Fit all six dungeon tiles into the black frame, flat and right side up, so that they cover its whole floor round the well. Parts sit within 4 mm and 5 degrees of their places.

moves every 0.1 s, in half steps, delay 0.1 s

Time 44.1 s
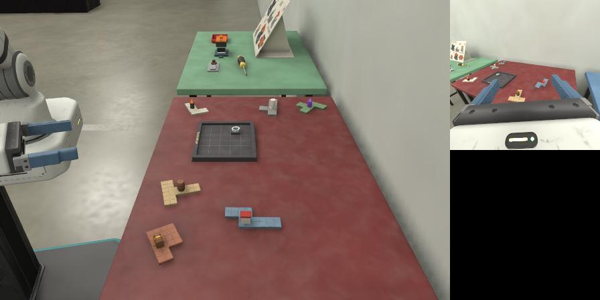C533 R430586391590510543543496410110e370498407

hold
R500488500
R500468500
R500458500
R500460500
R500474500
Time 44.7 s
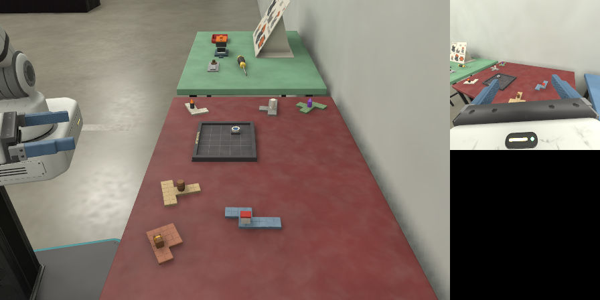C533 R430580391590510543543496410110e370495411

R500488500
hold
hold
B501500498
B509500489
B521499472
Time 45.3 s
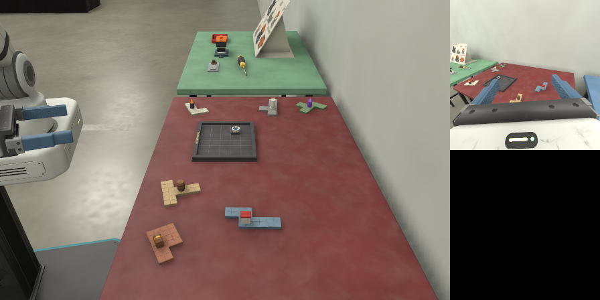C533 R430578391590510543543496410110e369493414

B533499452
R504502499 B541499438
B544499429
B541498426
B531499434
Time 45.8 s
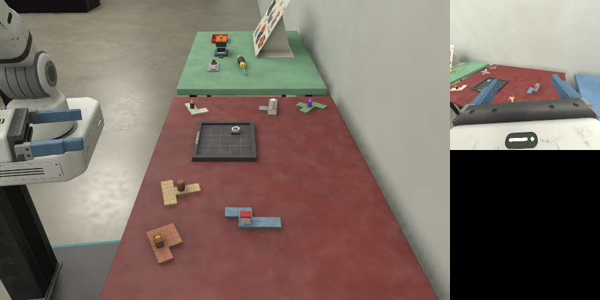C533 R439578384594510533534496406110e381493413

B517499451
hold
hold
R501500502
hold
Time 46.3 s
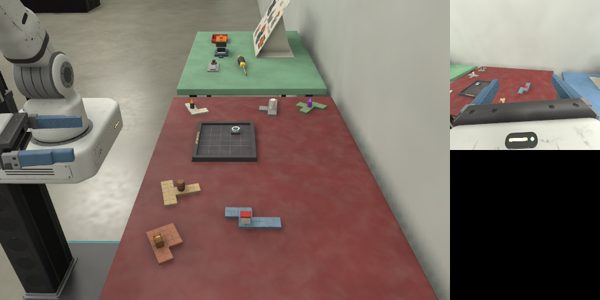C533 R439578377597510523523496403110e384493413

hold
hold
hold
B500500500
R503500501498498501500
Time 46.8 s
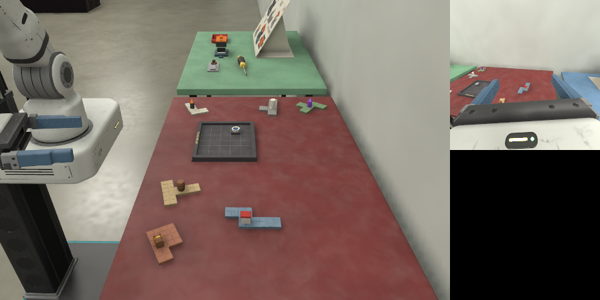C533 R439578377597510522523496403110e384493413

R507502502496496501500
R515506501494492502500
R522508501492488503500
R529512502489484504500
R536514504485482506500
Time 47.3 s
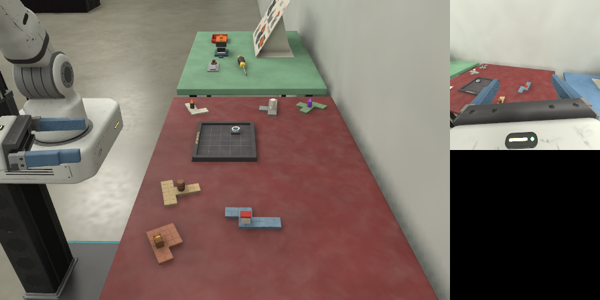C533 R441579378595512527528493404110e386494412

R543516506482478504500
R551518507479474506500
R557522509476470505500
R564522512472466504500
R571526514470464505500
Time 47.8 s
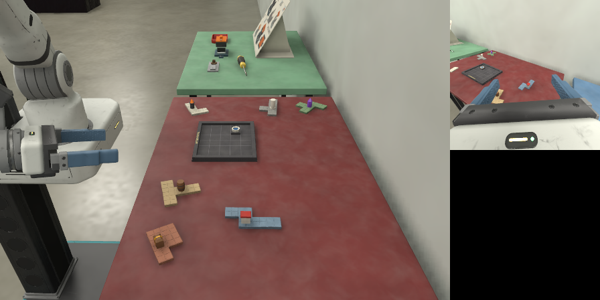C533 R453583379587522544548479415110e394496409

R579526518467460504500
R585528522467458502500
R591530526463454499500
R597530532462452495500
R602530539461450493500
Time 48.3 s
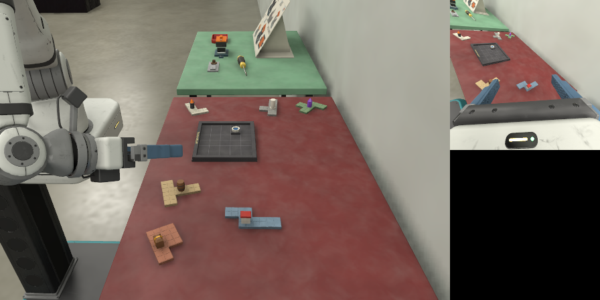C533 R474591385567540563575460447110e409500407

R608530545459448492500
R614528554458446490500
R617526563458444486500
R621526573460442483500
R624524582459442481500
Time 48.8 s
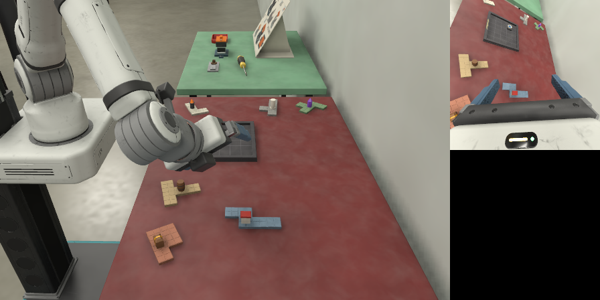C533 R502598398538560571582443504110e430506411

R624520593460442479500
R624516603461440476500
R622514615462440473500
R617510625466440472500
R610504636468442471500
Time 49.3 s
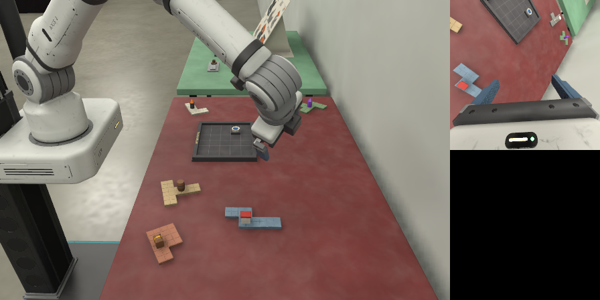C533 R533604423516578560552442563110e451513426

R604502643469444469500
R596498650471444468500
R587496655476446469500
R578492659477448468500
R568488660479450467500
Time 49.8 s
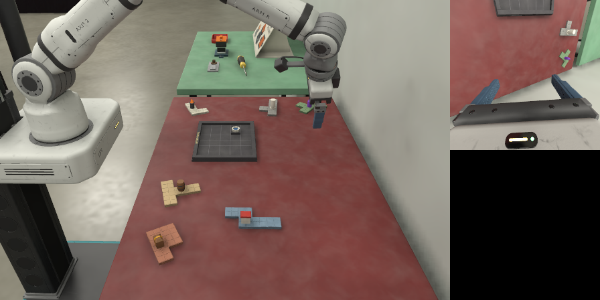C533 R559604460511589544497456590110e465521448

R555484661482452468500
R545482656484456470500
R537484651487460471500
R529482643488462473500
R522482633491466476500
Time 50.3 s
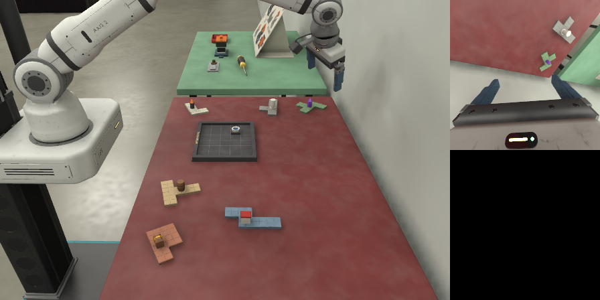C533 R572601501519591536451477584110e471527469

R515482620494470477500
R507484606494474479500
R504484590496478482500
R502486574497482486500
R499490556498486490500
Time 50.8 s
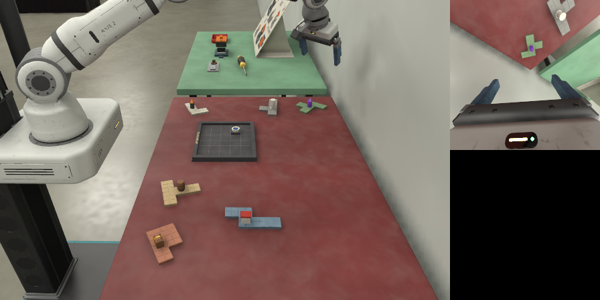C533 R575596531527589535428495569110e471532484

R498492539497490492500
R499496520
R500498506
R500500500
hold
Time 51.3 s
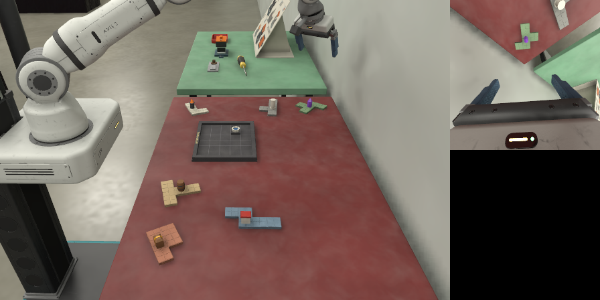C533 R575595540530589536423500563110e470533488

hold
R500498500
hold
R500504500
R500516500e499514498
R500530500e499530498
R500544500e499540498
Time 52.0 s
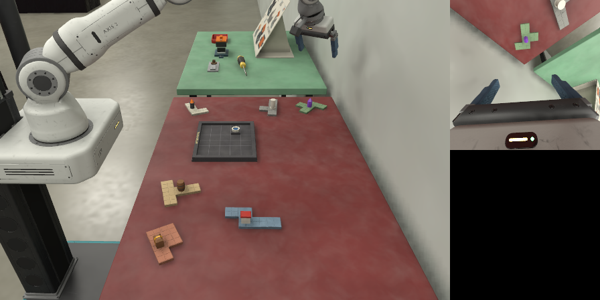C533 R575596540530588536423500563110e470534488

R500548500e499540498
R499544498e499538498
R500540500e499538498
R500536500e499538498
R498536501e500538500
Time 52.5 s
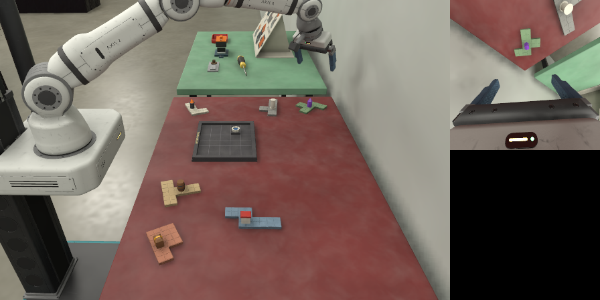C533 R575608540530588536423500563110e471544488

R498538501e499540498
R500540500e499542498
R500540500e500542500
R500540500e499540498
R500538500e499540498
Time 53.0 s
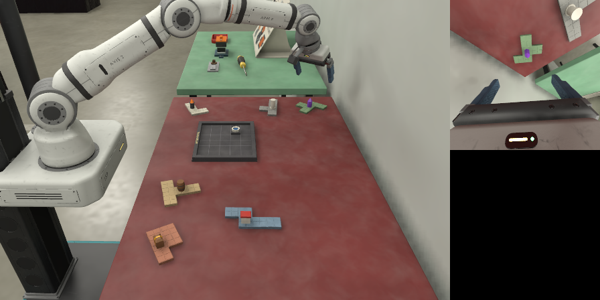C533 R575618540530588536423500563110e470555488

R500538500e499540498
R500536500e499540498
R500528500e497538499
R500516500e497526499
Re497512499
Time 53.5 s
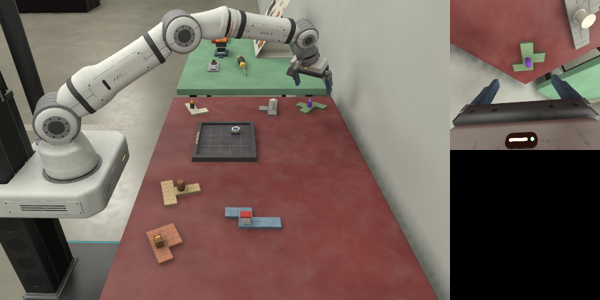C533 R575627540530588536423500563110e470565488

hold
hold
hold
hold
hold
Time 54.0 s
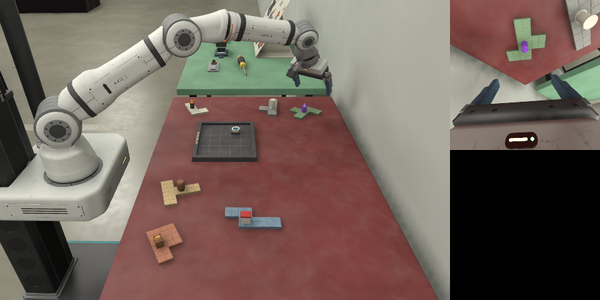C533 R575628540530588536423500563110e470566488

R490502491500498500460
R480504482500498500460
R473504474500498500460
R472504476
R478504480
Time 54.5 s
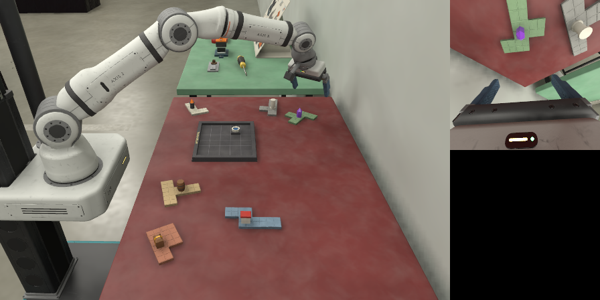C533 R572629537529588536422500563110e468561486

R484502485
R493502492500500500460
R497502497500500500460
R500500500500500500460
R500500500500500500460
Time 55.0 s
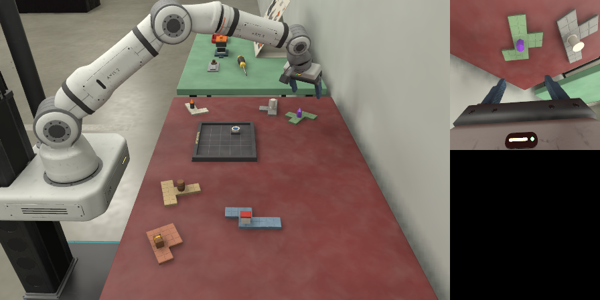C533 R569629533529588536422500562077e465556484

R500500500500500500464
hold
hold
hold
hold
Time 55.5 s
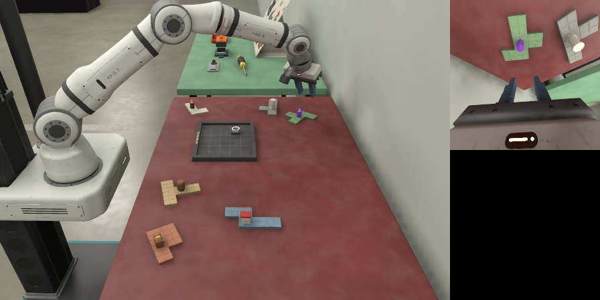C533 R569629533529588536422500562032e465556484

R490500485
R481498471498498501500
R475496462
R477498468
R482500475501498502500
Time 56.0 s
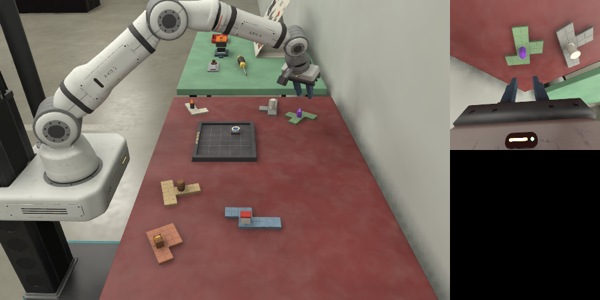C533 R566629529529589536421500562032e463553482

R489500483
R495500491
hold
hold
hold
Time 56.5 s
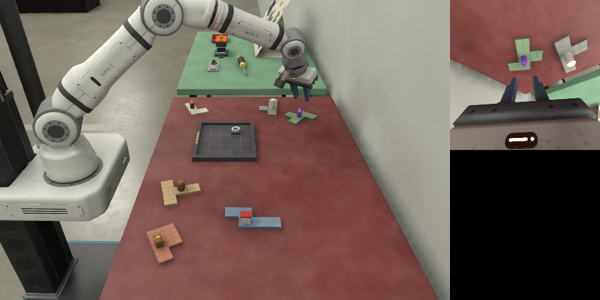C533 R563629525528589537421500561032e461550480

R500520500
R499540498
R499554498
R500552500
R498544501
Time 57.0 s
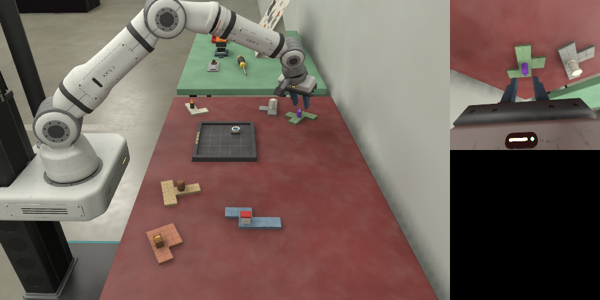C533 R563637524528589537421500561032e462552480

R498536501500500500491
R500522500
R500514500
hold
hold
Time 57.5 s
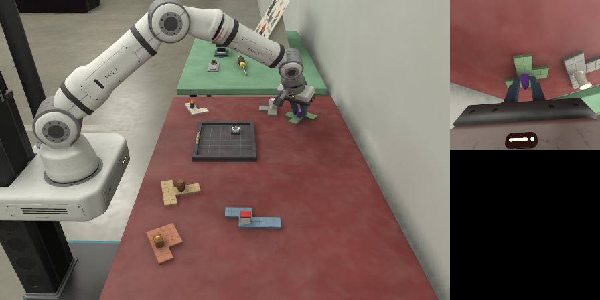C533 R563645525528589537421500561023e465554481

hold
R500500500
hold
hold
R500500500500500500477
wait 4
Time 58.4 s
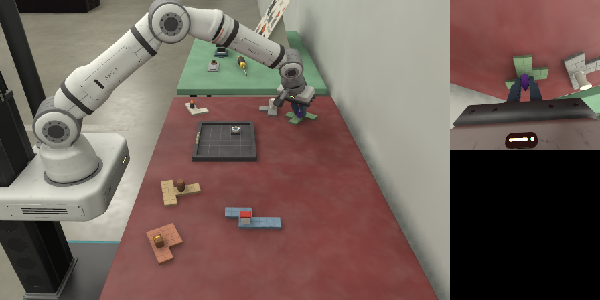C533 R563645525528589537421500561014e465555481

hold
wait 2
R500476500
R497452499500502500500
R494432496499518498500
R486430490499536498500
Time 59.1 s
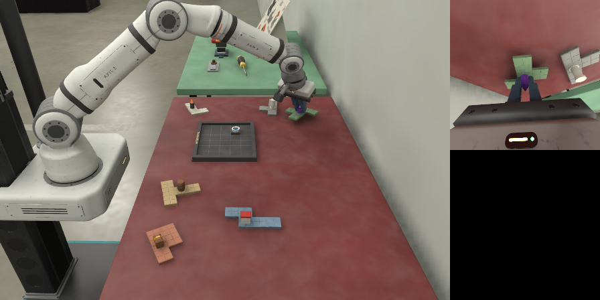C533 R563639524528589536422500562014e463553480

R470440481500552500500
R452456469500558500500
R442474464500560500500
R439486463500558500500
R444494463500556500500
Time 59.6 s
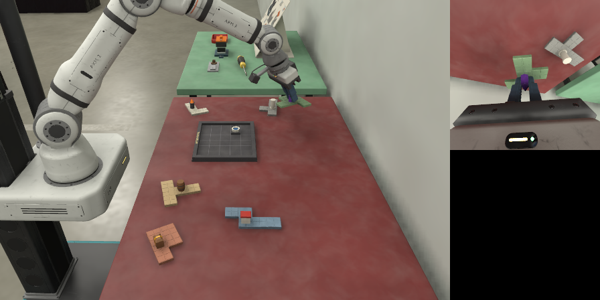C533 R553627518542589519459500591014e449538480

R444498463500554500500
R444498463500554500500
R444500463500554500500
R441500462500558500500
R436500460500560500500
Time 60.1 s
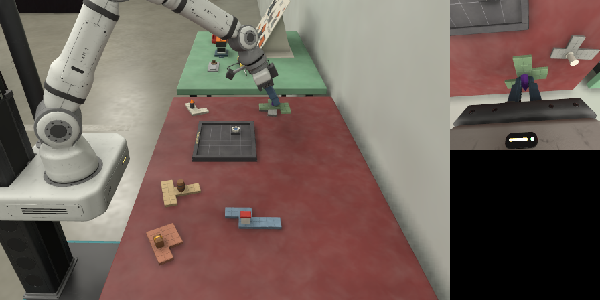C533 R538627508547588498505500600014e437530480

R433498459500562500500
R433498457500564500500
R433500457500564500500
R431500457501564502500
R431500457501564502500
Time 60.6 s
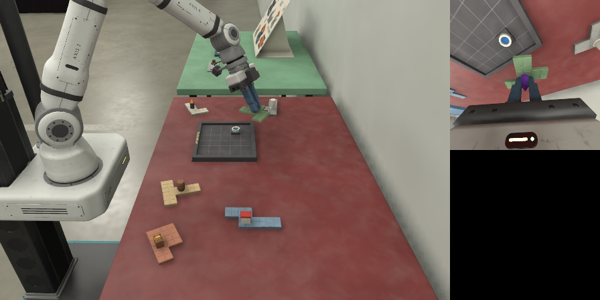C533 R521627497539588474556500583014e428525479

R432500459500564500500
R432500459500562500500
R432500459500562500500
R431502457500564500500
R432504459500562500500
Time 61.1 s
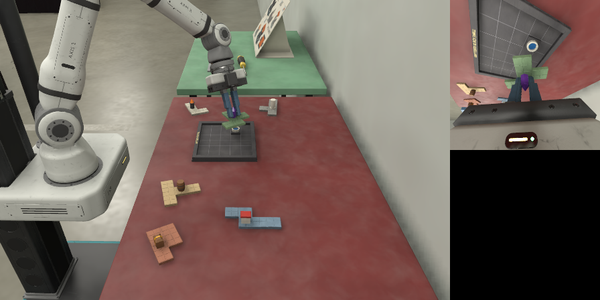C533 R504627486519589458591499541014e423523478

R436512464500560500500
R446522469500552500500
R464532479501536502500
R481532488501518502500
R492526495
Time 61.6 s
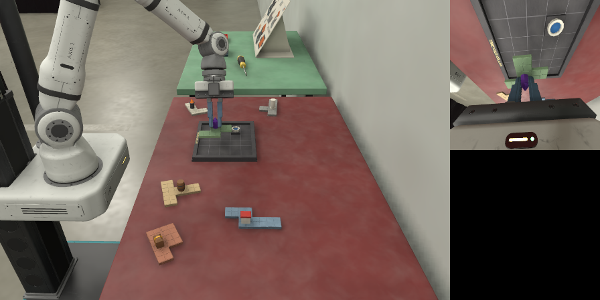C533 R491632478500589454600500499014e423522476

R496518500
hold
R500502500
hold
hold
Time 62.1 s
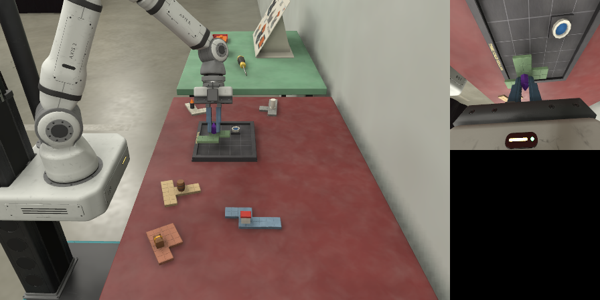C533 R490635478499589454600500498014e425523477

R501502504
R503506509502498499500
R504506511
R502506510503498501500
R500514506503498501500
R501522502
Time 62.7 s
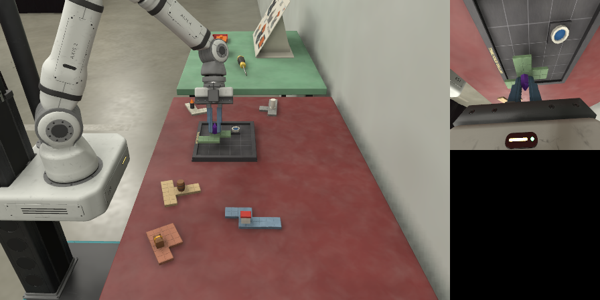C533 R490636480499589455600500499014e426524478

R500522500
R500516500
R500508500
hold
R500500500
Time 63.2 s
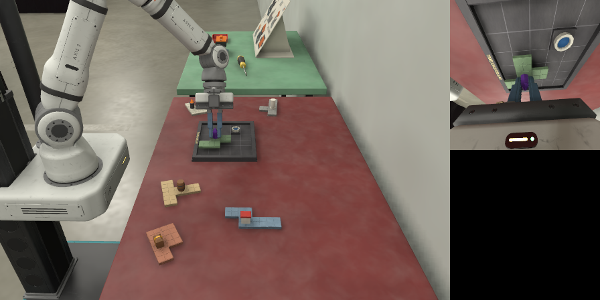C533 R490641480499589455600500499014e428525479

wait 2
R498500501
R498502501497500499500
R500506500
R500508500
R498508501500502500500
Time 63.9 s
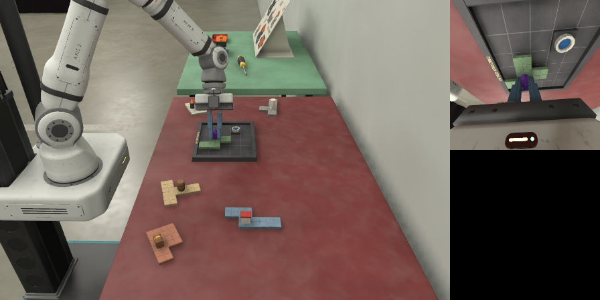C533 R490642480500589454600500499014e429525479

R496508500
R496506500500502500500
R498506501
hold
hold
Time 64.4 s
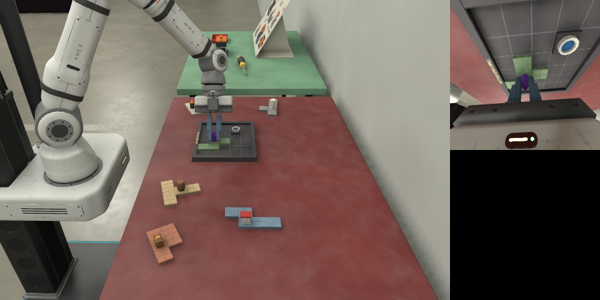C533 R490643480499589454600500498014e430526480

R500502500
hold
R500502500500500500510
hold
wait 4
R500476500
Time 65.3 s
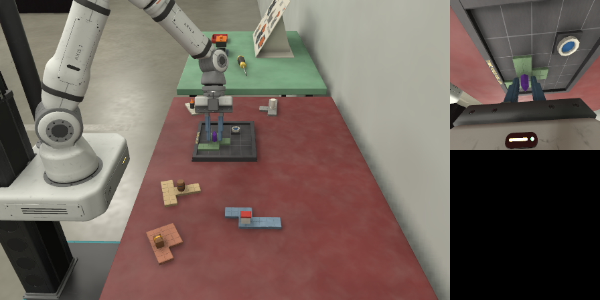C533 R490644480499589454600500498024e430526480

R500450500
R499422496
R498414488500498500500
R490430455500494500500
R479460420501490502510
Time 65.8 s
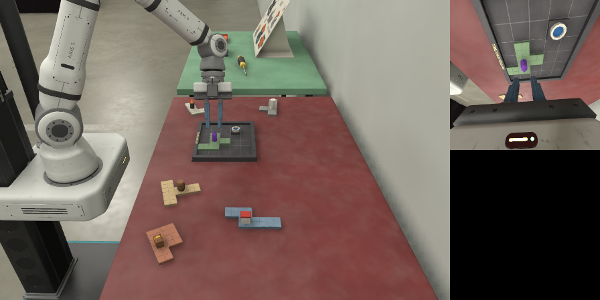C533 R490630479500589455600500499024e422522476

R471486398503486501500
R471498393502486499500
R470502392500486500500
R470502392500486500500
R470502392501486502500
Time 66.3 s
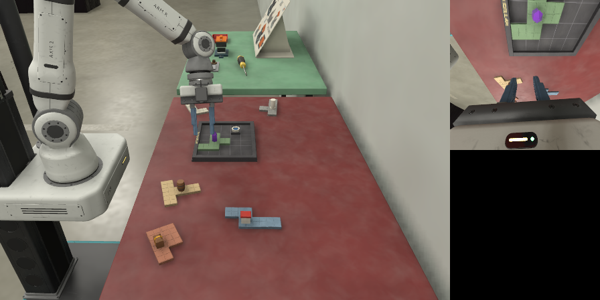C533 R484625455505590456600500510034e408517465

R470502392501486502500
R473504393500488500500
R470504392500488500500
R470502392500486500500
R470502392501486502500
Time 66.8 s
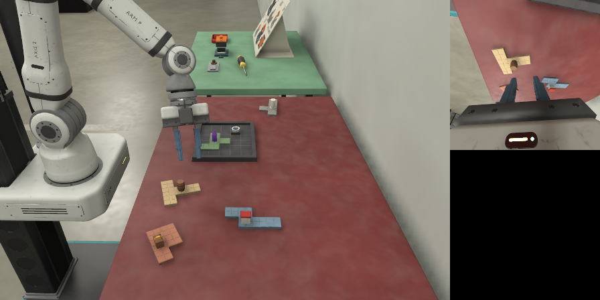C533 R476626428509591459598500521034e399515460

R470504392501486502500
R470504392501486502500
R470504392500486500500
R471502393500488500500
R473504399501488502500
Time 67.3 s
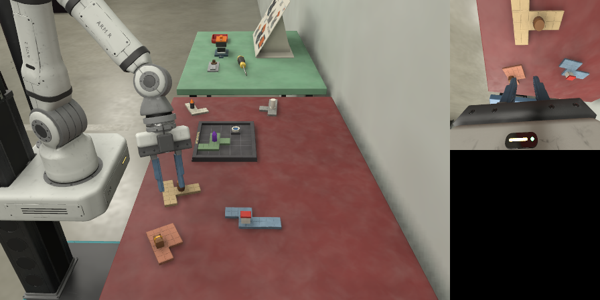C533 R469627400514591462594500534034e397515456

R477502408501488502500
R480502424500490500500
R485500444500494500500
R492500460500496500500
R495502474
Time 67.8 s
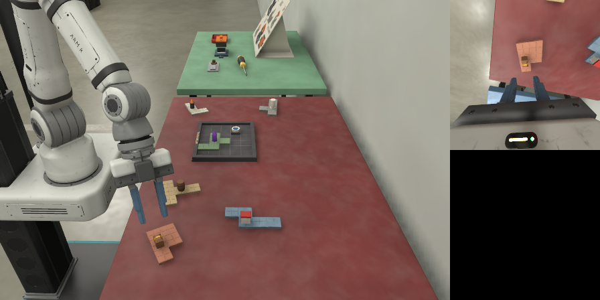C533 R464628379517592464591500542034e400516449

R497500486
hold
hold
hold
R508510510500498500500
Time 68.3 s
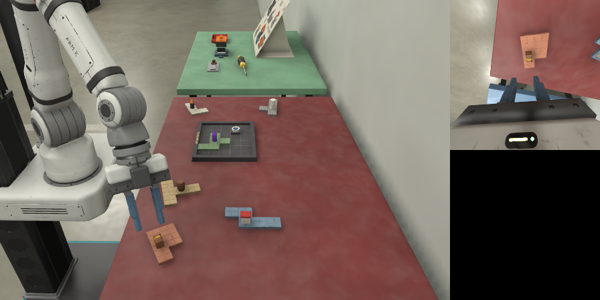C533 R463628376517592464590500543034e401516447

R515524518500496500500
R514542514500496500500
R507554506
R500554500
R500546500
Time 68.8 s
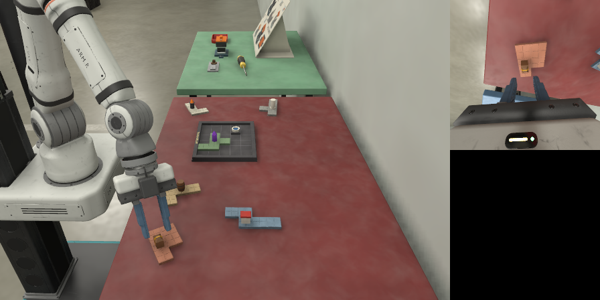C533 R465637378518592464589500545034e405517444

R500534500
R498526501500500500491
R498518501
R500510500
R502504499
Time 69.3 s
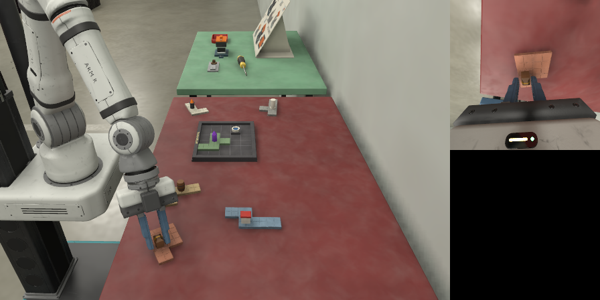C533 R465644378518592464589500545025e410519439

hold
R500500500
hold
hold
hold
R500500500500500500475
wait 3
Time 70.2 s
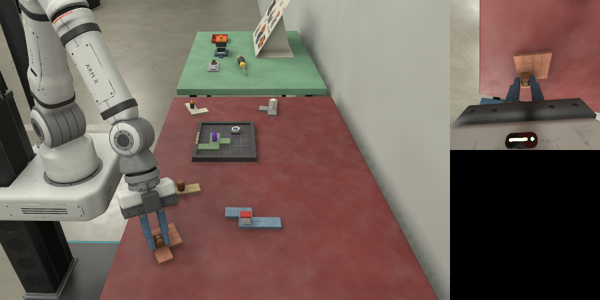C533 R465645378518592464589500545017e410520439

hold
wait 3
R500476500
R500452500500498500500
R502440506500486500500
R507446514500470500500
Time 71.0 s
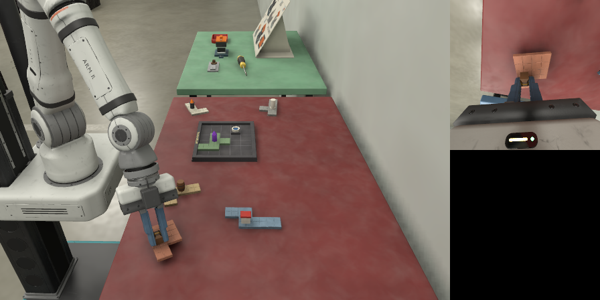C533 R465640378518592464589500545016e408518442

R518454532500456500500
R528460552500448500500
R536472570500442500500
R543486580502438499500
R547496585502434499500
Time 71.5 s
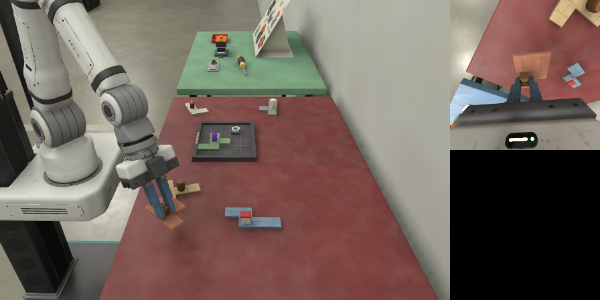C533 R470629388530591473566500575016e399516450

R547500585502434499500
R545500586500434500500
R545500586500434500500
R545500586502434499500
R544502584503436501500
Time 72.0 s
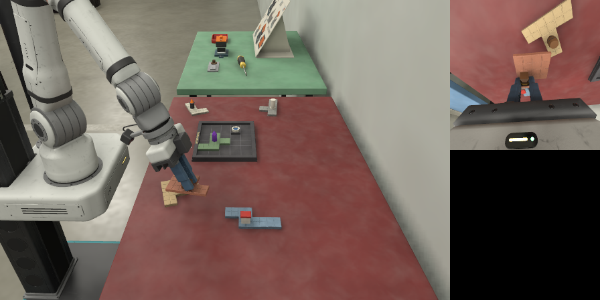C533 R481628409540592493515500599016e398515453

R544502584503436501500
R544500584502434499500
R542500585502434499500
R542502585502434499500
R542502585501434502500
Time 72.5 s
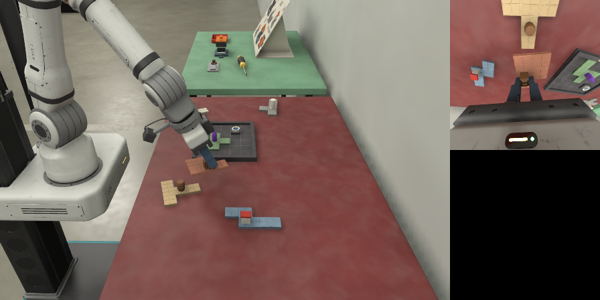C533 R492628431537591517460500591016e405516452

R541502583500436500500
R541502583500436500500
R541502583503436501500
R541500583503434501500
R541500581502436499500
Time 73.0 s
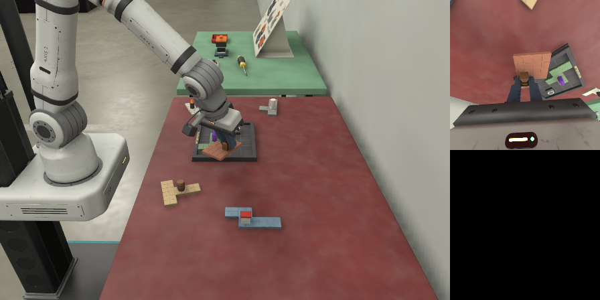C533 R503629453521592534416499555016e418520452

R539500575500440500500
R533502567500448500500
R526506552500458500500
R518510536502470499500
R511514519502484499500
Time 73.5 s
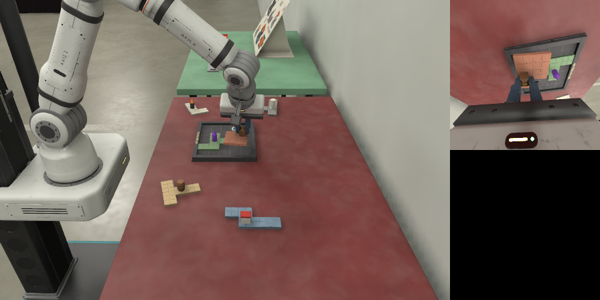C533 R512629471502592540400499508016e432525455

R505514507500494500500
R501508502
hold
hold
hold
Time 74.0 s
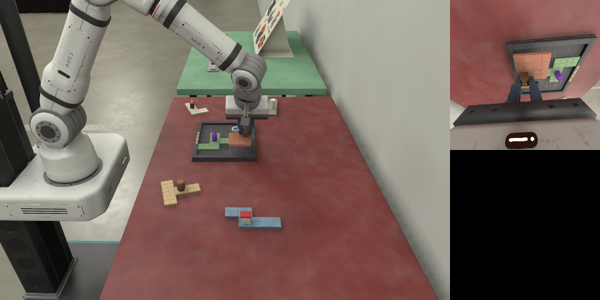C533 R513632473499591541400499501016e436527456

R500502506
R503504514
R503506520501500497500
R504508518501502497500
R502512510
R501520504
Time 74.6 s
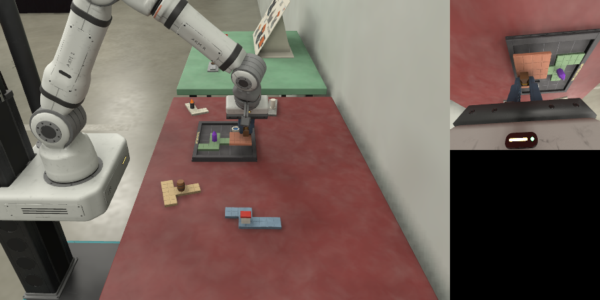C533 R514633477500591541400500501016e437528457

R500528500
R500530500
R500524500
R498518501
hold
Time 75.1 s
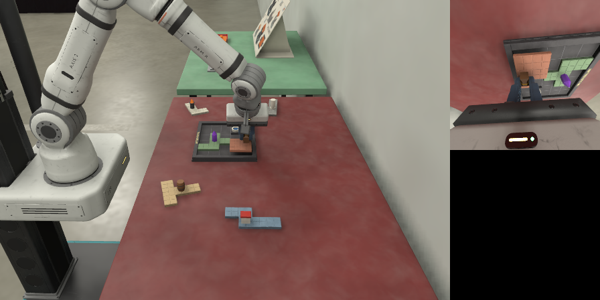C533 R514639477501591541400500502016e440530457

R500502500
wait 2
R500500500
R500502500
R500506500
R499508498
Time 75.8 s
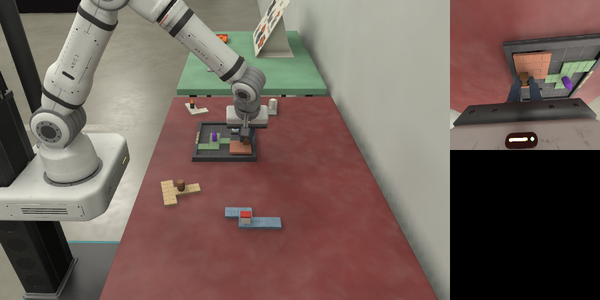C533 R514641477501591541400500502016e441530457

R499508498
R501506497
R502506499498498501500
R502506499
hold
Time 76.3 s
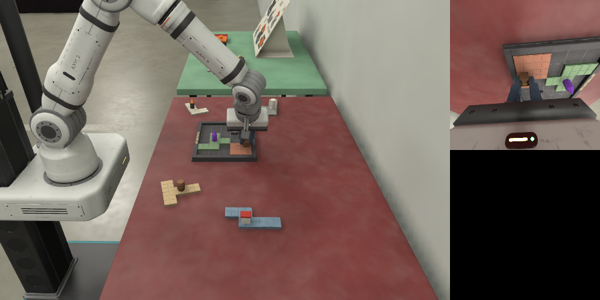C533 R514643477500591541400500501016e442531457

hold
R500502500499500498510
hold
hold
hold
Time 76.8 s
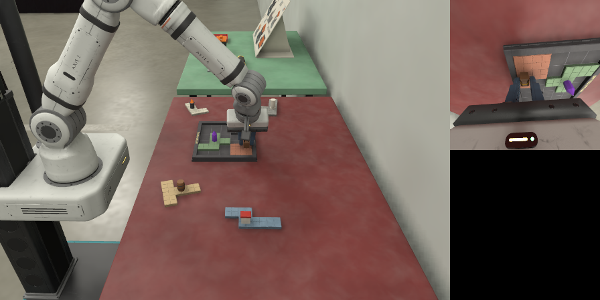C533 R514643477501592540400501501025e442531457

hold
hold
R500476500
R497452497500502500500
R486436484500508500500
R472438465500516500500
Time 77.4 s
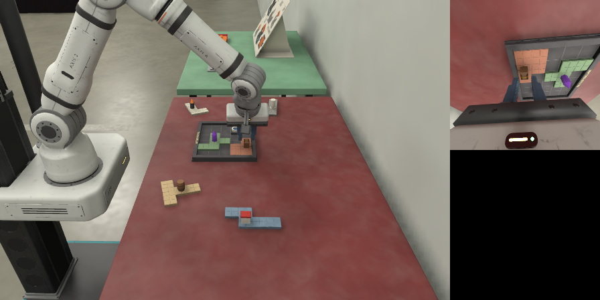C533 R514637476501592540400501502026e439529457

R453460443500522500500
R439486427498526501511
R429502418499528503500
R428506416498528501500
R428506416498528501500
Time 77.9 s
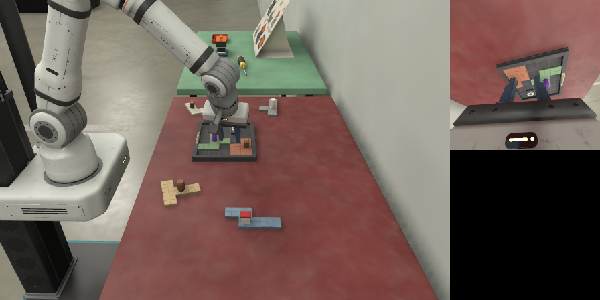C533 R500631460509592539403500523037e424522453

R430506415498528501500
R430506415499526503500
R430506415498526501500
R434506420498526501500
R439504429498524501500
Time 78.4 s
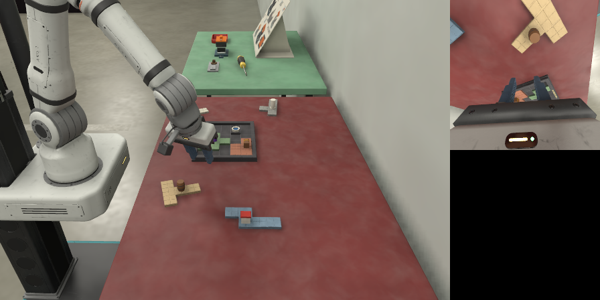C533 R483632438518592535411500546037e410518449

R453504443499518503500
R465502458499512503500
R476502470499508503500
R484502480498506501500
R492502490
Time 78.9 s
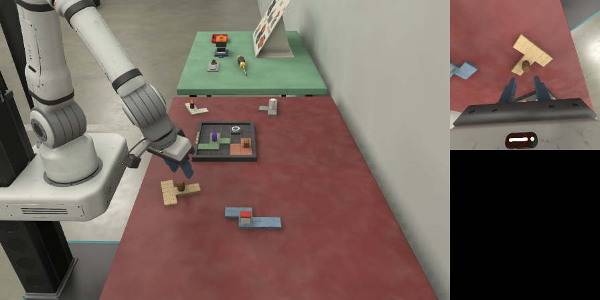C533 R473633426522592532418500557037e404517448

R499500496
hold
hold
R500510506
R500522513
R502536512
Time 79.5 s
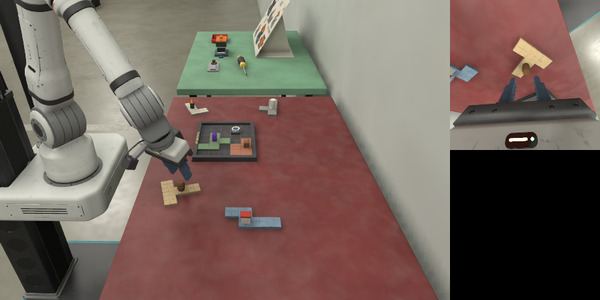C533 R472635426522592531418500558037e404517448

R500542506
R501538502
R500528500500500500491
R500520500
R500514500
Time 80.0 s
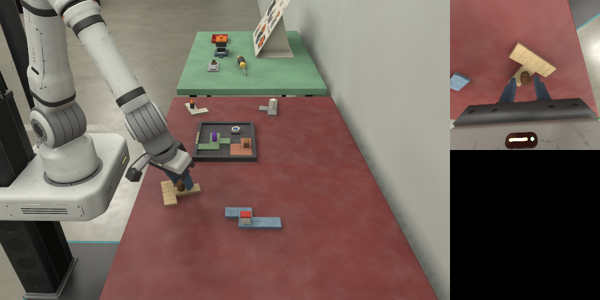C533 R472643427522592531418500558036e410518444

hold
hold
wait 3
R500500500500500500472
hold
hold
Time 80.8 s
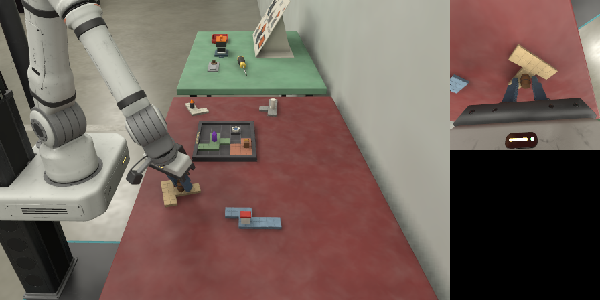C533 R472645427522592531418500558028e411519443

hold
hold
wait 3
R499476498
R501450502500504500500
R506430515500522500500
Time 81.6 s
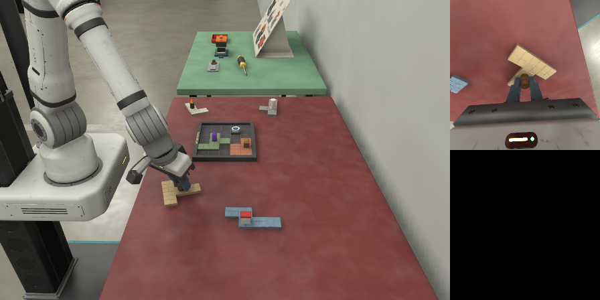C533 R473643427522592531418500558017e410519444

R513430534500544500500
R523444556500556500500
R530464576500560500500
R534484581501556497500
R530494576501552497500
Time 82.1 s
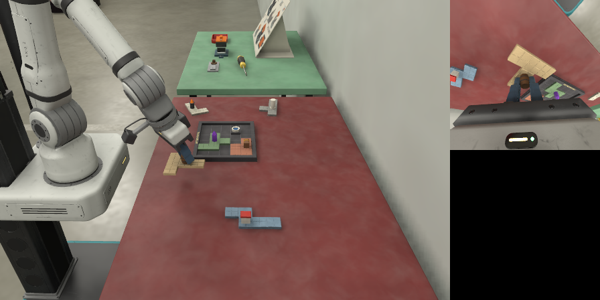C533 R477629437531593521444500583017e395515457

R527498567502546499500
R524500559502542499500
R522500554502538499500
R518500549502534499500
R519500546502532499500
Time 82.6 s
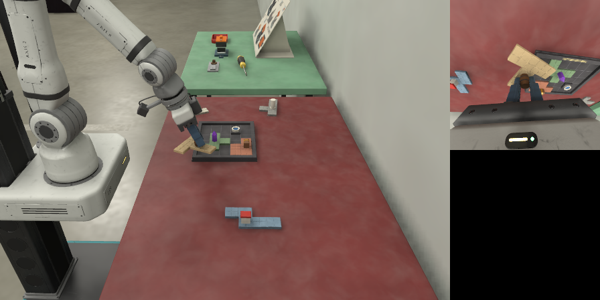C533 R483628454538592507482500598017e390514460

R519500544502530499500
R519498544502530499500
R517498545500532500500
R517500547500534500500
R519500551502536499500
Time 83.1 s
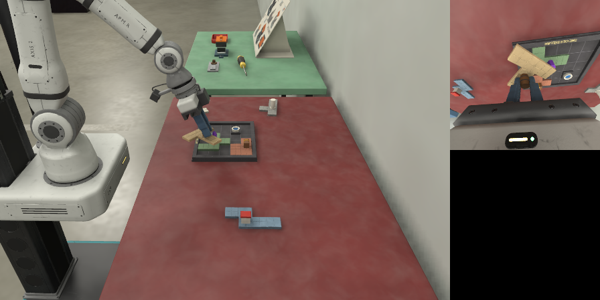C533 R487628466538592497509500600017e394515461

R523500557501540497500
R526500565501546497500
R530500576502552499500
R532500582502558499500
R530500581502556499500
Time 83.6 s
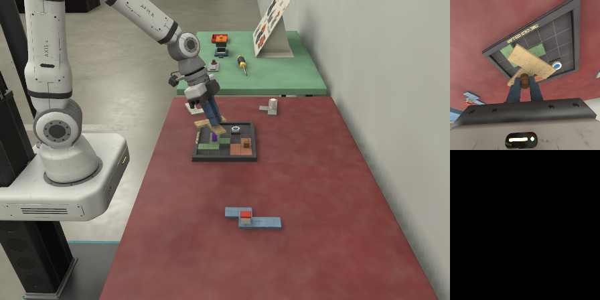C533 R493628482535592483544499590017e404516467

R525500572501550497500
R518506555502538499500
R514512538502526499500
R509516518500514500500
R503514508
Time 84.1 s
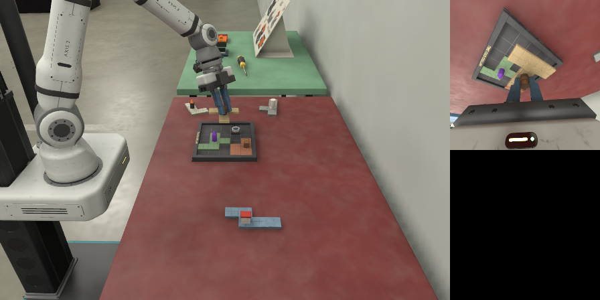C533 R499630498526592472575499566017e418521478

hold
R500502500502500499500
hold
hold
R500502496
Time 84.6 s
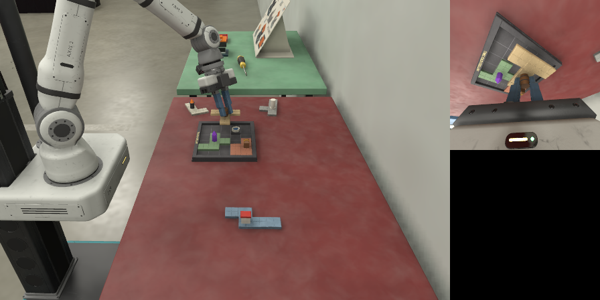C533 R500631499526592471577498564017e420522479

R499504492502500499500
R500506489504500499500
R500506489
R500514494
R499524496
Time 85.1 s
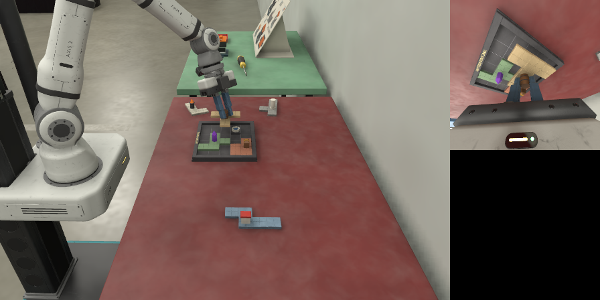C533 R500633497526593473577497564017e419521478

R500530500
R500532500
R500526500
R500518500
hold
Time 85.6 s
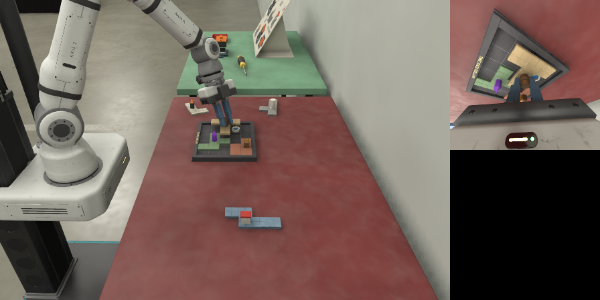C533 R500640497526593473577497564017e423523480

hold
hold
R500502500502502499500
hold
R500506500
R500506500
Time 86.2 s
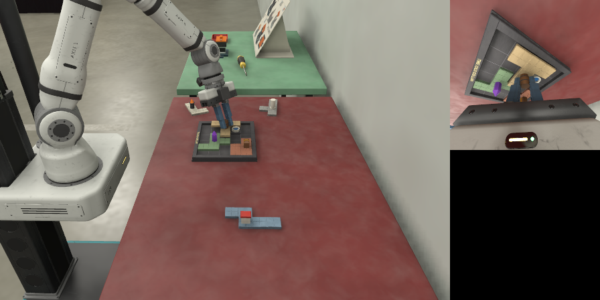C533 R500641497526593473577496563017e424523480

R500508500
R500506500
R500506500
R500506500
hold
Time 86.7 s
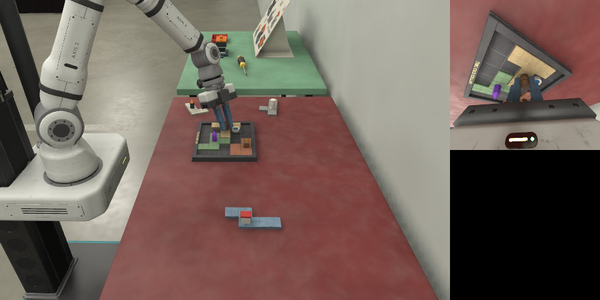C533 R500643497526593473577496563017e425524481

hold
R500500500500500500510
hold
hold
hold
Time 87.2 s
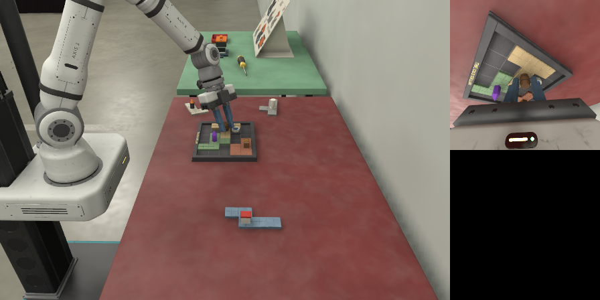C533 R500643497527593473577496563027e425524481

hold
hold
R500478500
R497456503500498500500
R489438517500486500500
R478438534498474501500
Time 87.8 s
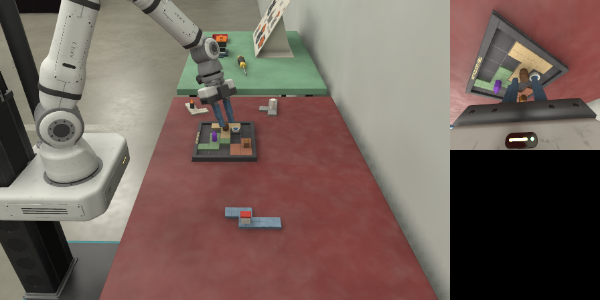C533 R499638497527593474577496564027e423523480

R463460561496462501500
R450486583496454501510
R443504594498450501500
R443506594498450501500
R441506594498450501500
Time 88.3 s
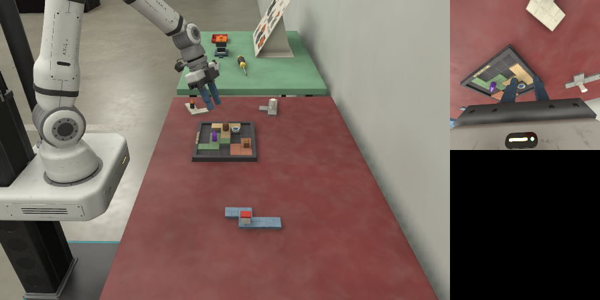C533 R488631515535592483548498588037e412519479

R444506596497450499500
R445508587500454500500
R452506578500458500500
R461504561500466500500
R471504547500476500500
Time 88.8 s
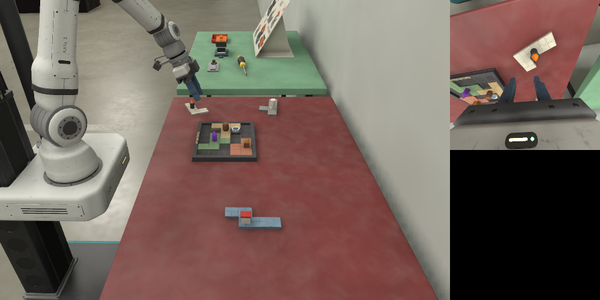C533 R474633537540592497509500600037e406519483

R480504531500484500500
R489502521500488500500
R493500511
hold
hold
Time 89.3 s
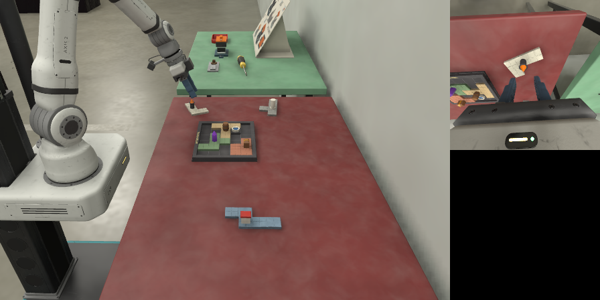C533 R470633543540592501498500600037e405519485

hold
R497520497
R495540493
R495550493
R497544497500500500491
R497534499
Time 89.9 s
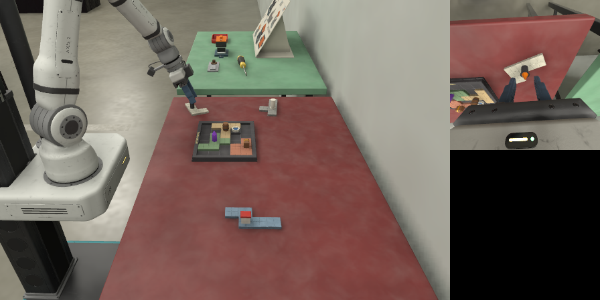C533 R470640542540592501498500600037e407520488

R500524500
R500512500
hold
hold
hold
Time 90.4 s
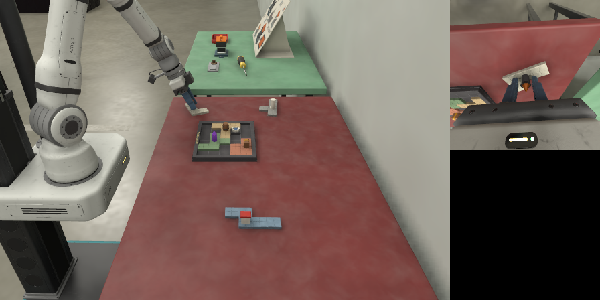C533 R469645542540592501498500600028e410522491

hold
hold
R500498500500500500472
hold
hold
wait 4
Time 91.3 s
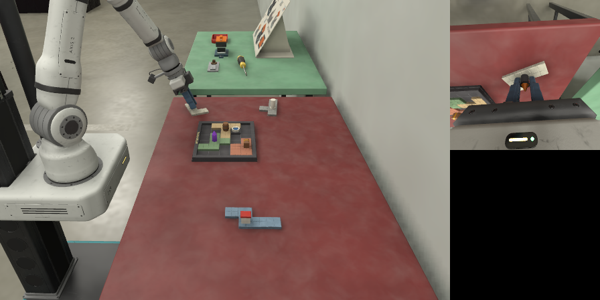C533 R469645542540592501498500600018e409522491

hold
R500478500
R501452497500496500500
R504430482500484500500
R509428462500472500500
R516444439498466501500
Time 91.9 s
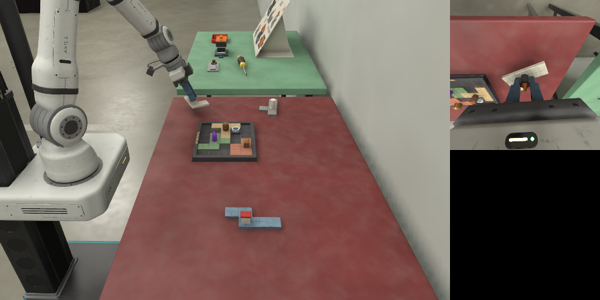C533 R470635540540592504491500600018e405519485

R520466422498464501500
R521486418500464500500
R520494422500468500500
R517498432498472501500
R516500439498474501500
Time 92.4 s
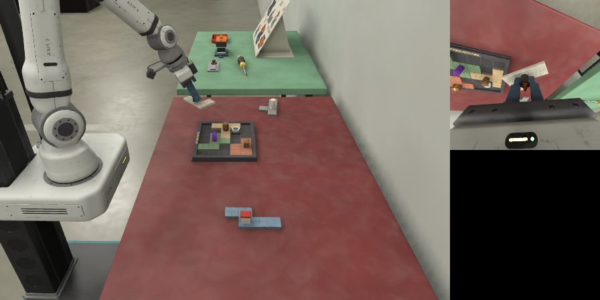C533 R475628521537592516462499593018e397515469

R514500441500474500500
R515500443500474500500
R515500443497476499500
R516500441497476499500
R514500435500474500500
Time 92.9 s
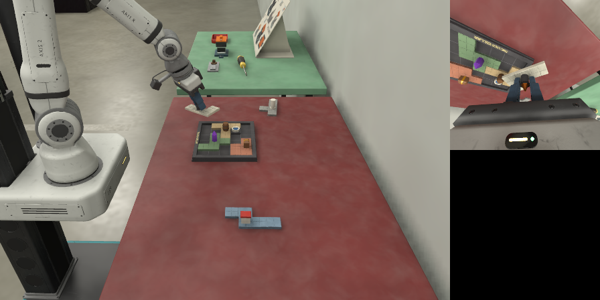C533 R479628506533592523443499582018e395515465

R519500429500470500500
R520500422500466500500
R523500413498462501500
R524500404498460501500
R525502401498460501500
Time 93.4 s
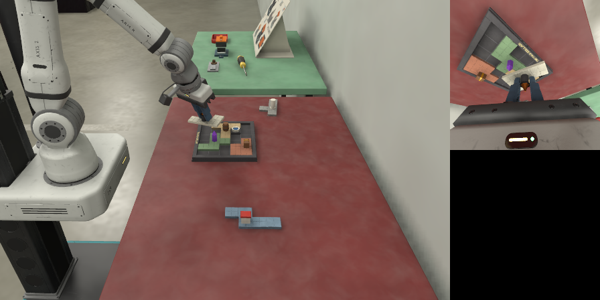C533 R485628486524591532422499563018e398515462

R522502411498464501500
R519502425498468501500
R512506446498476501500
R508512463500484500500
R506516481500492500500
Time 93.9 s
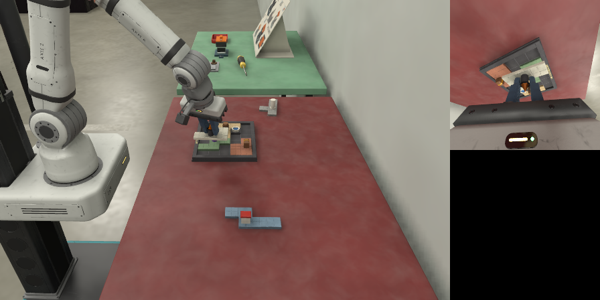C533 R490629468515592537408498539018e409517457

R501516491
hold
hold
R500500500
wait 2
R502502506499498498500
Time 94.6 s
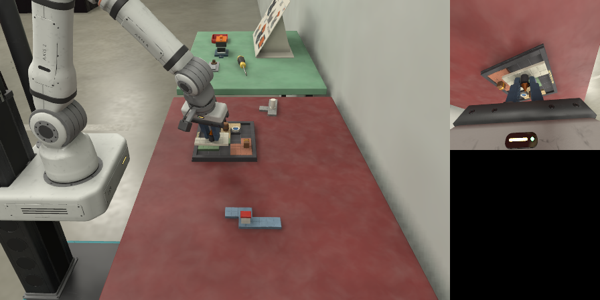C533 R490632466514592538407499537018e412518456

R504504511
R505506513499500498500
R504506511499500498500
R503512508499500498500
R501522504
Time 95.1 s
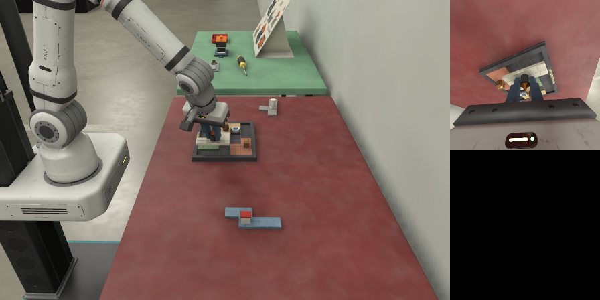C533 R491633468515592537407500537018e413518457

R500530500
R500530500
R500524500
R500518500
hold
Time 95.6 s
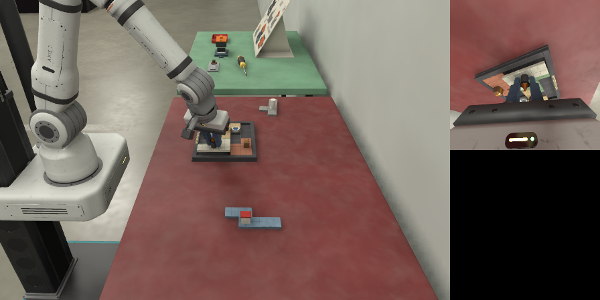C533 R491639468515592537407500537018e418519456

hold
hold
R500500500
R498502501
hold
R500502500
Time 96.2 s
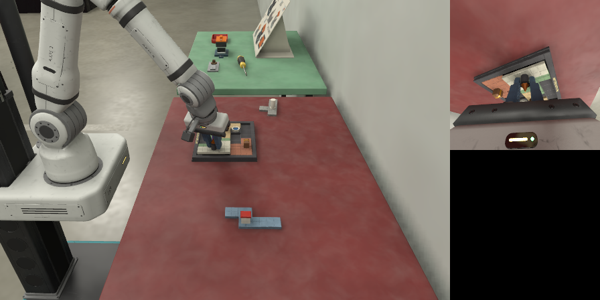C533 R491641468515592537407501537018e418520456

R500504500
R500508500
R500508500
R500506500
R500506500
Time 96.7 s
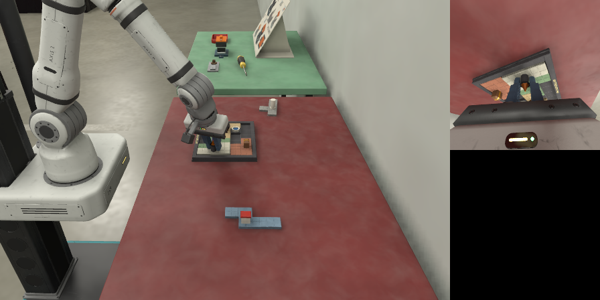C533 R491642469515592537407500537018e420520456

R500506500
hold
hold
R500502500500502500510
hold
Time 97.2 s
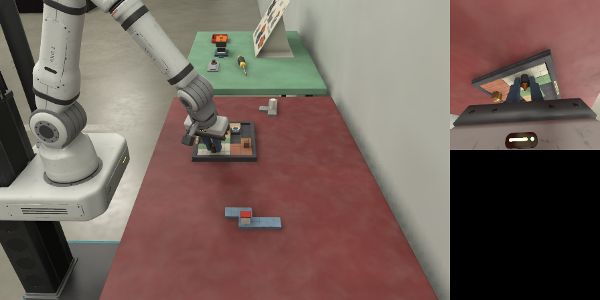C533 R491643468515591537407501537018e420520456

hold
hold
hold
hold
R499474498
R500450496500502500500
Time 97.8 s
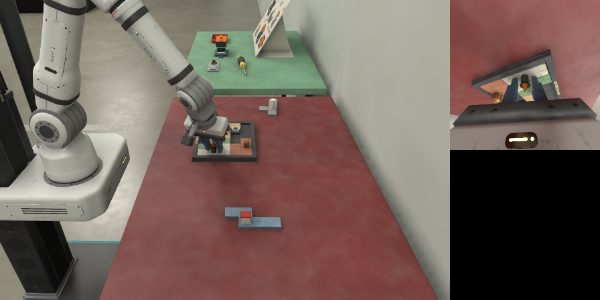C533 R491643468515591537407500537028e420520456

R507436474499516498500
R517442447500534500500
R526464416500546500500
R532488396502552499507
R534504385502554499500
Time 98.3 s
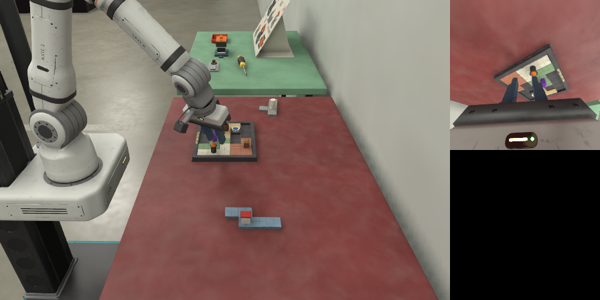C533 R494631459523591533417501555028e411517455

R533506383500556500500
R533506383500556500500
R535506382500556500500
R535506381500556500500
R533506381497554499500
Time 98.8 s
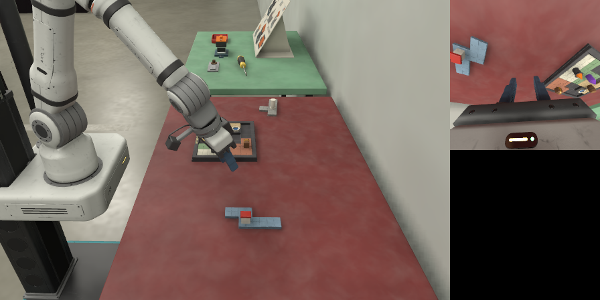C533 R503632429536591520452500588035e416520447

R531506388497552499500
R528506398499548498500
R523504417499540498500
R515502437499530498500
R510502458498520501500
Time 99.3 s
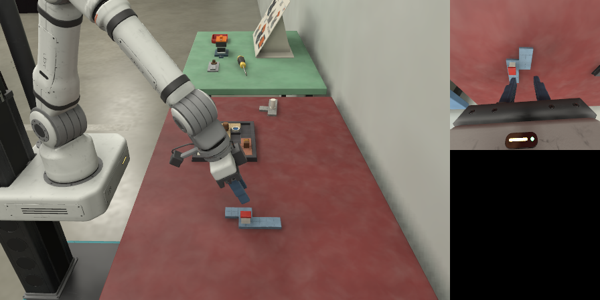C533 R511633402542591503493500600035e422523439

R509500471498512501500
R503502486500506500500
hold
R500500500
hold
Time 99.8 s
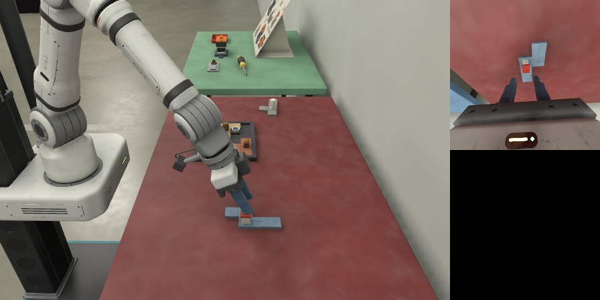C533 R512633396542591499504500600035e424525436

hold
hold
R503518501
R503538503
R503548503
R501544502500500500491
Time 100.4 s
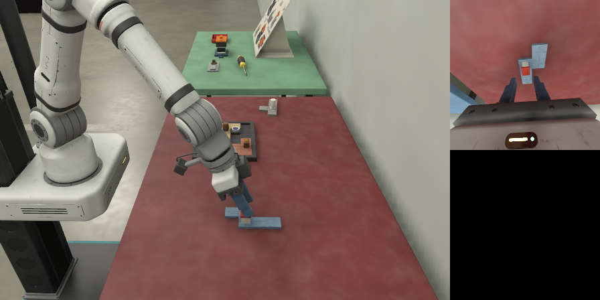C533 R513637396542591499503500600035e426526435

R501534502
R500522500
R500510500
hold
hold
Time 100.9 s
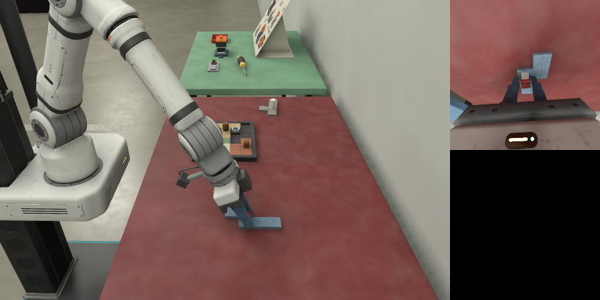C533 R513645396542591499503500600026e430528433

hold
hold
hold
R500500500500500500474
hold
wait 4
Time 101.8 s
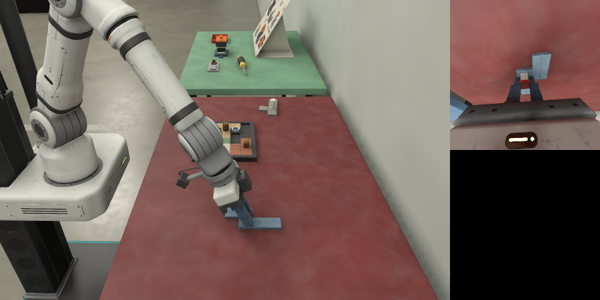C533 R513645396542591499503500600017e430528433

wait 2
R500474500
R500448504500496500500
R501426525498478501500
R501426553500460500500
R503446584500450500500
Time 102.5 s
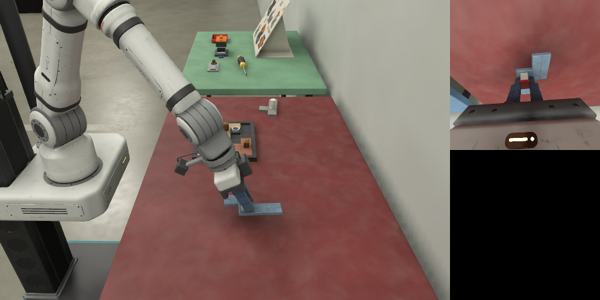C533 R513634400542591502494500600017e426526436

R504470607500446500500
R505490624500444500500
R504498626502444499500
R504500625503444501500
R504500625501444502500
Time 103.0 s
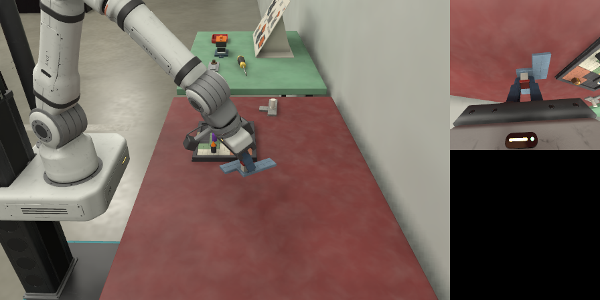C533 R514628428536591521448501586017e422522445

R504500625500444500500
R504500625502444499500
R505500622502444499500
R505502622503444501500
R503500623501444502500
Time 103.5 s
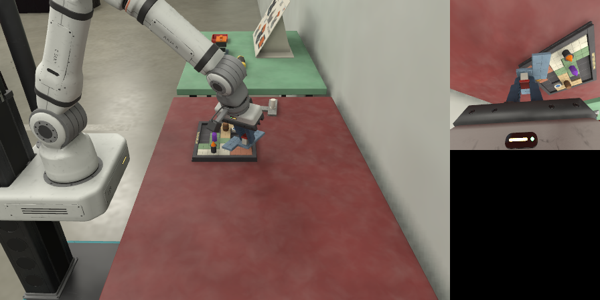C533 R514628460522591536414501551017e425522452

R504500620500446500500
R504500607500452500500
R502500591502458499500
R502504568502468499500
R502508546502478499500
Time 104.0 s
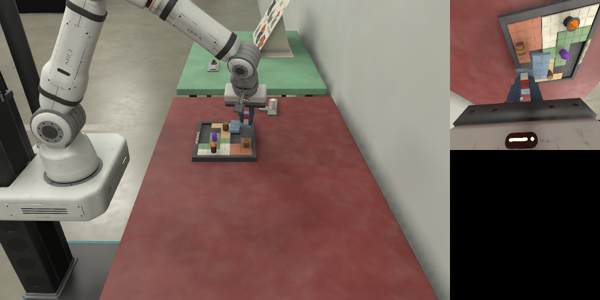C533 R515628487505591541401500510017e433525461

R501512525
R500514511500496500500
hold
R500502500
hold
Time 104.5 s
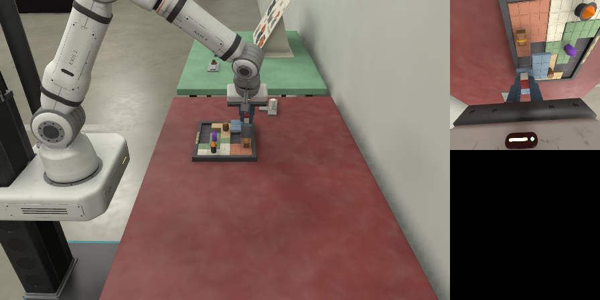C533 R515631492502591541400501503017e436527463

hold
R499504503503500501500
R498510505
R498520505
R499528503
R500534500
R500532500
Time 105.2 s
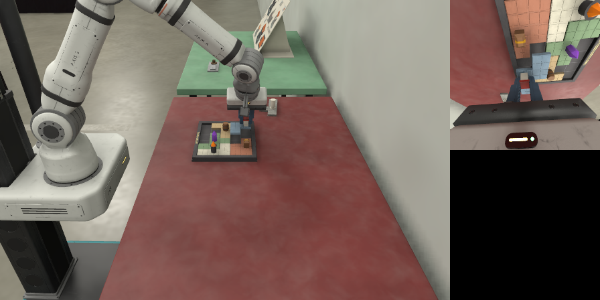C533 R515635493501591542400500503017e438528463

R500524500
R500518500
hold
hold
hold
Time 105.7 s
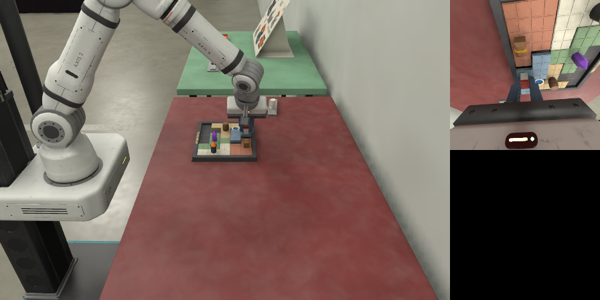C533 R515641493501591542400500503017e441530463

hold
R499500498
hold
R499500498499500498500
R499502498
R500504500
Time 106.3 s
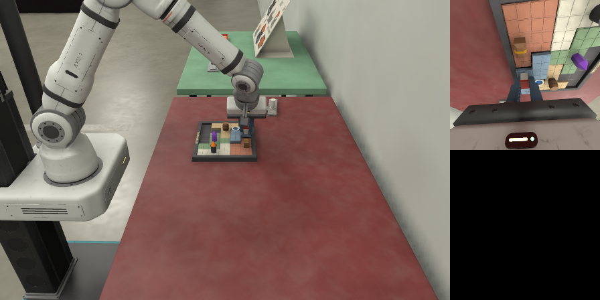C533 R515641492502591542400501503017e441530463

R500506500
R500508500
R498508501
R500506500
R500504500
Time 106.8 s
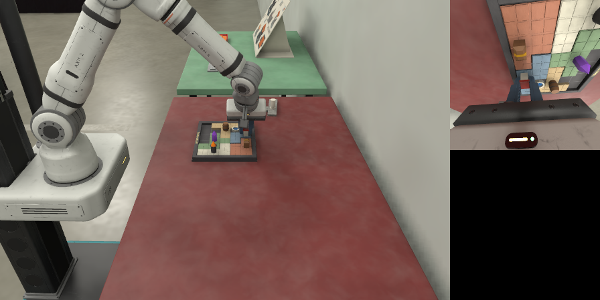C533 R514643492502591542400501503017e441530463

R500502500
hold
hold
R500500500500500500510
hold
hold
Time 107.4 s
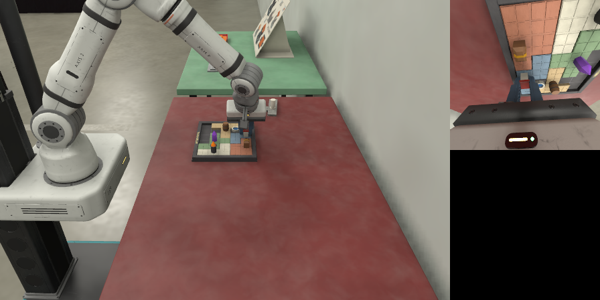C533 R514643492502591542400501503017e442531463

hold
hold
hold
R500478500
R501454502
R509436518
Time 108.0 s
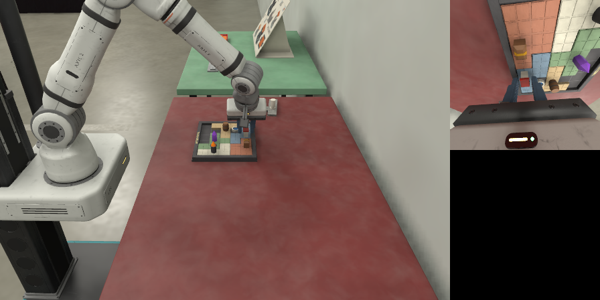C533 R515640492502591542400501503027e441530463

R523440538501498502500
R540464566
R551490586502496499509
R555504597502496499500
R557506596
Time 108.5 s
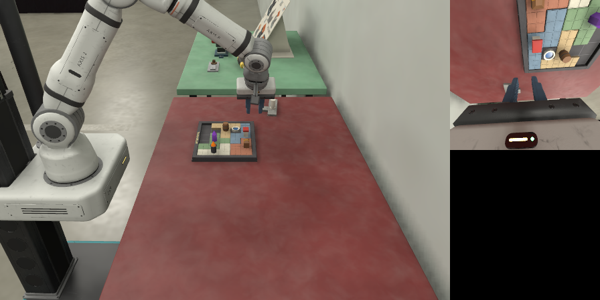C533 R523631507501590543400501500027e442531468

R555506597502498499500
R554506595
R552506589503498501500
R546506579503498501500
R536504563504498499500
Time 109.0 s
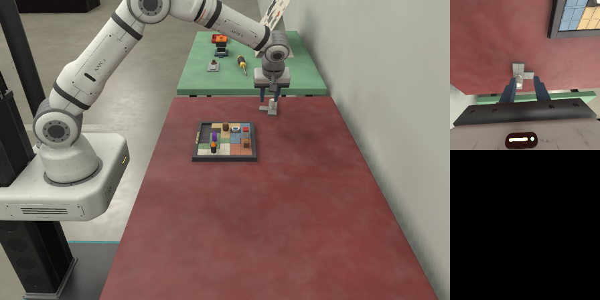C533 R537633531499590543400499498036e454542479

R526502548
R518500532502498499500
R514502520
R508500510
hold
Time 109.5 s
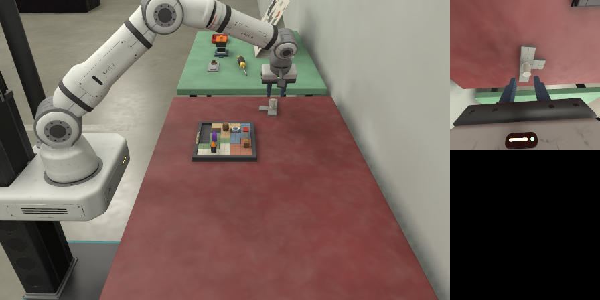C533 R542633541498590544400500497036e460550485

hold
hold
R494510507
R487520511
R489534510
R495540504
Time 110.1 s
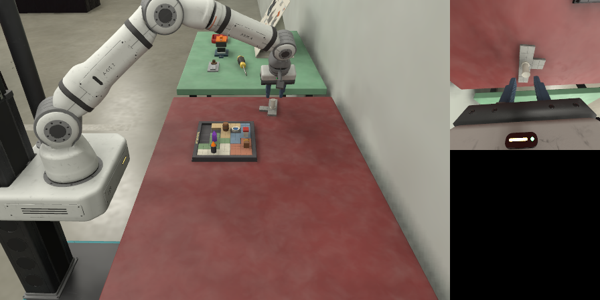C533 R541635542498589545400500497036e460551486

R500538500
R500530500500500500491
R500520500
R500514500
hold
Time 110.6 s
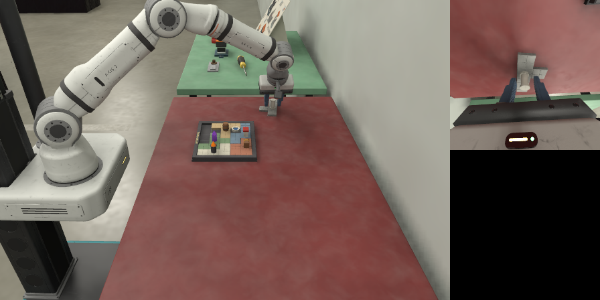C533 R541644542498589545400500497031e462553487

hold
hold
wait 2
R500500500500500500473
hold
hold
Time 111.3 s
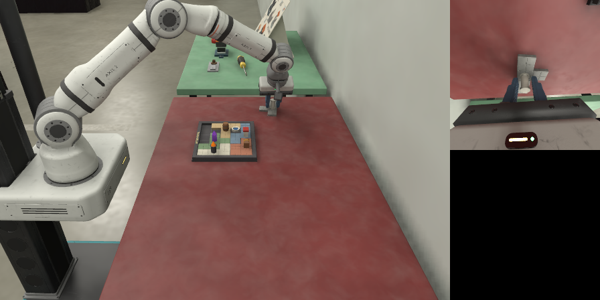C533 R541645542498589545400500497026e462554487

hold
hold
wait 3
R498476501
R497452499500504500500
R497440497499522498500
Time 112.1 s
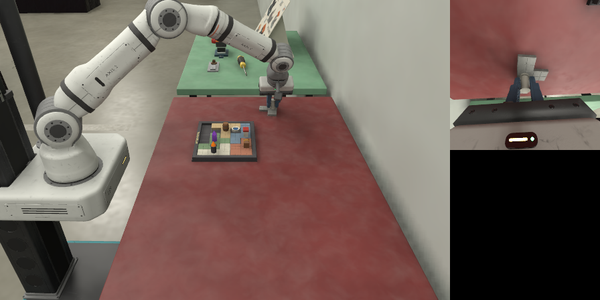C533 R541643542498589545400500497018e462553487

R492448495500542500500
R482456487500556500500
R471462479500560500500
R464472473500562500500
R461480470500562500500
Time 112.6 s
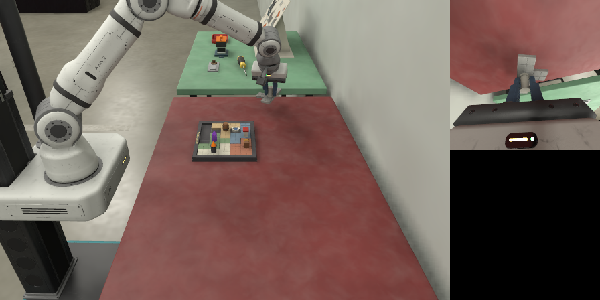C533 R537631540514589542406500533018e450540484

R458490468500562500500
R457494469500562500500
R459498470500560500500
R462498472500556500500
R464500473500552500500
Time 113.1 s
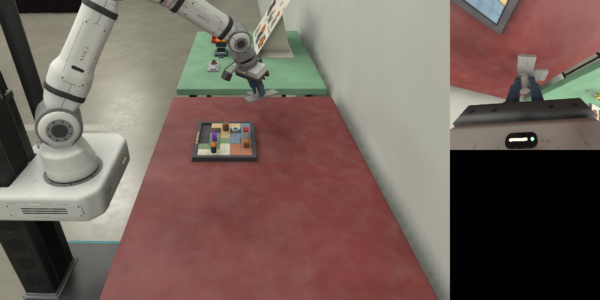C533 R527628532535589529436500577018e434528482

R467500474500548500500
R468500476500548500500
R467498474500548500500
R465498475500550500500
R464498473500552500500
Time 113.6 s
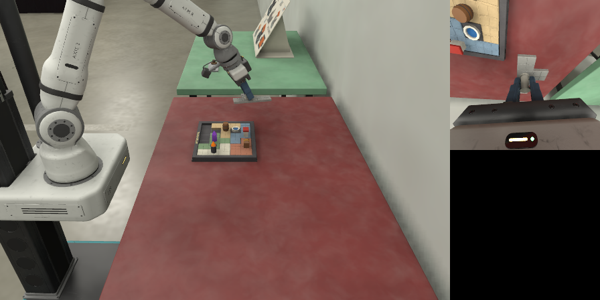C533 R518628525544589512475500597018e425524481

R461500470500558500500
R458500467500562500500
R455500465502562499500
R455500465502562499500
R453500466500564500500
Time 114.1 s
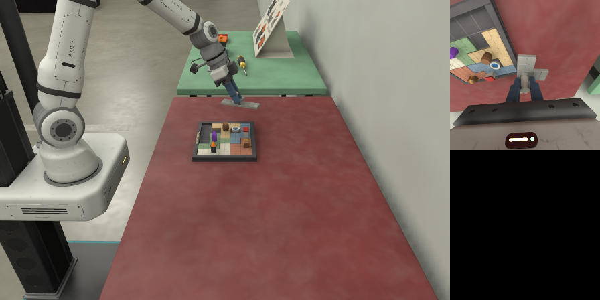C533 R508628517544589489525499597018e419522481

R454498468500564500500
R454500468500564500500
R453500466500564500500
R453500466500562500500
R454500468500562500500
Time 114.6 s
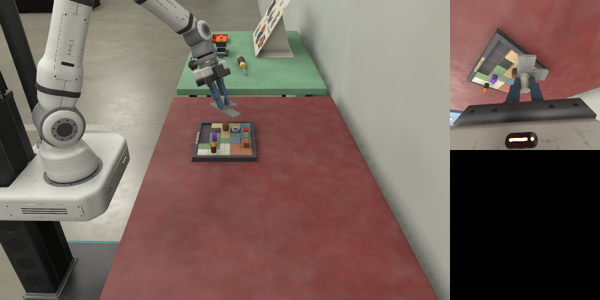C533 R496628508532589468573499569018e417521482

R456500467500560500500
R459502470500554500500
R466504476500546500500
R472508483500538500500
R483512489501524502500
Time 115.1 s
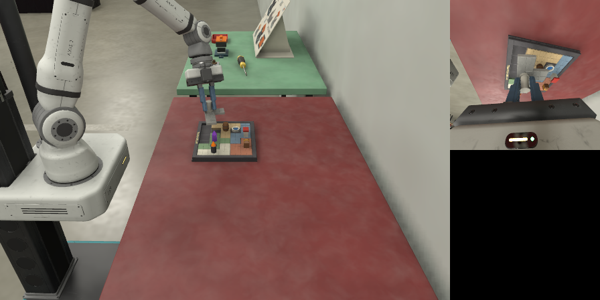C533 R485629500513589457597499526018e417521482

R491512493
R497508497500502500500
hold
hold
hold
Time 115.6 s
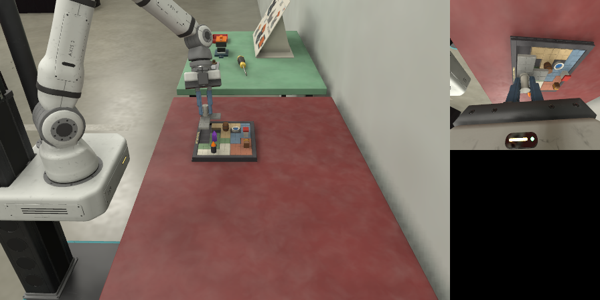C533 R483631499507589456599499515018e418522482

R500502496
R498504490503500501500
R498506488
R498506488503500501500
R497516492
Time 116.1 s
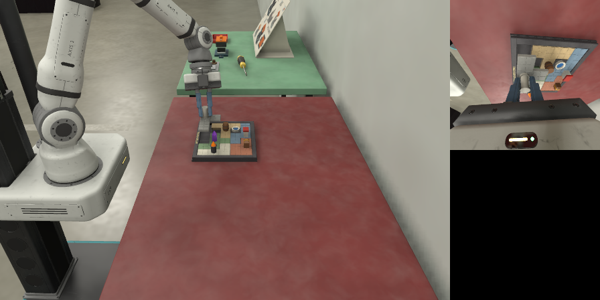C533 R483632497507590457599500515018e418522482

R499526496
R500532500
R501532502
R500526500
R500518500
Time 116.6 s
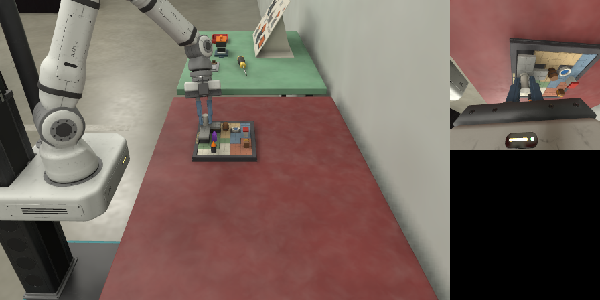C533 R483639497507590457599500515018e421523483

R500508500
hold
hold
R499502498
R499504498
R500506500
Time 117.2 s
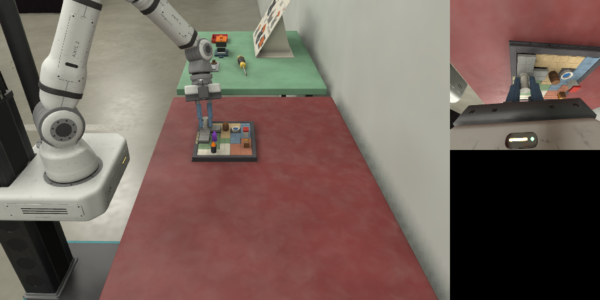C533 R483641496507590457599500515018e422524484

R500506500
R500508500
R500508500
R500506500
R500506500
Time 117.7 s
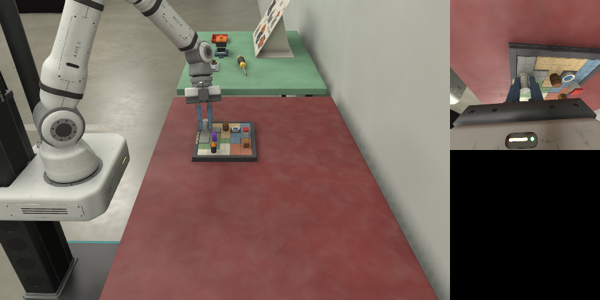C533 R483643496507590457599500515018e424524485

hold
hold
hold
R500500500500500500510
hold
hold
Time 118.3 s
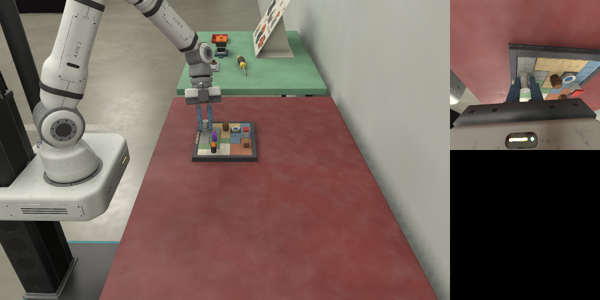C533 R482643496507590457599500515018e424525485

hold
hold
hold
R500476500
R500448500
R503420501
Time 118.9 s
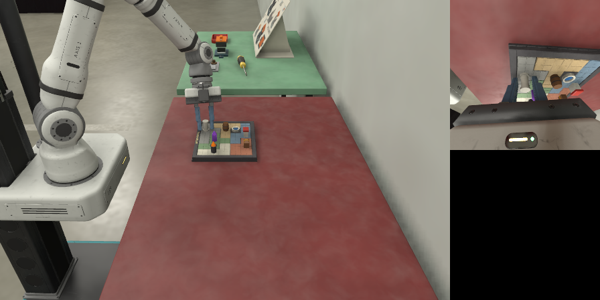C533 R483642496506590457599500515028e423524485

R508406504500500500540
R521402505500500500540
R533410507500500500540
R535428508498500501540
R531448508498500501540
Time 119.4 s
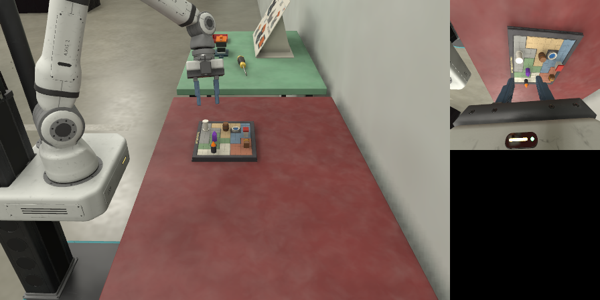C533 R486620497507590457599500515049e415520479

R521466505500500500540
R514478503500500500540
R506488500500500500534
R503496501
hold
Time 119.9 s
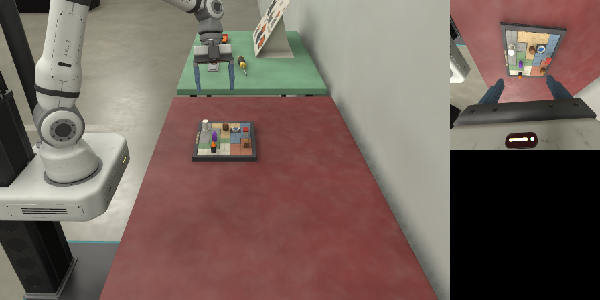C533 R491611499507590457599500515094e416520479

hold
hold
hold
hold
hold
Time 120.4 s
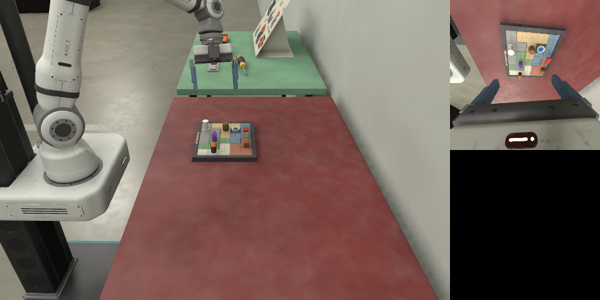C533 R492611499507590457599500515110e416520479

hold
hold
hold
hold
hold
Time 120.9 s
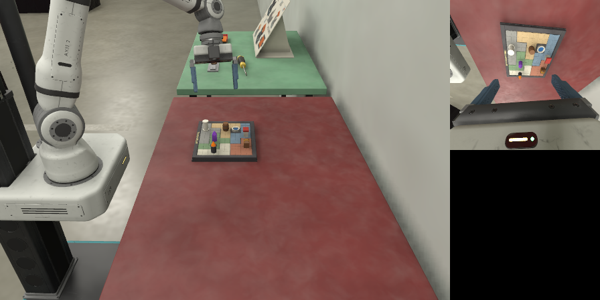C533 R492611499507590457599500515110e416520479

done
